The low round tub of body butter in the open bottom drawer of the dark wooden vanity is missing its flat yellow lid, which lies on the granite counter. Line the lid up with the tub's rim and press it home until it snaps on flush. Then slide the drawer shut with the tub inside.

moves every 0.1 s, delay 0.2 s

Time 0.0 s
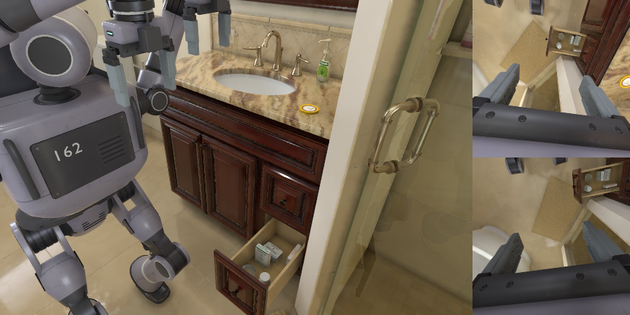C534 R459552383500600501565499576094e396527366 L485544437500600499565501576094e459524495

hold
L503502502500499500500
L509505506500498500500
L518510512500495500500
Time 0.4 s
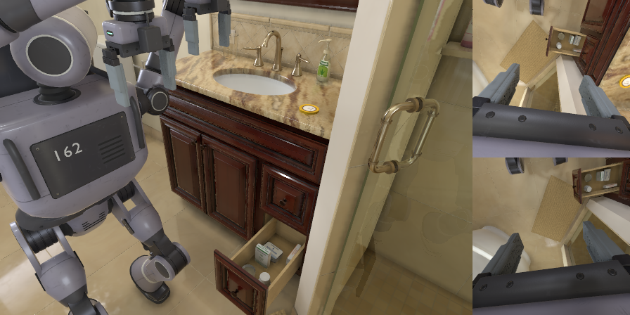C534 R459552383500600501565499576094e396527366 L485544437500600499565501576094e459524495

L526516518500493500500
L534520523500490500500
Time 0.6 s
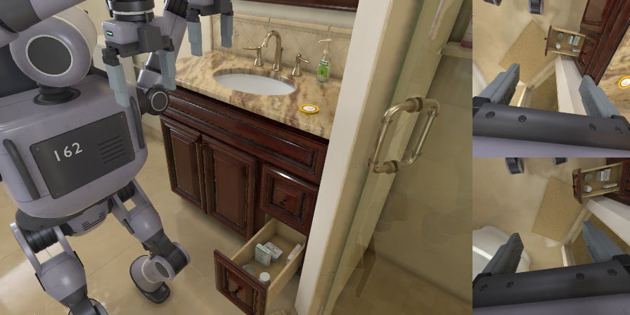C534 R459552383500600501565499576094e396527366 L487545438500600499563501578094e460525496

L539523527500489500500
L542524528501489500500
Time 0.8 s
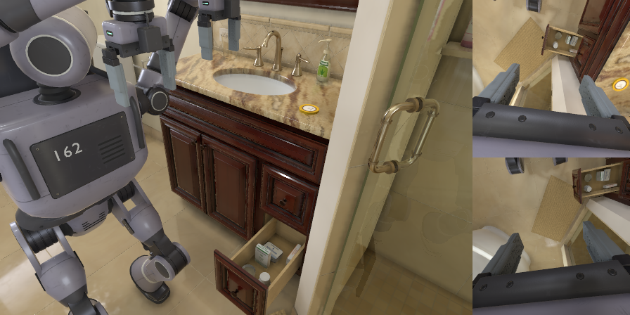C534 R459552383500600501565499576094e396527366 L493549443500600499558501581094e462527498

L542525529501489499500
L542525528501488499500
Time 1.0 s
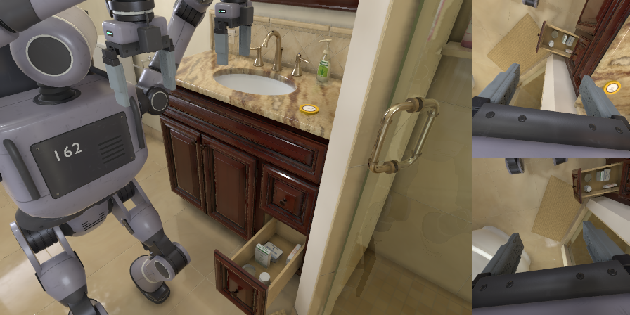C534 R459552383501600501565499576094e396527366 L502554448499600499551501586094e465531502

L542525529500488499500
L542525528500488500500
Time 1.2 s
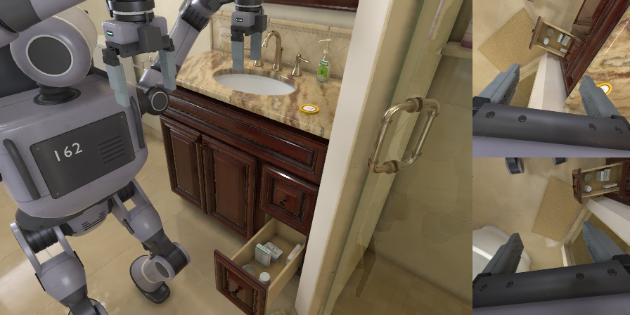C534 R459552383500600501565499576094e396527366 L510559454500600500544500590094e469535504

L542525528501488500500
L541526528501488500500
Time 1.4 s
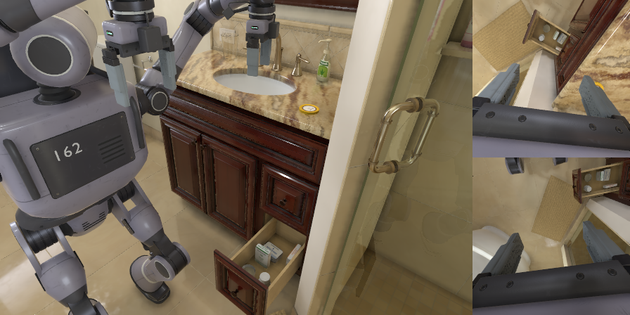C534 R459552383501600501565499576094e396527366 L519565460500600499536501593094e472538506

L541528528500489499500
L541529527500489499500
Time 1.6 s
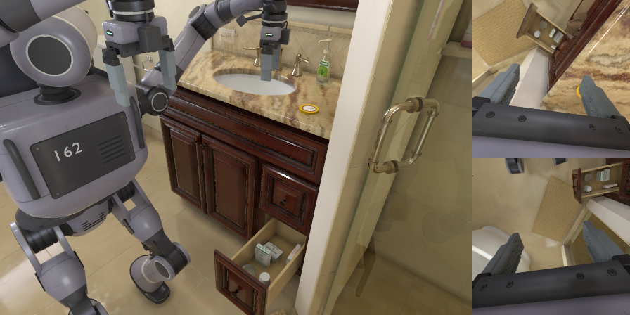C534 R459552383501600501565499576094e396527366 L528570466499600500528500596094e475541507

L541529527501488499500
L541529527501488499500
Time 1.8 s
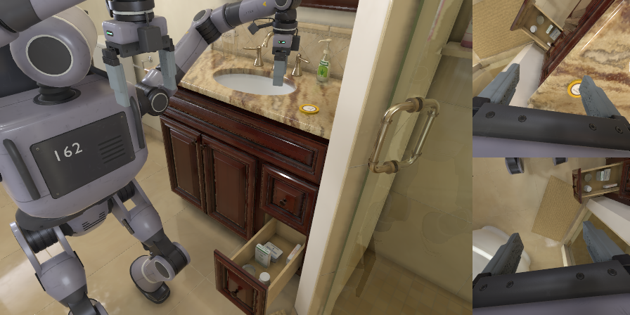C534 R459552383501600501565499576094e396527366 L538577473499600500518501598094e479546507

L540529527500488499500
L538527525500489499500
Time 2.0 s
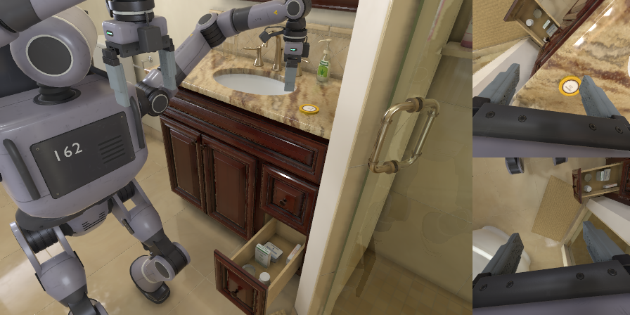C534 R459552383501600501565499576094e396527366 L545582478499600500511500599094e481547507

L536525523500490499500
L529519517500492499500
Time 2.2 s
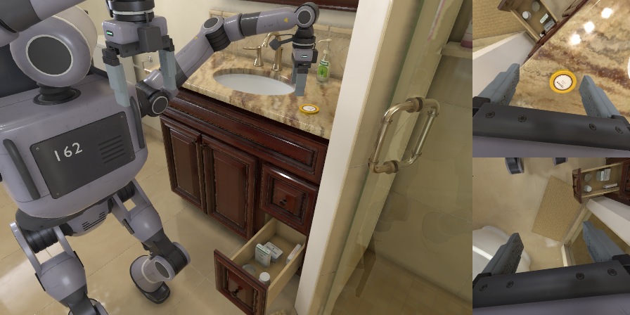C534 R459552383501600501565499576094e396527366 L553588483499600500503500600094e485550505

L520513512500495499500
L512507506500497499500
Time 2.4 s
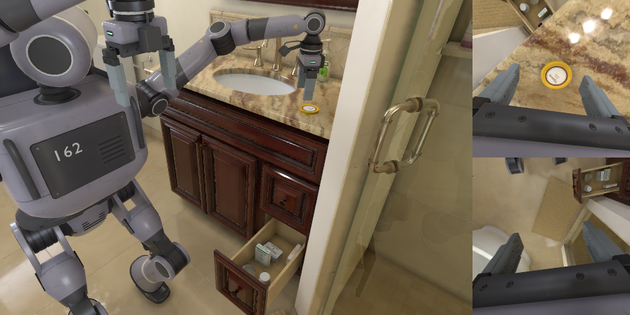C534 R459552383501600501565499576094e396527366 L559593488499600500496500600094e489552501

hold
hold
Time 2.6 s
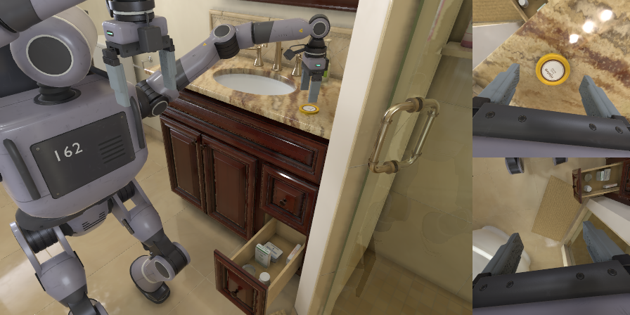C534 R460552383501600501565499576094e396527366 L563596490500600500493500600094e492554498

hold
L500501500
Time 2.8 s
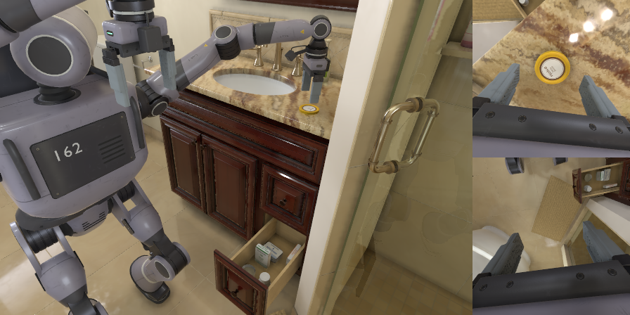C534 R460552383500600501565499576094e396527366 L564596490500600500492500600094e493554497

L501507501
L502514502500500500493
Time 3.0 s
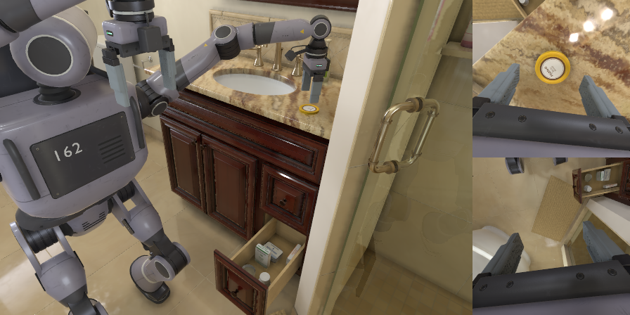C534 R459552383500600501565499576094e396527366 L564596490500600500492500600094e493554497

L503523502
L502527502500500500490
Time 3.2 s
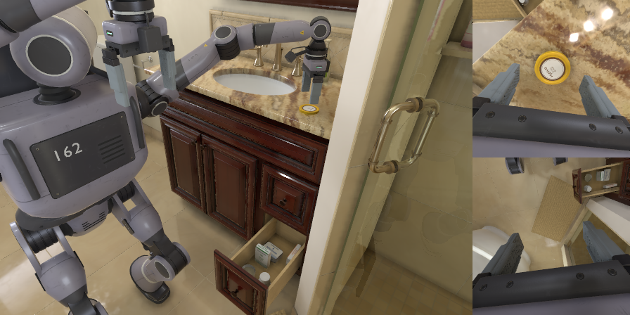C534 R459552383500600501565499576094e396527366 L564598491500600500492500600094e493555498

L501523501
L500516500
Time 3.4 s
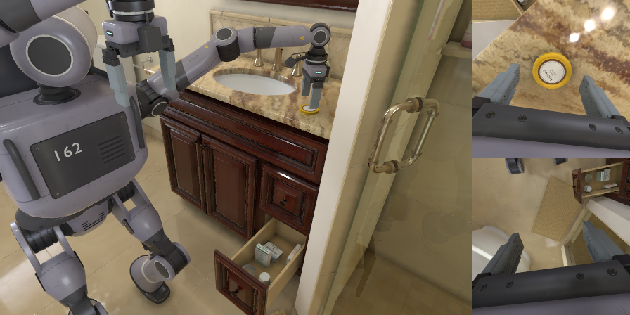C534 R459552383500600501565499576094e396527366 L565603491500600500492500600092e493556499

L500508500
hold
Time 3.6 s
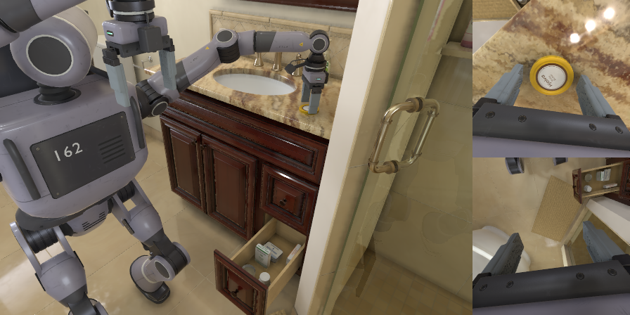C534 R460552383500600501565499576094e396527366 L565607491500600500492500600084e493558500

hold
L500500499500500500460
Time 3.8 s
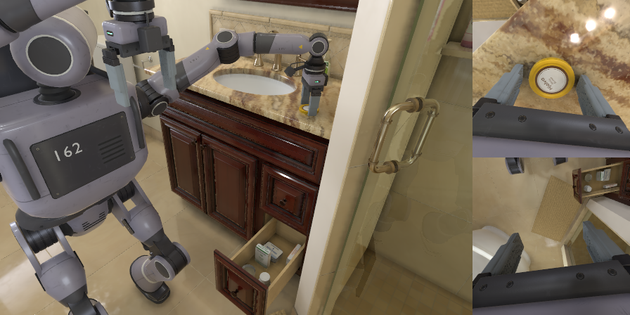C534 R459552383500600501565499576094e396527366 L565609491500600500492500600084e493559501

L500500499500500500460
L500500500500500500460
hold
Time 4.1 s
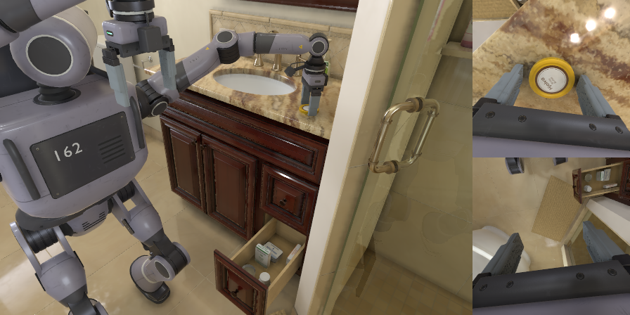C534 R459552383500600501565499576094e396527366 L565609491500600500491500600084e493559501

L500500500500500500490
L500500500500500500490
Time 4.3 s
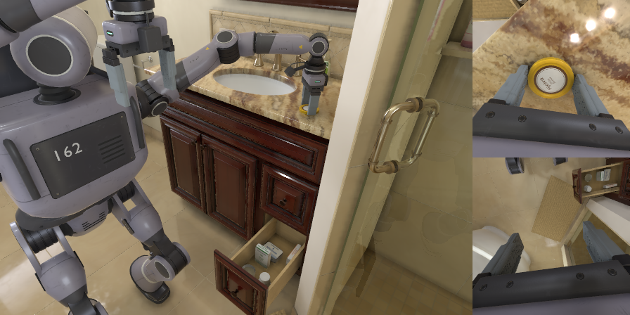C534 R459552383500600501565499576094e396527366 L565609491500600500492500600071e493559501

L500500500500500500490
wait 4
R500498500 L500498500
R500492500e500492500 L500492500e500492499
R500485500e500483500 L500484500e500484499
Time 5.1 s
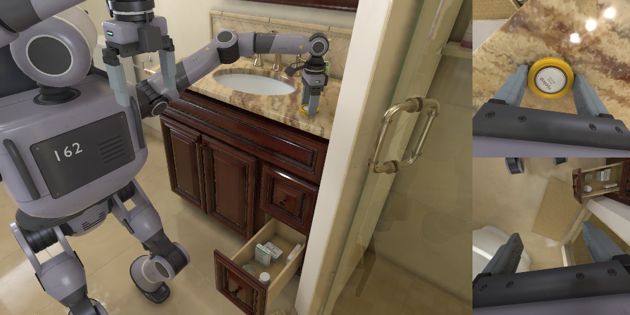C534 R459552383500600501565499576094e396527366 L565609491500600500492500600071e493559501

R500477500e500478500 L500477500e500478499
R500473500e503480502 L500473500e500476498
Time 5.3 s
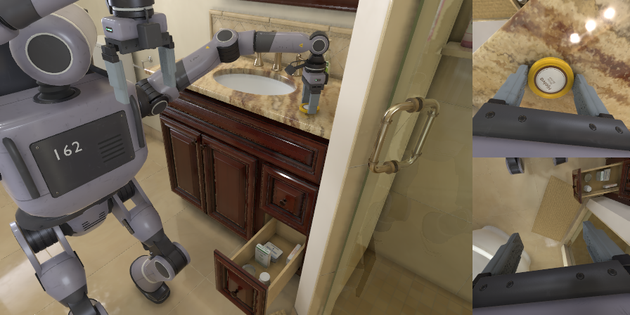C534 R460550383500600501565499576094e396526366 L565606491500600500492500600071e493558501

R500475500e502480502 L500474500e500477498
R500479500e501480501 L500478500e500480499
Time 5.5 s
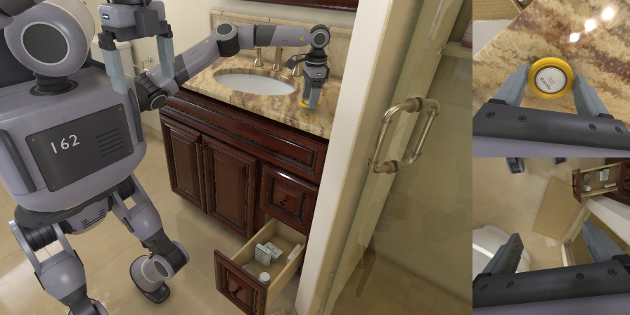C534 R459544383501600501565499576094e396521366 L565601491500600500492500600071e493553501

R500479500e500479500 L500480500e501480500
R500479500e500479500 L500480500e500479500
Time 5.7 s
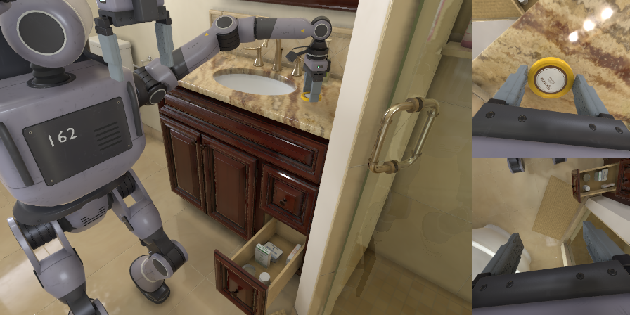C534 R459539383500600501565499576094e397517367 L565596491500600500492500600071e493548500

R500480500e500479499 L500480500e500480500
R500480500e500479500 L500480500e500480500
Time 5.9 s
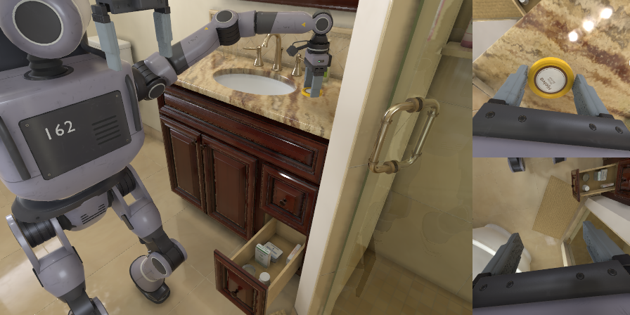C534 R459535383500600501565499576094e397513367 L565592491500600500492500600071e493544500

R500482500e498478498 L500483500e500481501
R500489500e497480497 L500489500e500485502
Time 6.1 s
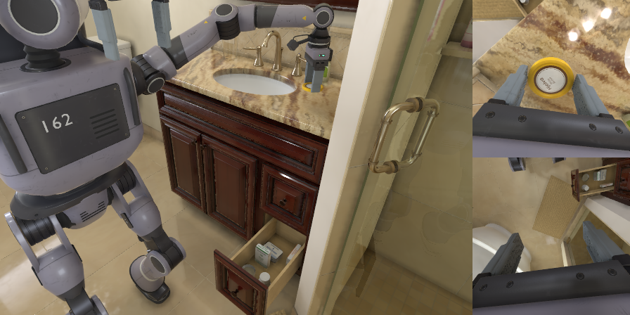C534 R459531383500600501565499576094e397509367 L565587491500600500492500600071e493540500

hold
hold
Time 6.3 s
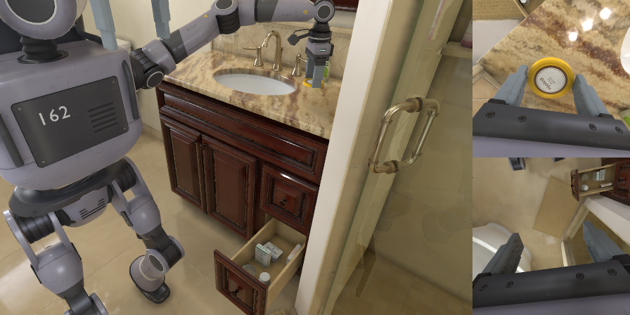C534 R459527383500600501565499576094e397504367 L565584491500600500492500600071e493535500

L500501500
hold
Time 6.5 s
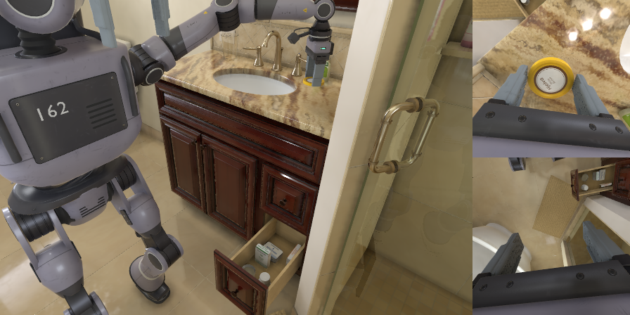C534 R459527383500600501565499576094e396501366 L565584491500600500491500600071e493534501

hold
L496497496
L490496492500501500500
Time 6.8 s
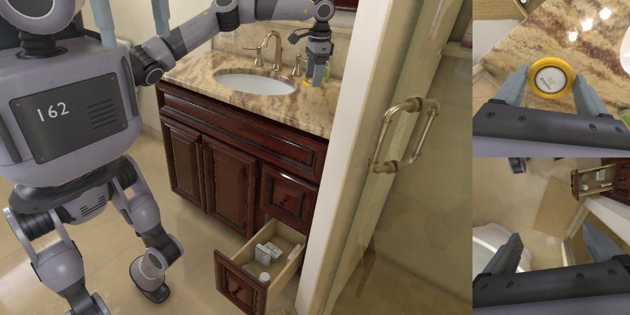C534 R459527383500600501565499576094e396502366 L565584491500600500491500600071e493534501

L480496489500502500500
L471498488500502501500
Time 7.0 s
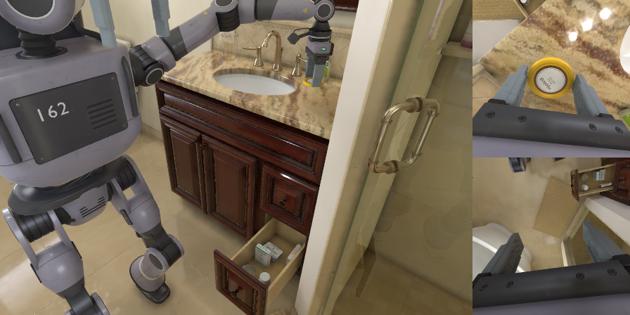C534 R460527383500600501565499576094e396502366 L564584491500600500491500600071e493534501

L462499486500502501500
L456499484499503501500
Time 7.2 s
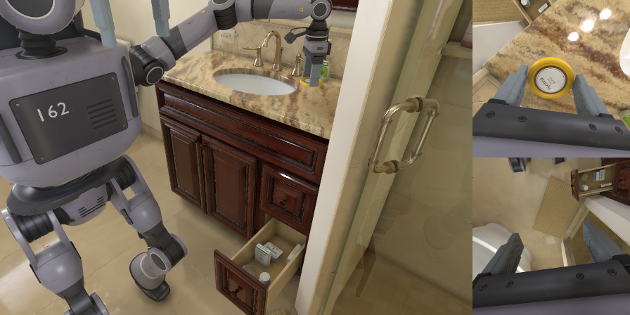C534 R459527383500600501565499576094e396502366 L561583488501600500493500600071e490533505

L453499484499503500500
L452500484500503501500
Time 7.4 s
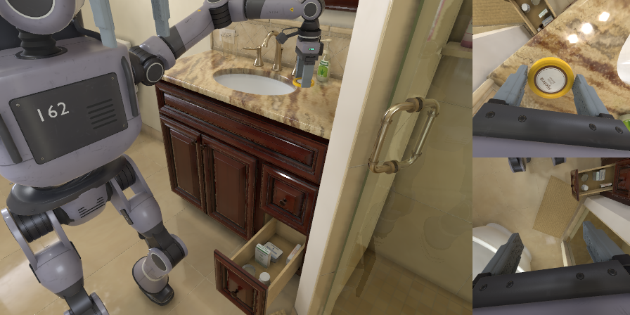C534 R459527383500600501565499576094e396502366 L553583486500600500494500600071e486534511

L452500484500503501500
L452500484500503501500e477494514
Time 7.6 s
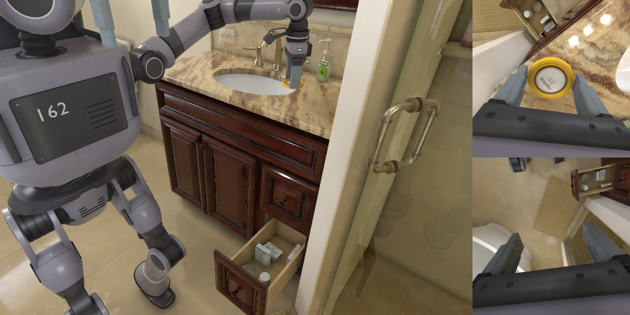C534 R459527383500600501565499576094e396502366 L541582481501600500497500600071e479538520

L452500484500503501500e476489511
L453500485500503501500
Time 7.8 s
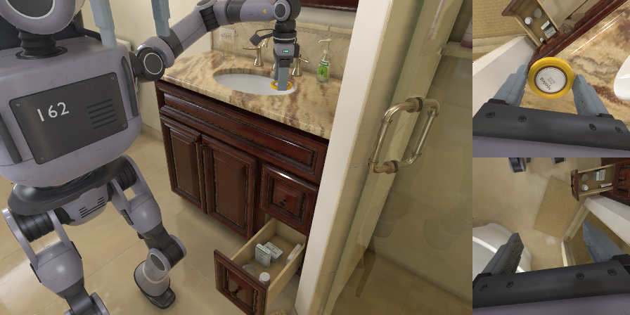C534 R459527383500600501565499576094e396502366 L534582479501600500499500600071e477538522

L458500486
L464500488499502501500
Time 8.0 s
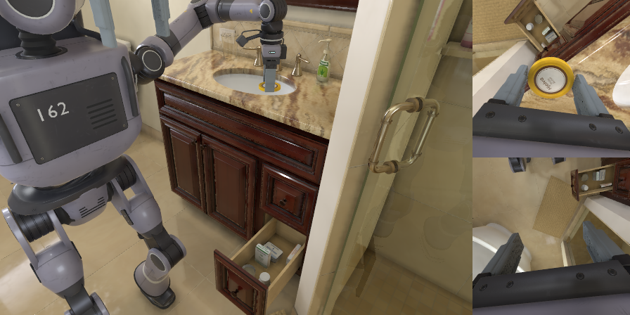C534 R459527383500600501565499576094e396502366 L524582475501600500501500600071e471536524

L473500492
L482500495500501501500
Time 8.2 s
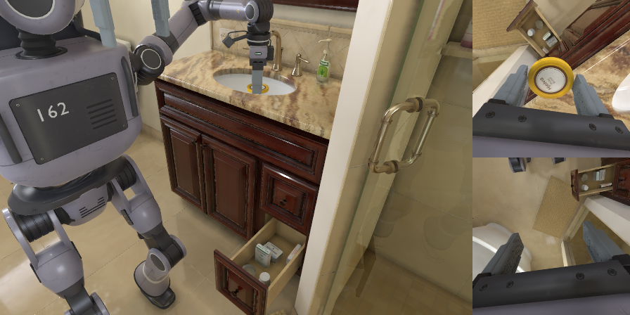C534 R459527383500600501565499576094e396502366 L515582472501600500503500600071e467534526

L492500497
hold
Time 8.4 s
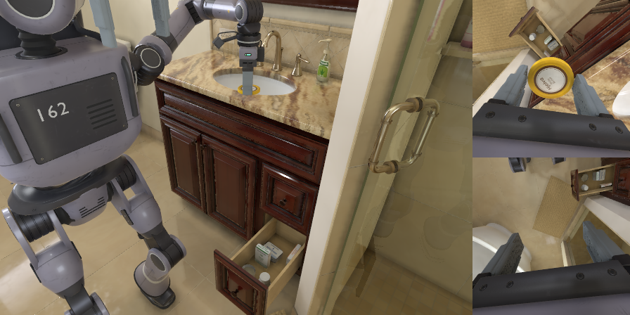C534 R459527383500600501565499576094e396502366 L509582470501600500504500600071e464534527

L500500500
hold
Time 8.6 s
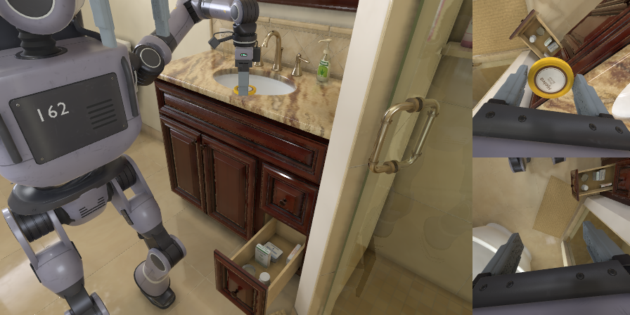C534 R459527383500600501565499576094e396502366 L507582470500600500505500600071e464533527

hold
L502502499
L505508497
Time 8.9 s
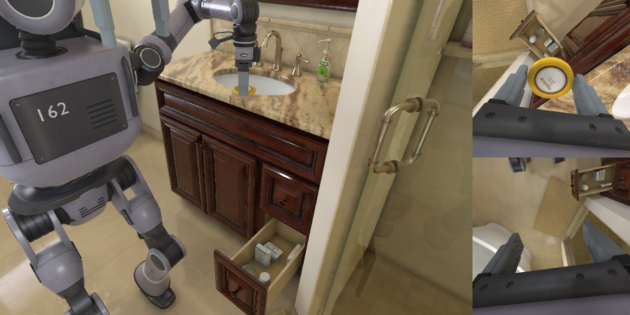C534 R459527383500600501565499576094e396502366 L507582470500600500505500600071e464533527

L509516495
L512525492
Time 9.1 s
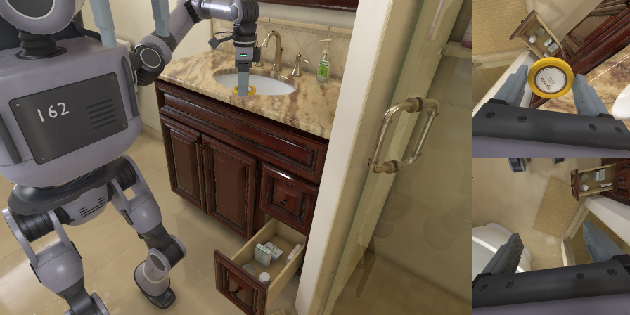C534 R459527383500600501565499576094e396502366 L507583469500600500505500600071e464533527

L514532490500501500500e522519496
L515538488e525529497
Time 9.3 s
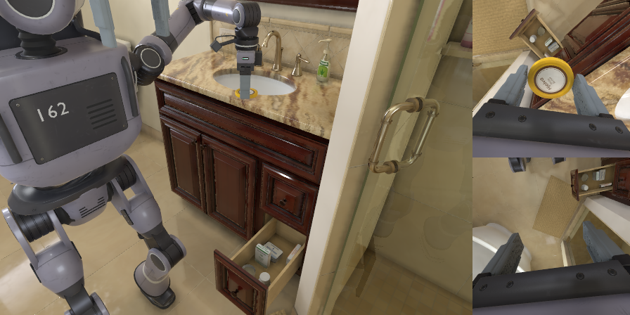C534 R459527383500600501565499576094e396502366 L509586468500600500505500600071e466535526

L514544486e526536496
L513550484500501500500e526539493
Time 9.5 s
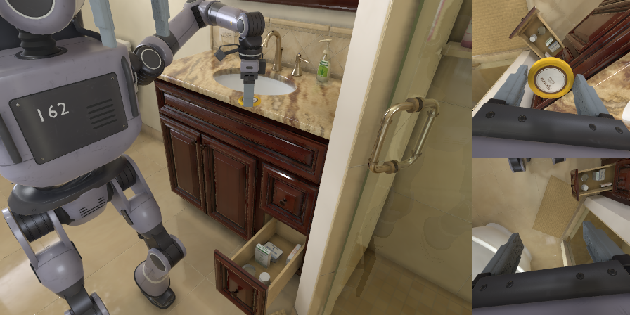C534 R459527383501600501565499576094e396502366 L512592466500600500505500600071e471538525

L510558481500502500500e525541490
L506565478500503499500e524542487
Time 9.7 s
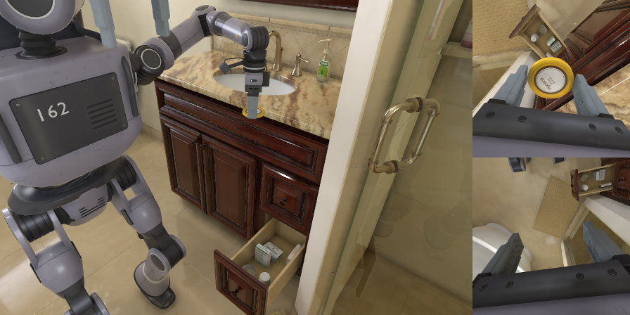C534 R459527383501600501565499576094e396502366 L515601464499600500505500600071e476545524

L502569477499503499500
L503571480499501499500e517538485
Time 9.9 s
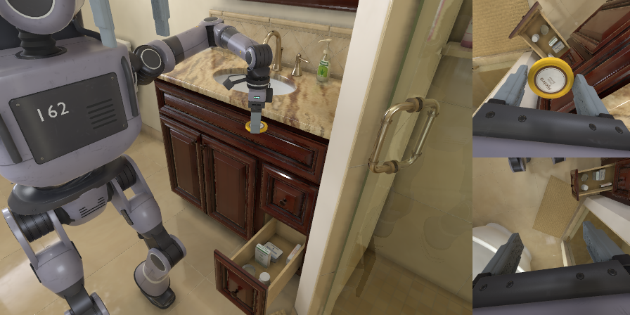C534 R459527383501600501565499576094e396502366 L517613460499600500506500600071e482554522

L507575488500498500500e515533483
L509579493500496499500e513531481
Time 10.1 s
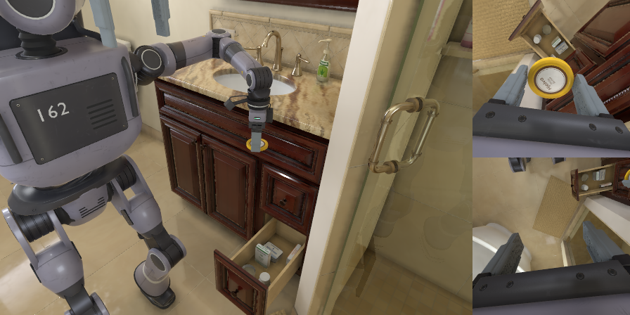C534 R459527383500600501565499576094e396502366 L518627455499600500509500600071e486563519

L505584495e511533479
L497585497499500499500e508535478
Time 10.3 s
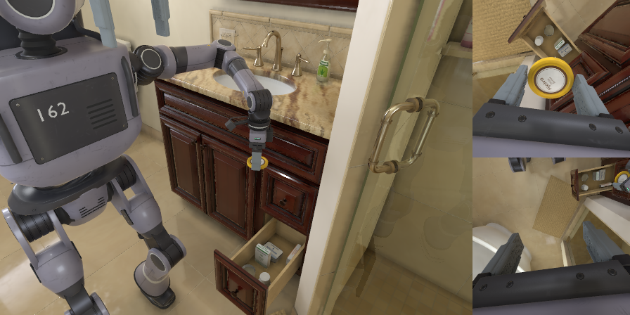C534 R459527383501600501565499576094e396502366 L519643452499600500508500600071e489570515

L493577496499503499500e505533479
L490564496500505500500e503529480
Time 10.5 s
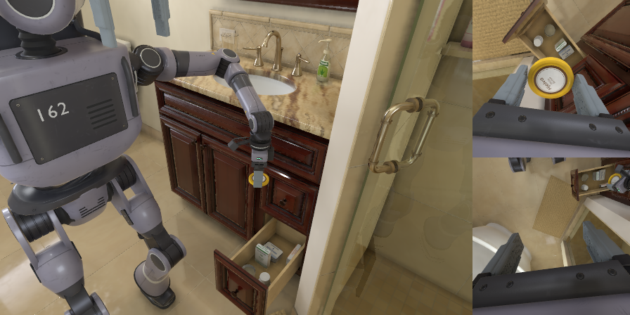C534 R459527383501600501565499576094e396502366 L520660451499600501505499600071e492577511

L489550496500506500500e502524482
L490535497500505499500
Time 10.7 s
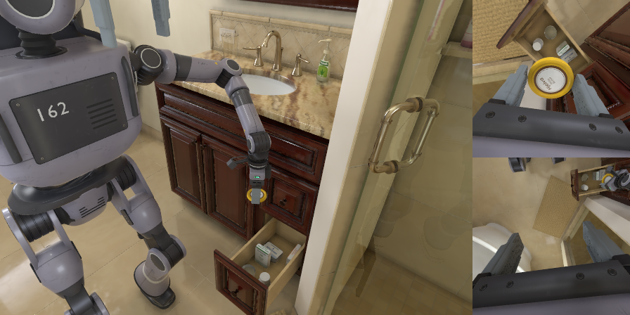C534 R460527383501600501565499576094e396501366 L519677450500600500507500600071e493585506

L493522498500503499500
L497511499500502500500
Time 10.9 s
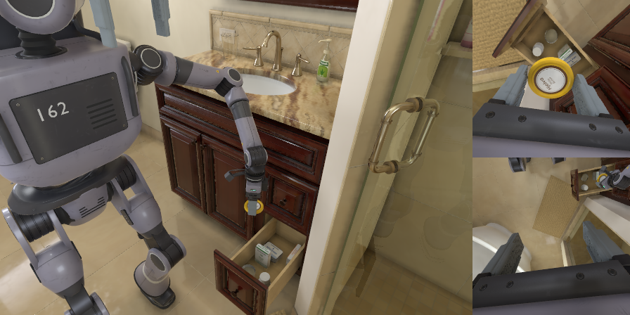C534 R459527383500600501565499576094e396502366 L516690449500600500513500599071e494592501

hold
hold
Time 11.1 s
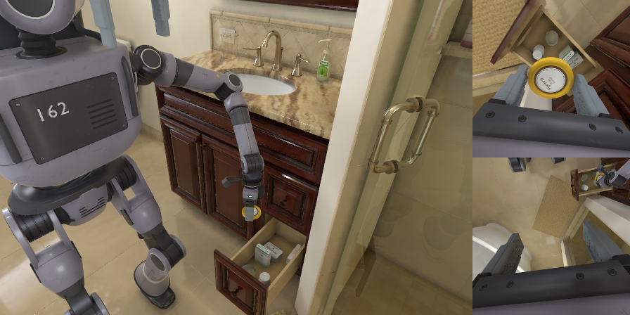C534 R459527383500600501565499576094e396502366 L515693448500600500514500599071e493593500

hold
L500505501
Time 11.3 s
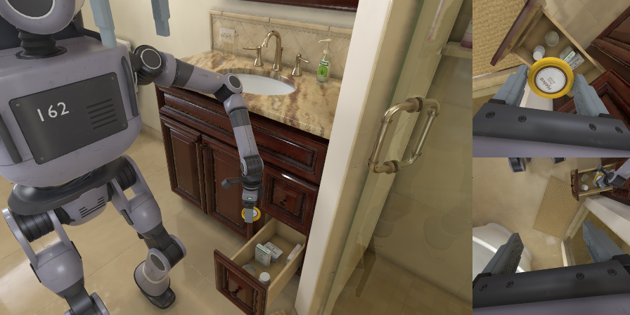C534 R459527383500600501565499576094e396502366 L515694448500600500515500599071e493593500

L500512501
L499522500
L500529499500501500500
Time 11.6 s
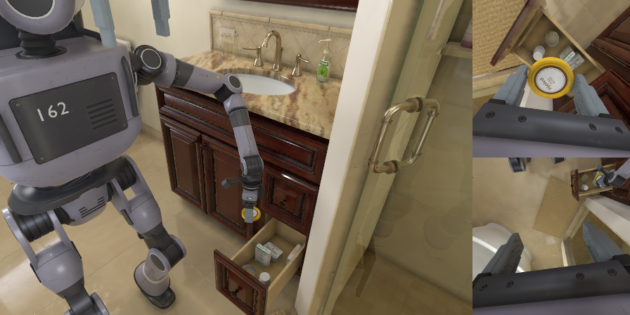C534 R459527383500600501565499576094e396502366 L515695449500600500515500599071e493594500

L500533500
L500533500499501499500
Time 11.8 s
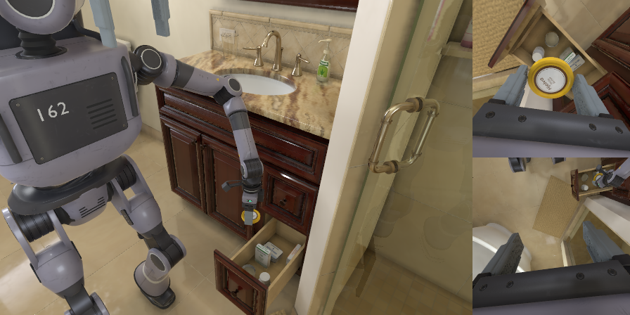C534 R459527383500600501565499576094e396502366 L515699449500600500515500599071e493596498

L499526500499501499500
L500516500
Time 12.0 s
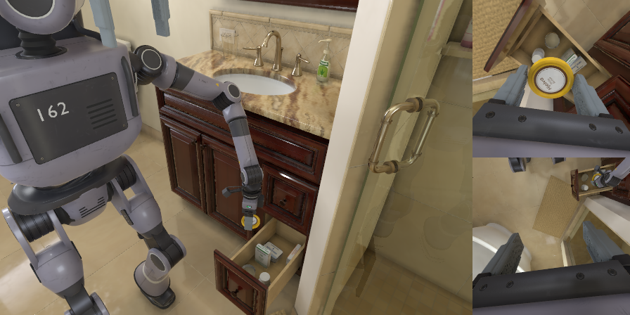C534 R459527383500600501565499576094e396502366 L515706448499600500516500599071e492600495

L500508501
hold
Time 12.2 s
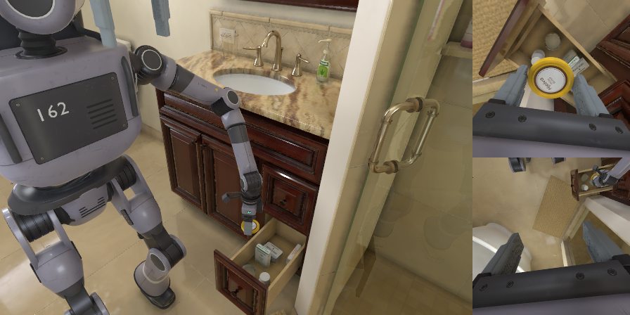C534 R459527383500600501565499576094e396502366 L515712449500600500517500599071e491604492

hold
hold
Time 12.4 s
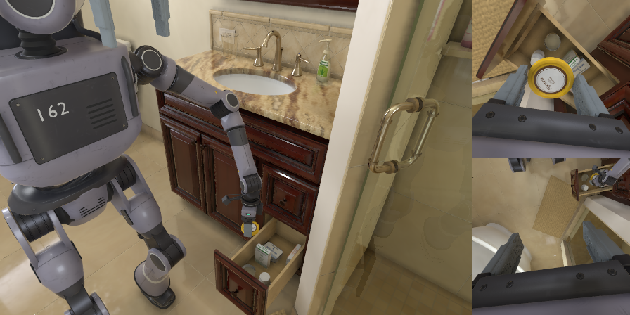C534 R459527383500600501565499576094e396502366 L515714449500600500517500599071e491605491

hold
hold
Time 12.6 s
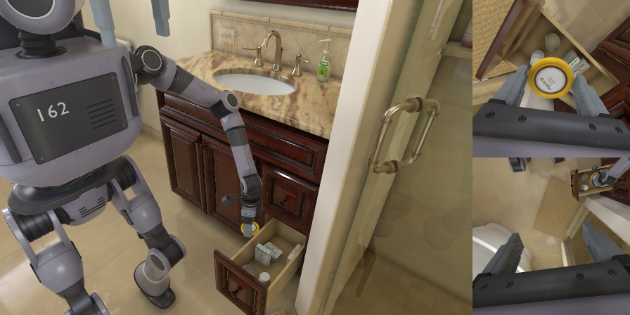C534 R459527383500600501565499576094e396502366 L515714449500600500517500599071e491605491

R500503500e500503500 L500502499
R500508500e500508500 L500507499e502507498
R500513500e500514500 L500513500e502513498
R500518500e500519500 L500519500e501518499
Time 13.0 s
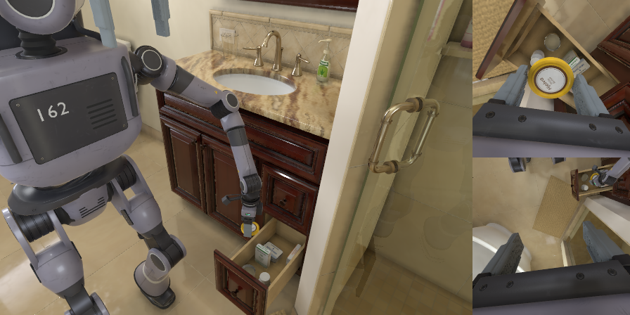C534 R459527383500600501565499576094e396502366 L515714449500600500517500599071e491605491

R500523500e499521499 L500524500e499523499
R500528500e498521498 L500528500e498526497
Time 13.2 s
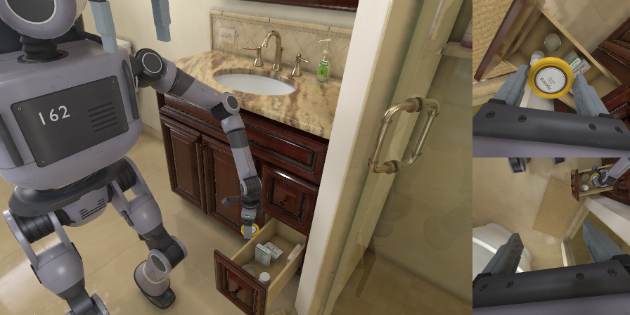C534 R459530383500600501565499576094e396504366 L515717449500600500517500599071e491608491

R500527500e498520498 L500526501e499525497
R500523500e499521499 L500523501e500522499
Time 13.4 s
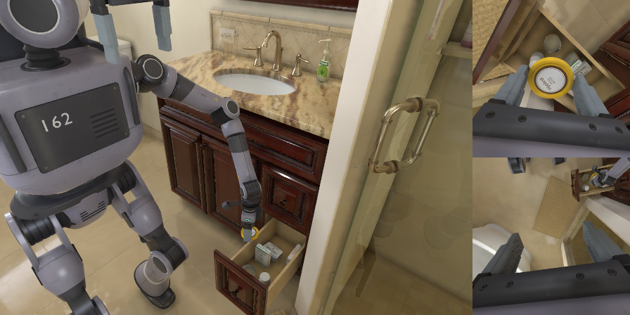C534 R459535383500600501565499576094e396509366 L515722449500600500517500599071e491613490

R500521500e500521500 L500521500e500521500
R500520500e501522500 L500520500e500521500
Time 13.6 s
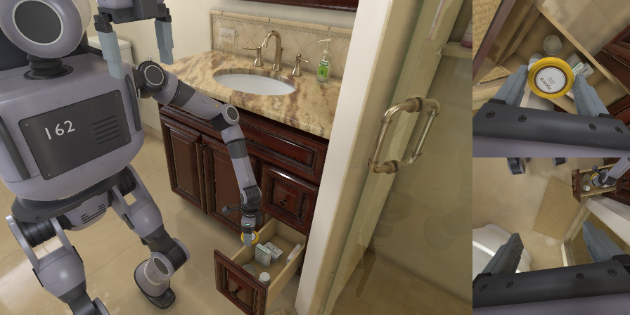C534 R460541383500600501565499576094e395513365 L515728449500600500517500599071e491618490

R500521500e500522500 L500521500e500521500
R500522500e500522500 L500522500e500522500
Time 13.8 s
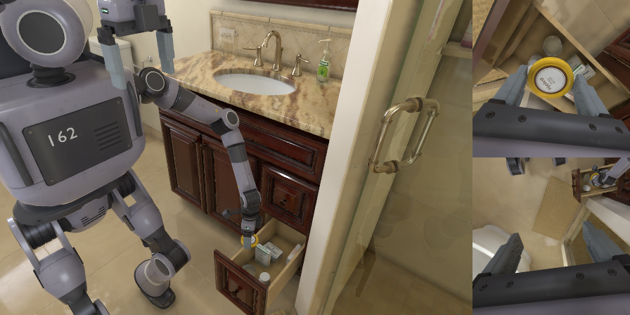C534 R460545383500600501565499576094e395517365 L515732449500600499517500599071e491622490

R500521500e500522501 L500521500e500522500
R500521500e500522500 L500521500e500522500
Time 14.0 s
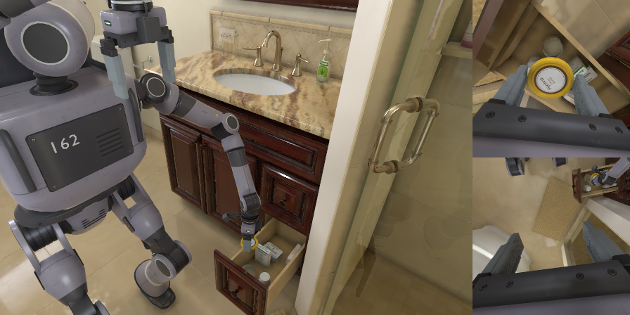C534 R460550383500600501565499576094e395522365 L515737449500600500517500599071e491627490

R500520500e500521500 L500520500e500521500
R500521500e500521500 L500521500e500521499
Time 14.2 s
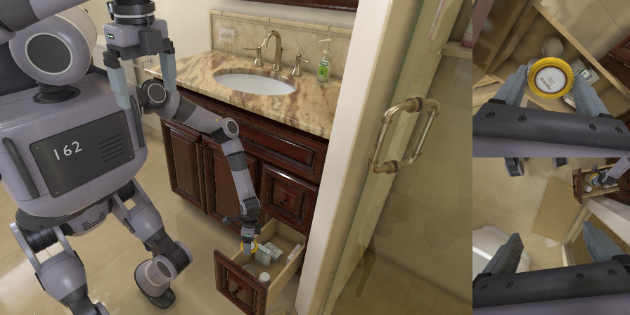C534 R460554383500600501565499576094e395526365 L515741449500600500517500599071e491631490

R500521500e500521500 L500521500e500521499
R500522500e500521500 L500521500e500521500
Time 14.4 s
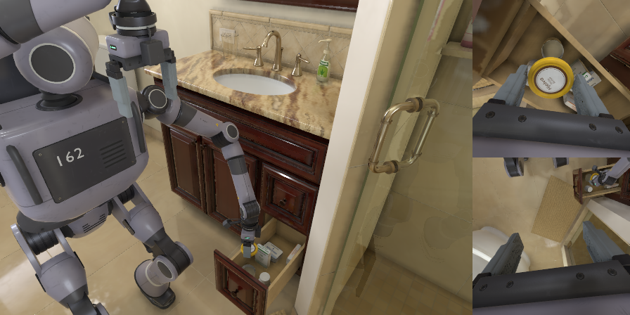C534 R460558383500600501565499576094e395531365 L515745449500600500517500599071e491636490

R500521500e500521500 L500520500e500521500
R500520500e500521500 L500520500e500521500
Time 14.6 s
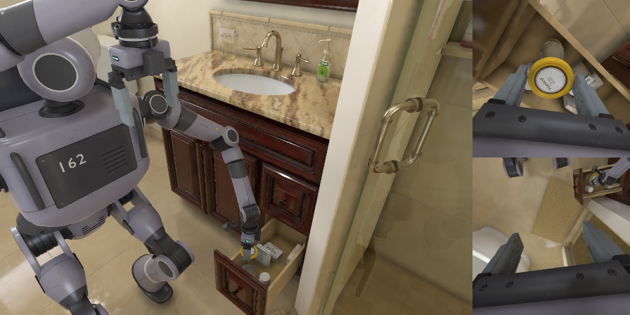C534 R460563383500600501565499576094e395535365 L515750449500600500517500599071e491640490

R500519500e500521500 L500520500e500521500
R500520500e500521500 L500520500e500521500
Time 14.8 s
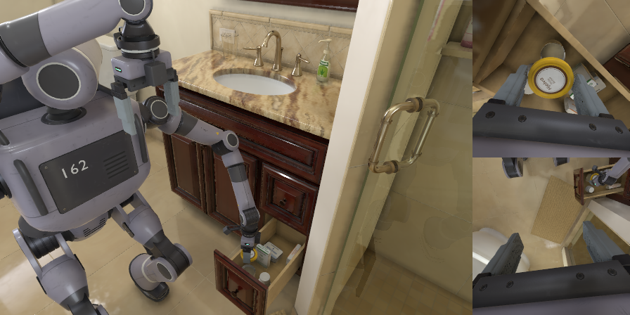C534 R460568383500600501565499576094e395542365 L515755449500600500517500599071e491647490

R500520500e500521500 L500520500e500520500
R500518500e501521502 L500518500e501519501
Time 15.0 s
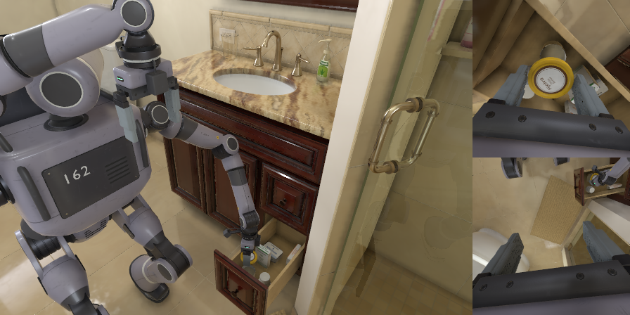C534 R460571383501600501565499576094e395544365 L515758449500600500517500599071e490649490

R500514500e502522504 L500513500e502516504
R500508500e502514503 L500507500e502510503
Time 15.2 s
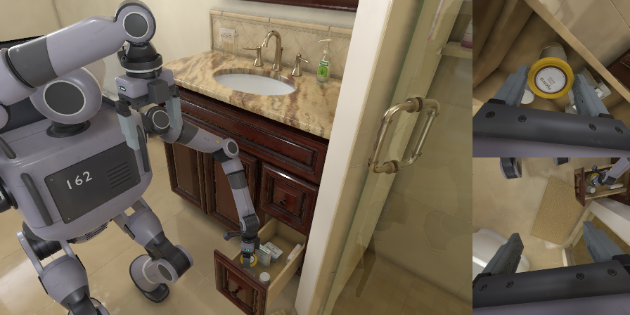C534 R460576383500600501565499576094e395548365 L515763449500600500517500599071e491653490

hold
hold
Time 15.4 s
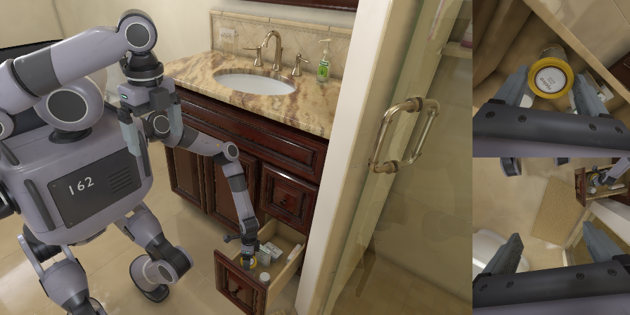C534 R460579383500600501565499576094e396553366 L514766449500600500517500599071e491656490

hold
hold
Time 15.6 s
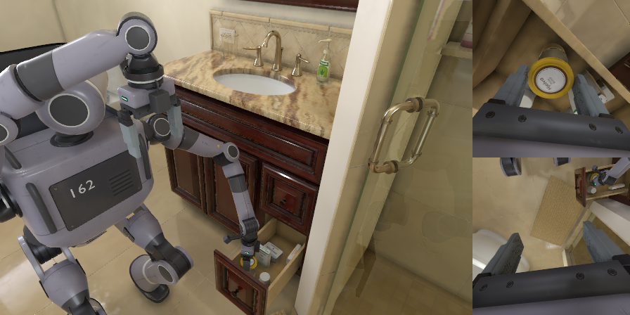C534 R459579383500600501565499576094e396554366 L515766449500600500517500599071e491657491

hold
L500505501
L500509501
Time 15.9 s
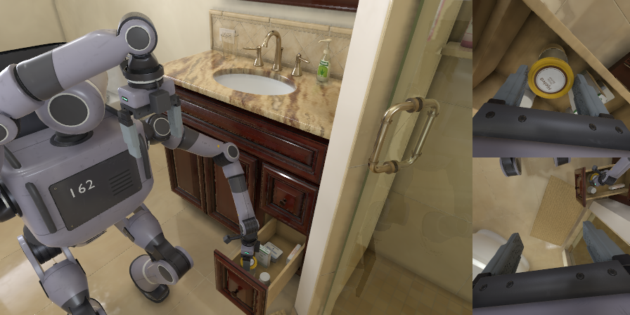C534 R460579383500600501565499576094e396554366 L515766449500600500517500599071e491657491

L500515502
L500519502
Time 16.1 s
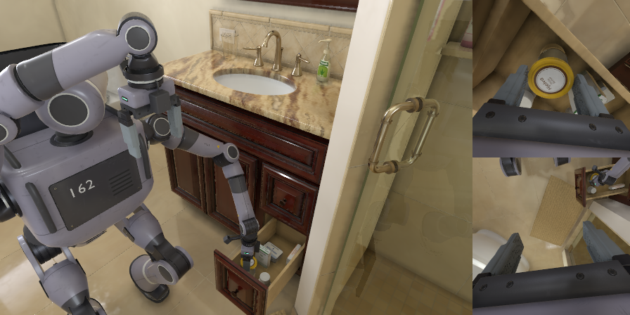C534 R460579383500600501565499576094e396554366 L515767449500600500517500599071e491657490

L500521502
L500520501
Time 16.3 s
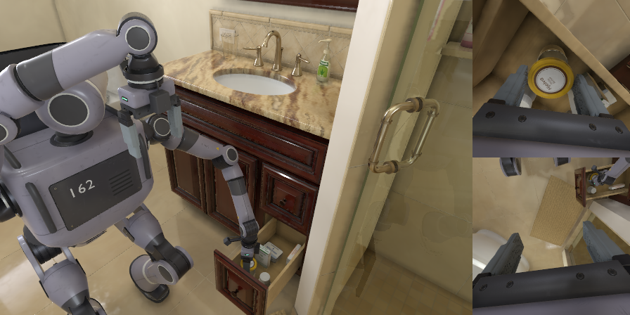C534 R460579383500600501565499576094e396554366 L515771449500600500517500599071e490659489

L500517501
L500512500
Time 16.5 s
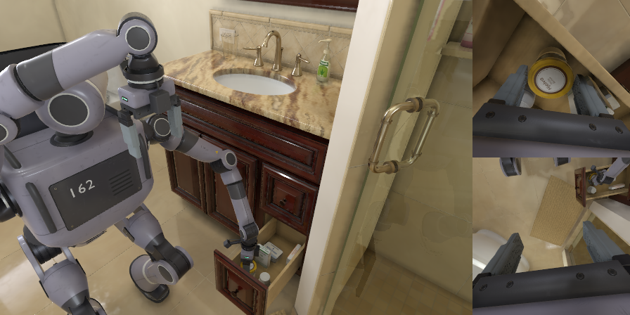C534 R460579383500600501565499576094e396554366 L515775450500600500517500599071e489662486

L501506500
hold
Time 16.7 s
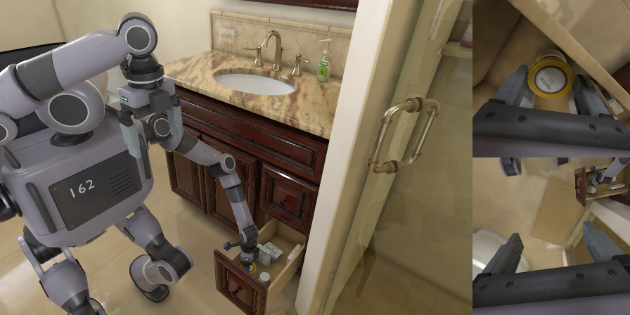C534 R460579383500600501565499576094e396554366 L514778450500600499517501599071e488665484

L500500500
hold
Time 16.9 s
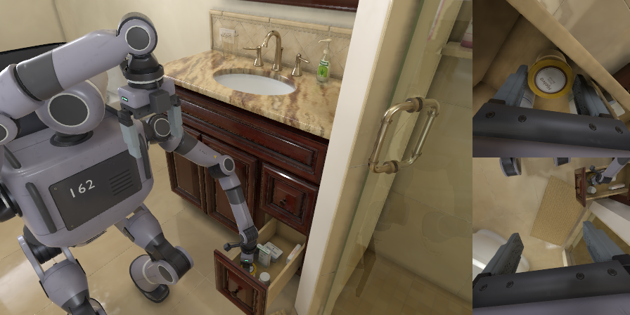C534 R460579383500600501565499576094e396554366 L515779450500600500517500599071e487666482

hold
L500503500
L500506500
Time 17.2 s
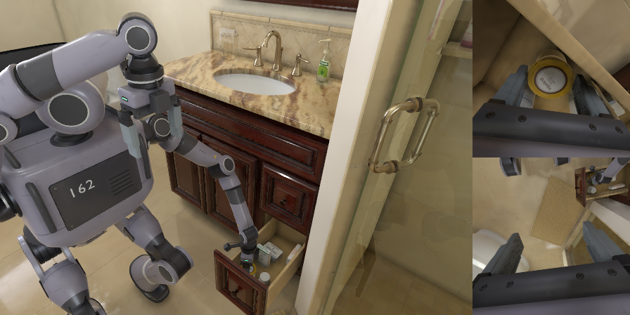C534 R460579383500600501565499576094e396554366 L515779450500600499517500599071e487666482

L500507500
L500507500
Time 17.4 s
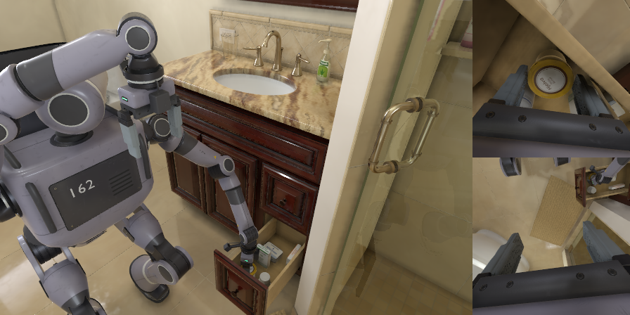C534 R460579383500600501565499576094e396554366 L514780450500600500517500599071e487666482

L500507500
L500507500
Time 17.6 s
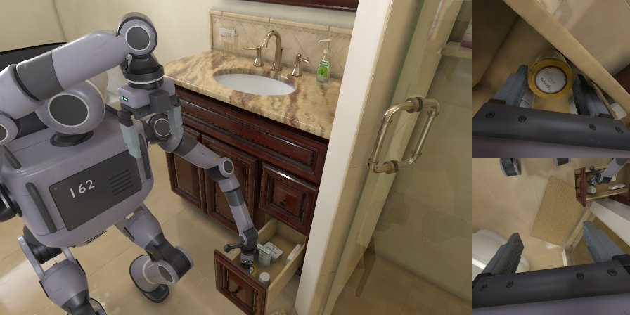C534 R460579383500600501565499576094e396554366 L515781450500600499517501599071e486667481

L500507500
L500508500500501500500
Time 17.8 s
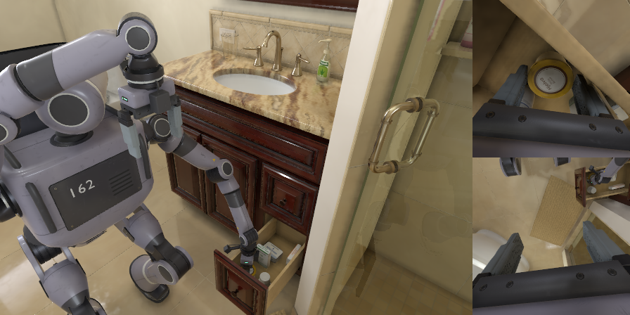C534 R460579383500600501565499576094e396554366 L515783450500600500516500599071e485668479

L500506500
hold
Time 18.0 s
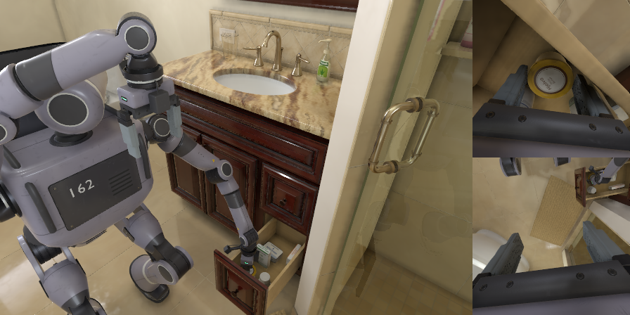C534 R459579383501600501565499576094e396554366 L515783450500600500517500599071e485669479

L499505500
hold
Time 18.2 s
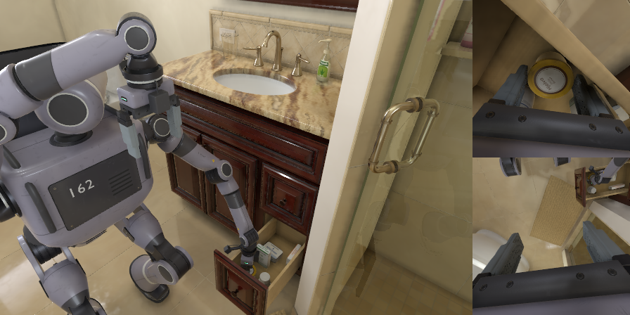C534 R459579383501600501565499576094e396554366 L515783450500600500517500599071e485669478

hold
L499502500
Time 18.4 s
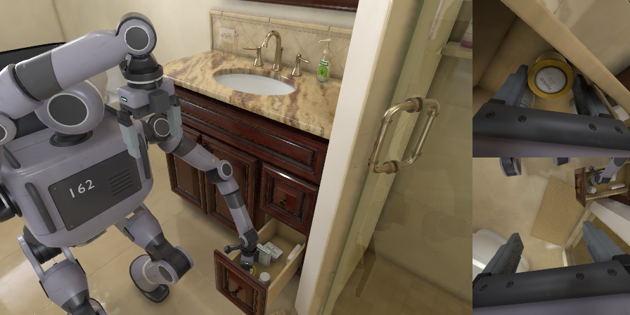C534 R459579383501600501565499576094e396554366 L515783450500600500517500599071e485669478

L499500501500501500510
L499499501501501500508
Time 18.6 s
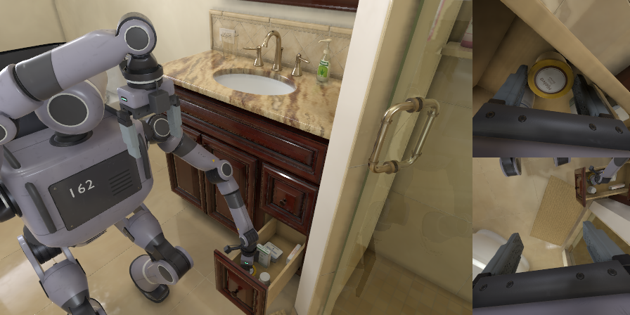C534 R459579383501600501565499576094e396554366 L515783450500600500517500599071e485669478

hold
hold
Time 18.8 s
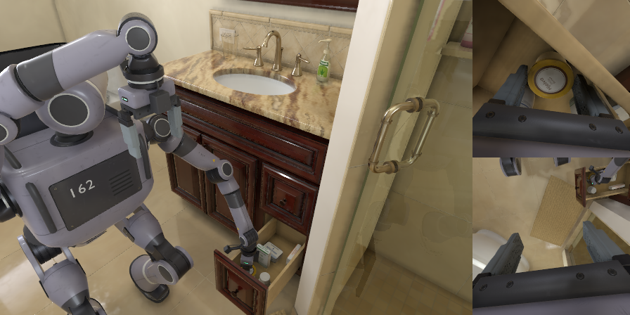C534 R460579383500600501565499576094e396554366 L514783450500600500518500598071e485669479

hold
hold
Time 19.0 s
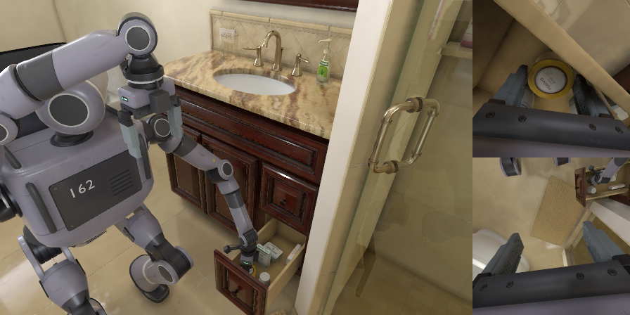C534 R460579383500600501565499576094e396554366 L514783450500600501518499598077e485669479

L500499500
L500493500
L500485500
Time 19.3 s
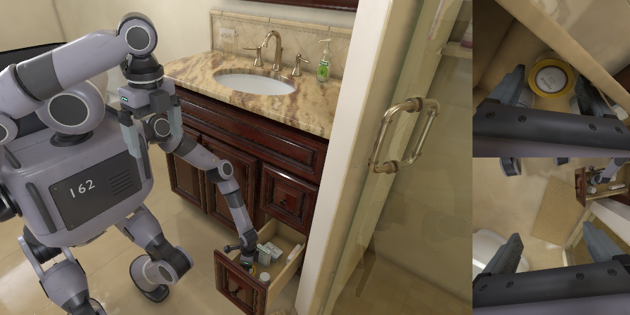C534 R460579383500600501565499576094e396554366 L514783450500600501518499598079e485668479

L500473500
L500462500500500501489
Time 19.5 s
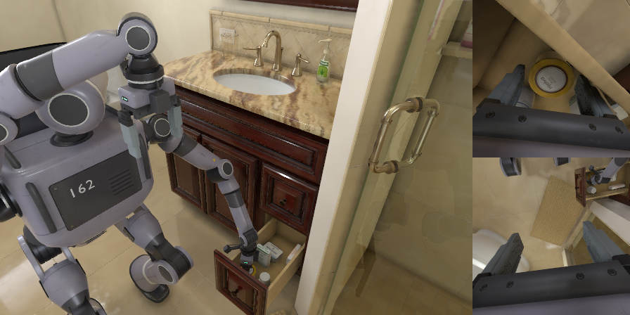C534 R460579383500600501565499576094e396554366 L514782450500600501518499598079e486668480

L501453500502500504500
L502448499505500507467
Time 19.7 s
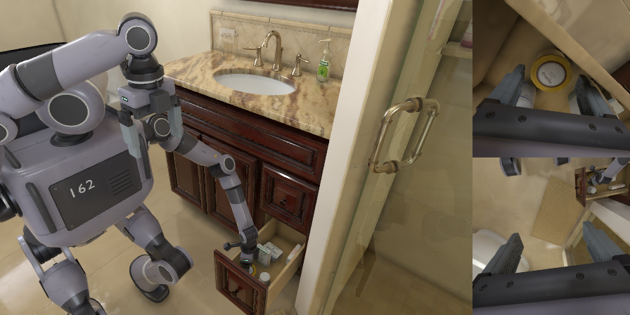C534 R460579383500600501565499576094e396554366 L514777450500600501518499598079e488664484

L501445498508499510500
L500445496510500512460
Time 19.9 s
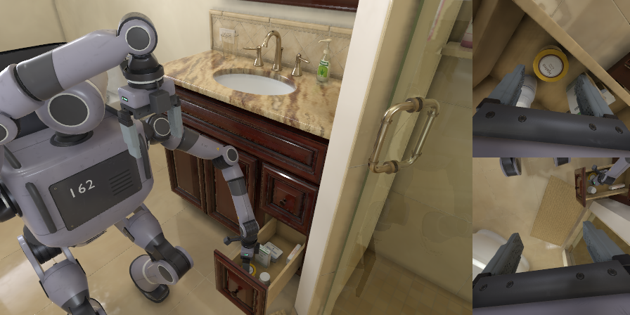C534 R460579383500600501565499576094e396554366 L515767450499600502518499598079e491658490

L496446491509500511460
L491448486508500509461
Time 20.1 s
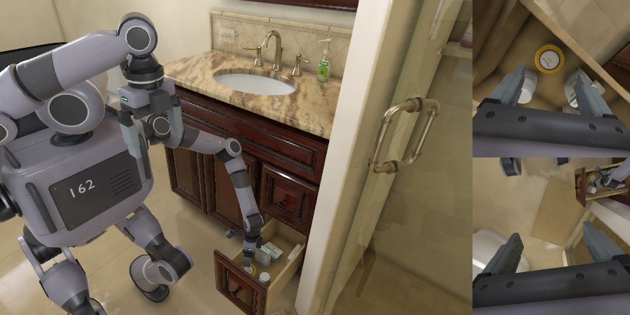C534 R460579383500600501565499576094e396554366 L515756449492599507518495598065e494652492

L485453480507500507500
L480460474505500506500
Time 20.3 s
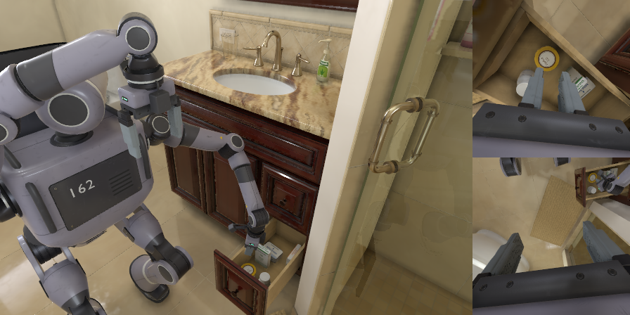C534 R460579383500600501565499576094e396554366 L514742447483598514519489598010e497646492

L471475468503500504500
L464490463502500502500
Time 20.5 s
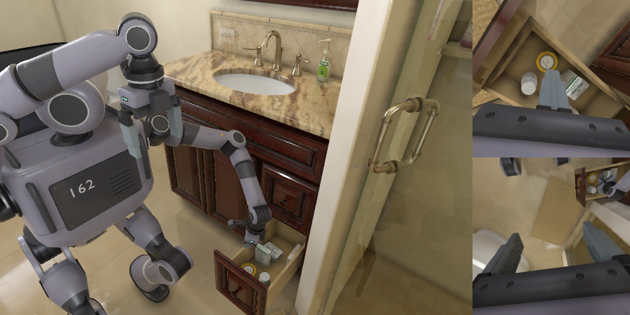C534 R460579383500600501565499576094e396554366 L512734444480596518519486597000e498645492

L460499461502501500500
L461502461502501499500
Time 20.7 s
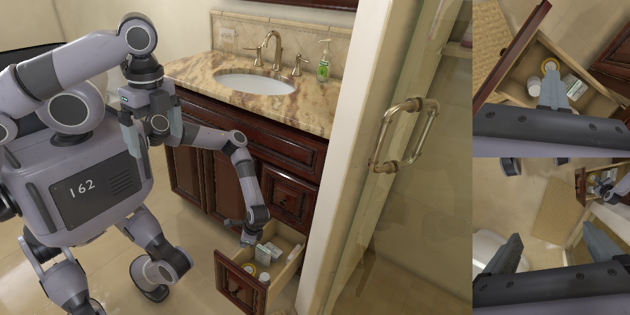C534 R460579383500600501565499576094e396554366 L506728438477595520519484597000e499645489

L464509465502501497500
L470518471502501495500
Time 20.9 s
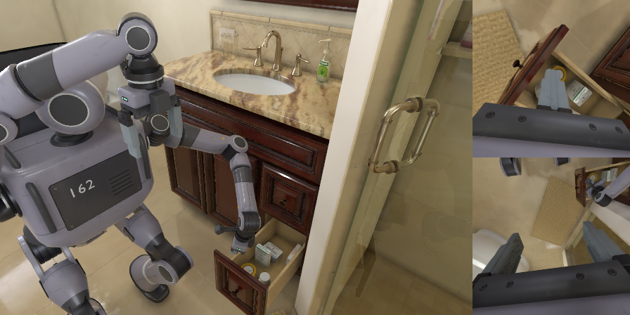C534 R460579383500600501565499576094e396554366 L498728430477595522520483596000e499648484

L483530485502502493500
L496536498502502492500
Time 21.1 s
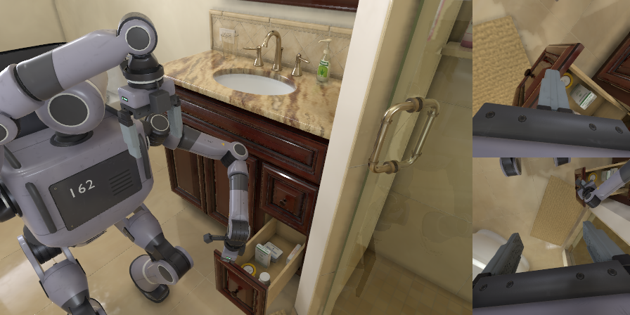C534 R460579383500600501565499576094e396554366 L491729422479595523520481596000e499651477

L504529508
L507517509500501497500
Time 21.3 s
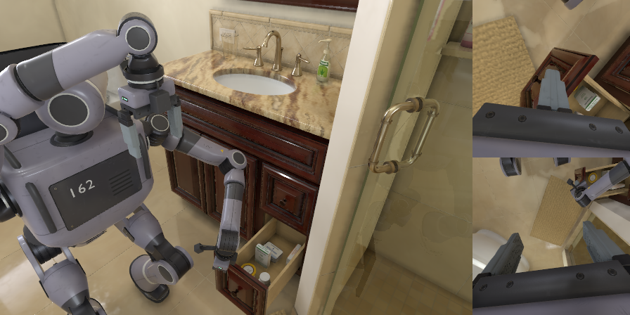C534 R460579383500600501565499576094e396554366 L486737418486596526521477595000e497657470

L506507506
hold
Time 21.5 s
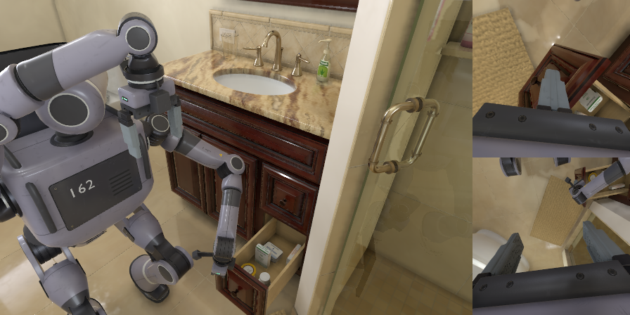C534 R460579383500600501565499576094e396554366 L487742419488596527521476595000e496658470

L500500500500500500500
L500500500
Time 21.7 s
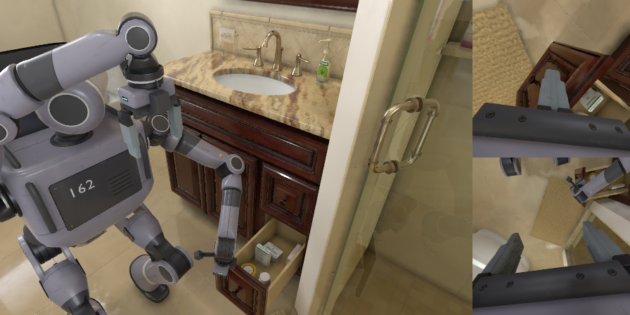C534 R460579383500600501565499576094e396554366 L488743421490596527521476595000e496658471

L501500501
L503500503501500499500
L506500507501500498500
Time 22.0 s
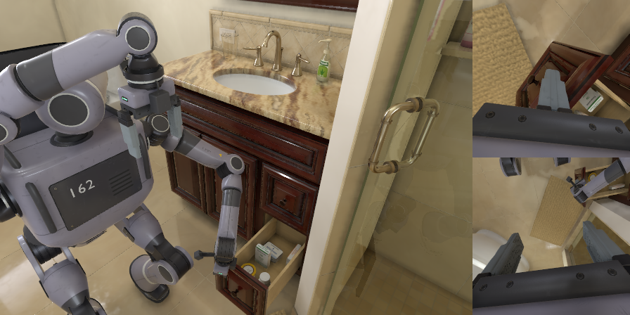C534 R460579383500600501565499576094e396554366 L488744421490596527521476595000e496658471

L511500513502501496500
L516500518502501495500
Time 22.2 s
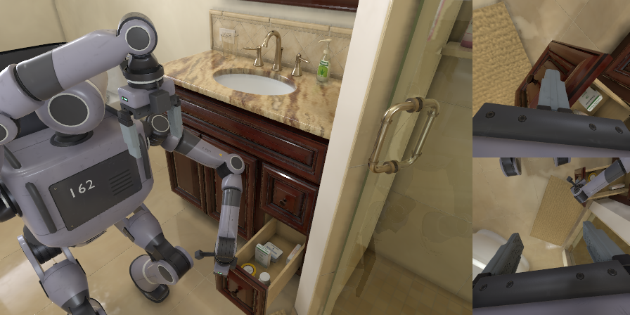C534 R460579383500600501565499576094e396554366 L489744422491596527520475595000e496658471

L520500523503501494500
L527501531505500492500
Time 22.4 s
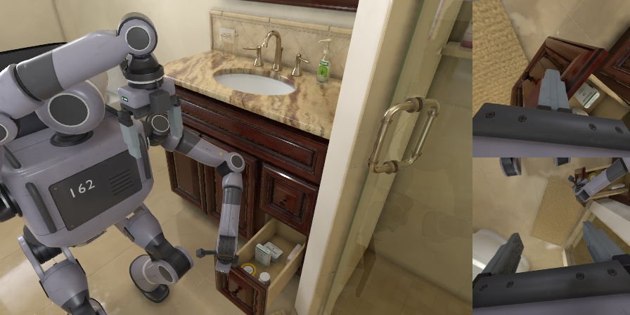C534 R460579383500600501565499576094e396554366 L491744425494596528521473594000e496657472

L531500536506501490500
L534500539506501489500
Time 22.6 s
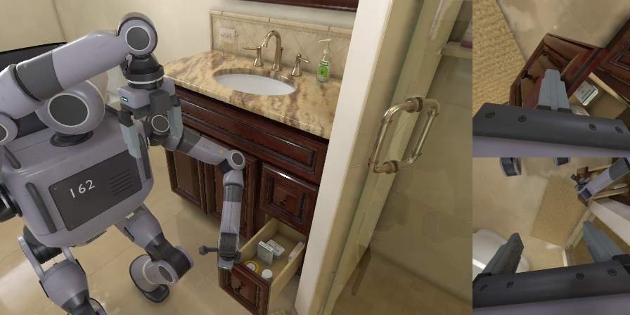C534 R460579383500600501565499576094e396554366 L495744429498595530520471593000e497656475

L536500541506501488500
L537499542506501488500
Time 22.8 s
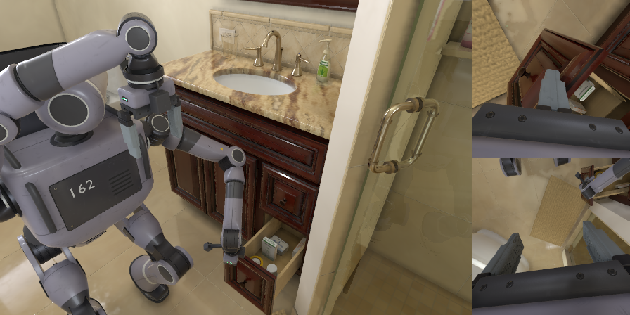C534 R460579383500600501565499576094e396554366 L501744437505594534519466592000e497654478

L537499542507501488500
L537498542507501488500
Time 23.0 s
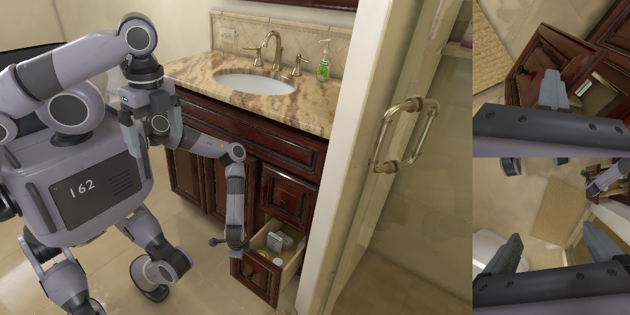C534 R460579383500600501565499576094e396554366 L508744445512592537517461591000e497652482

L536498541507502488500
L536497541506501488500
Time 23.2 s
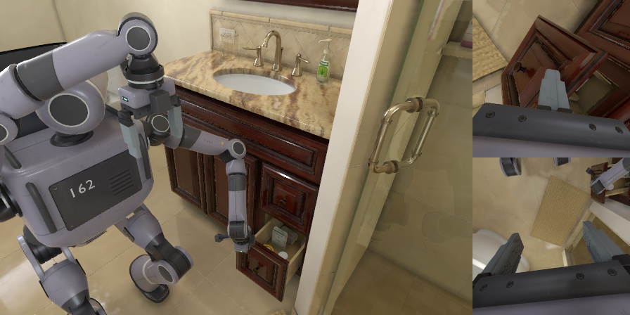C534 R460579383500600501565499576094e396554366 L515744453519589541514456589000e497650486

L534497539506501488500
L532497537506501489500
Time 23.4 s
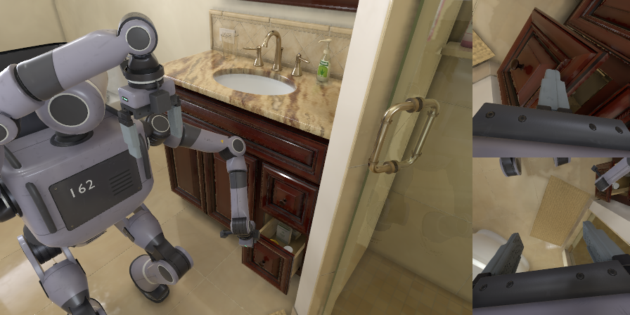C534 R460579383500600501565499576094e396554366 L522744461527586544512452587000e497649489

L528498532506501491500
L524497527505500492500
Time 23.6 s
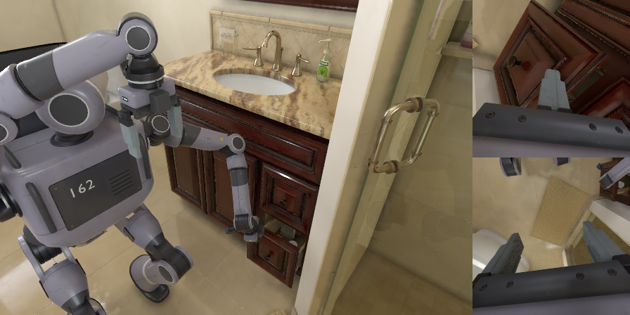C534 R460579383500600501565499576094e396554366 L528744468534582547509448585000e497648491

L518498521503500494500
L514498516503500495500
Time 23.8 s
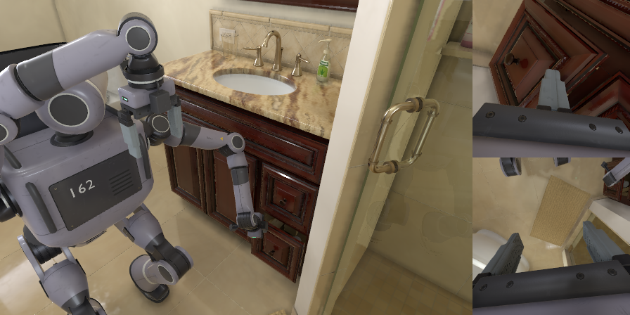C534 R460579383500600501565499576094e396554366 L533744474539578549507445583000e496647493

L508498510
hold
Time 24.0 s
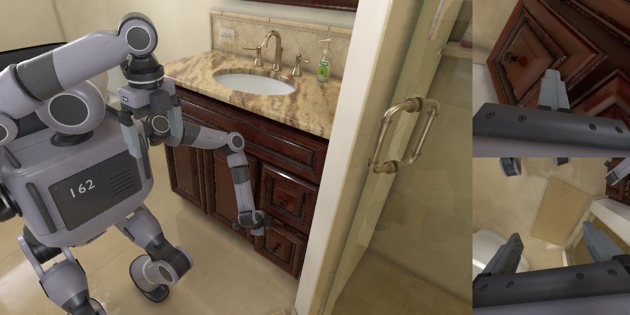C534 R460579383500600501565499576094e396554366 L537744478541576550505443582000e496647494

hold
hold
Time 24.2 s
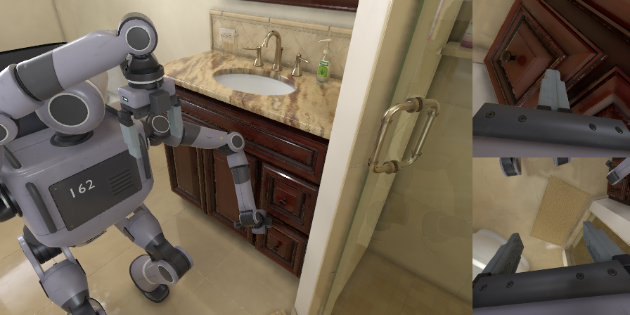C534 R460579383500600501565499576094e396554366 L538743480543574551504442581000e496647494

hold
L501500501
L503500503
L504500505
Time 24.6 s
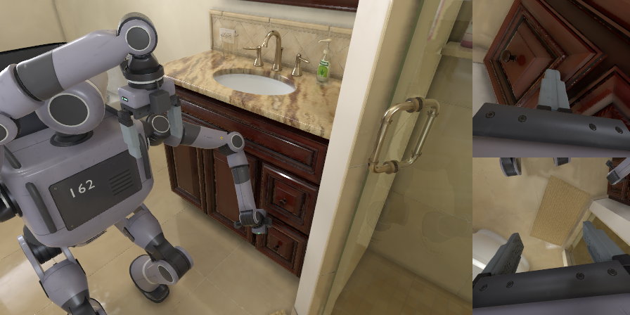C534 R460579383500600501565499576094e396554366 L538743480543574552503442581000e496647494

L505500505
L504500504
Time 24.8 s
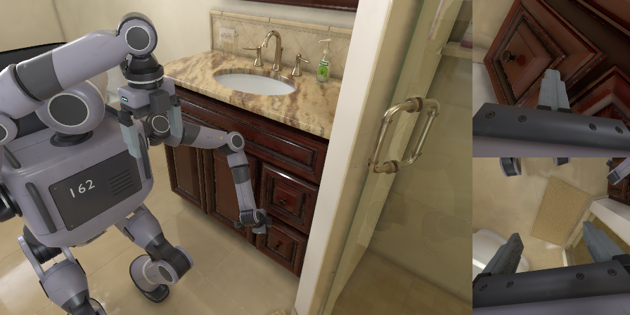C534 R460579383500600501565499576094e396554366 L538743481543574552503442581000e496647494

L504500504
L504500504
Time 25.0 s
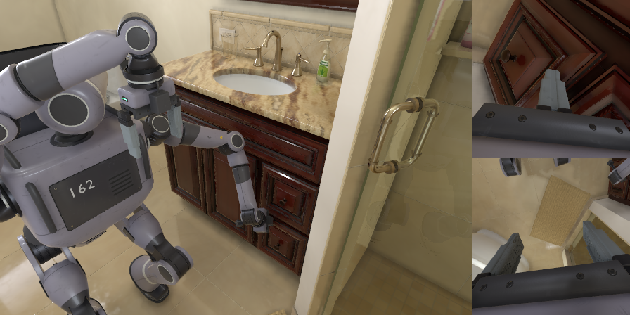C534 R460579383500600501565499576094e396554366 L539743482543574552503442581000e496646494

L504500504
L504500506
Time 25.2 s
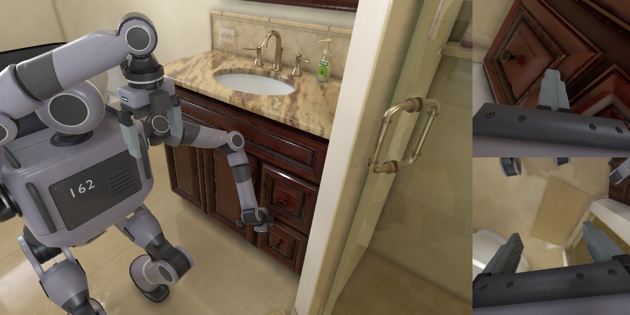C534 R460579383500600501565499576094e396554366 L540743482543574552503442581000e496646494

L500500500500500500500
hold
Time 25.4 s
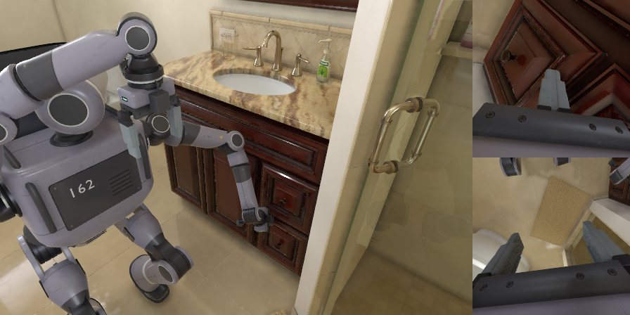C534 R459579383501600501565499576094e396554366 L540743482542575551504442581000e496646495

hold
hold
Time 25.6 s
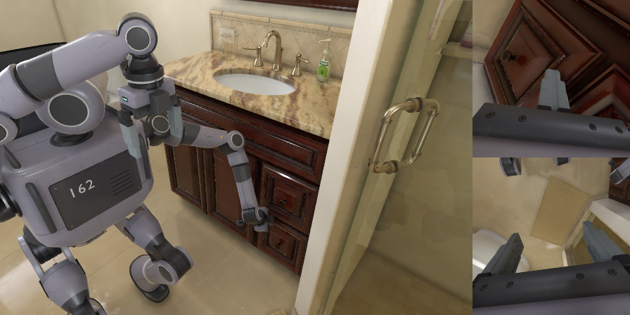C534 R460579383500600501565499576094e396554366 L540743482542575551504442581000e496646495

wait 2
L495500495500500499510
L490499488500500499540
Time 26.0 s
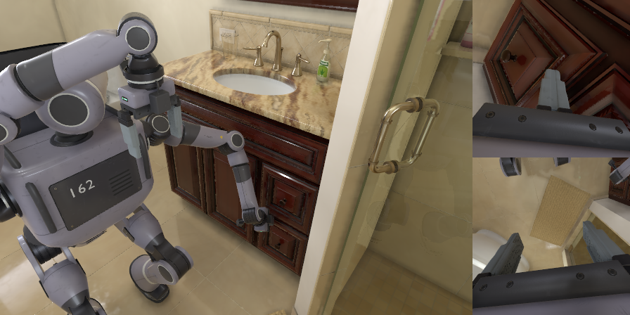C534 R460579383500600501565499576094e396554366 L540743482542575551504442581000e496646495

L481496478500500500540
L476493471500500500540
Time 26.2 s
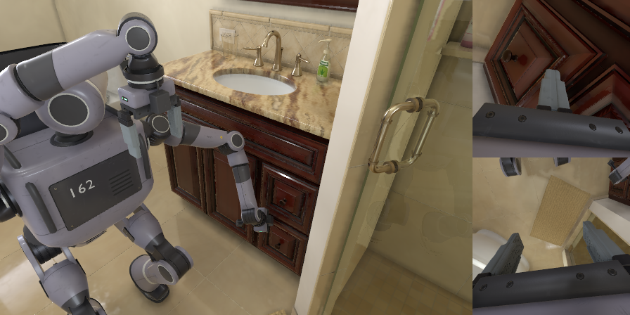C534 R460579383500600501565499576094e396554366 L539743481543574551503442581000e496646495

L473491468500500500540
L474491469500500500540
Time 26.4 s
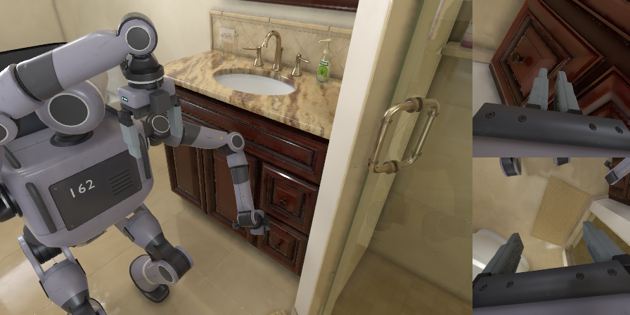C534 R460579383500600501565499576094e396554366 L535742476543574551503442581031e496647494

L479493475500500500539
L486496483
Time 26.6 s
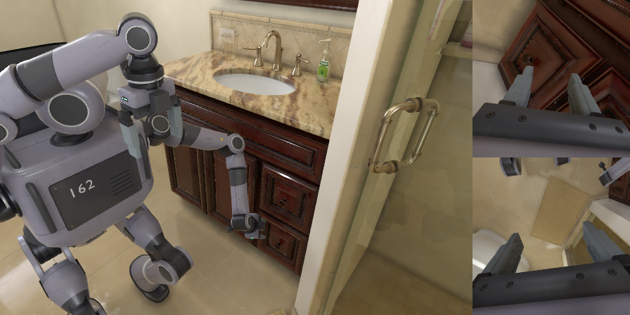C534 R460579383500600501565499576094e396554366 L529740470543574551503442581070e496648492

L493498492
hold
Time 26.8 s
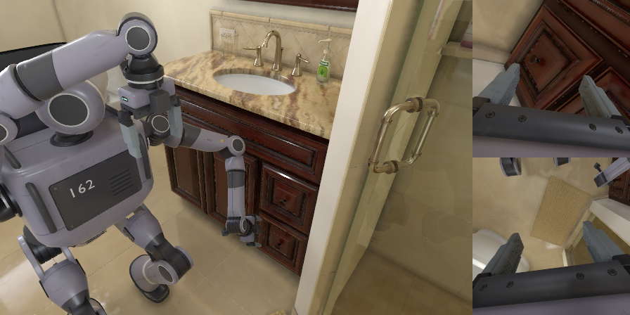C534 R460579383500600501565499576094e396554366 L525739465543574551503442581094e497649490

hold
hold
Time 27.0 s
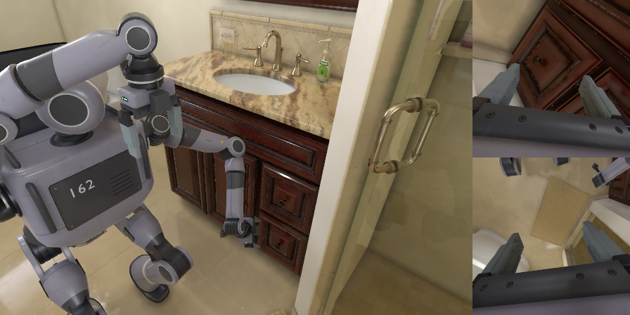C534 R460579383500600501565499576094e396554366 L524738463543574551503442581094e497649489

hold
hold
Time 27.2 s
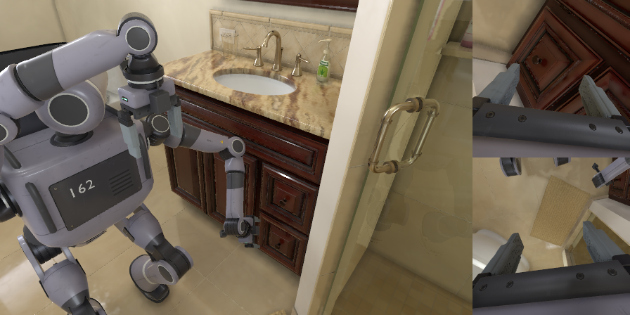C534 R460579383500600501565499576094e396554366 L524738463543574551503442581094e497649489

hold
hold
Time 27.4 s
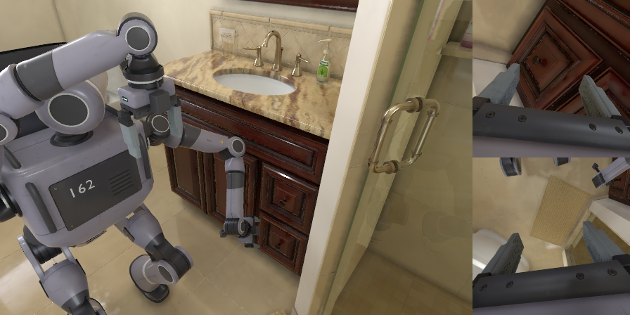C534 R460579383500600501565499576094e396554366 L524738463543574551503442581094e497649489

hold
hold
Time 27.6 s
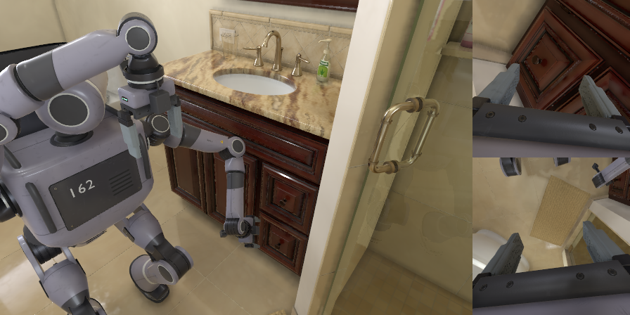C534 R460579383500600501565499576094e396554366 L524739463543574551503442581094e497649489

hold
hold
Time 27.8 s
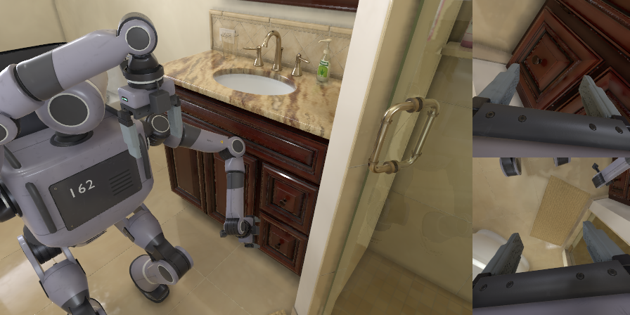C534 R460579383500600501565499576094e396554366 L524739463543574551503442581094e497649489

done
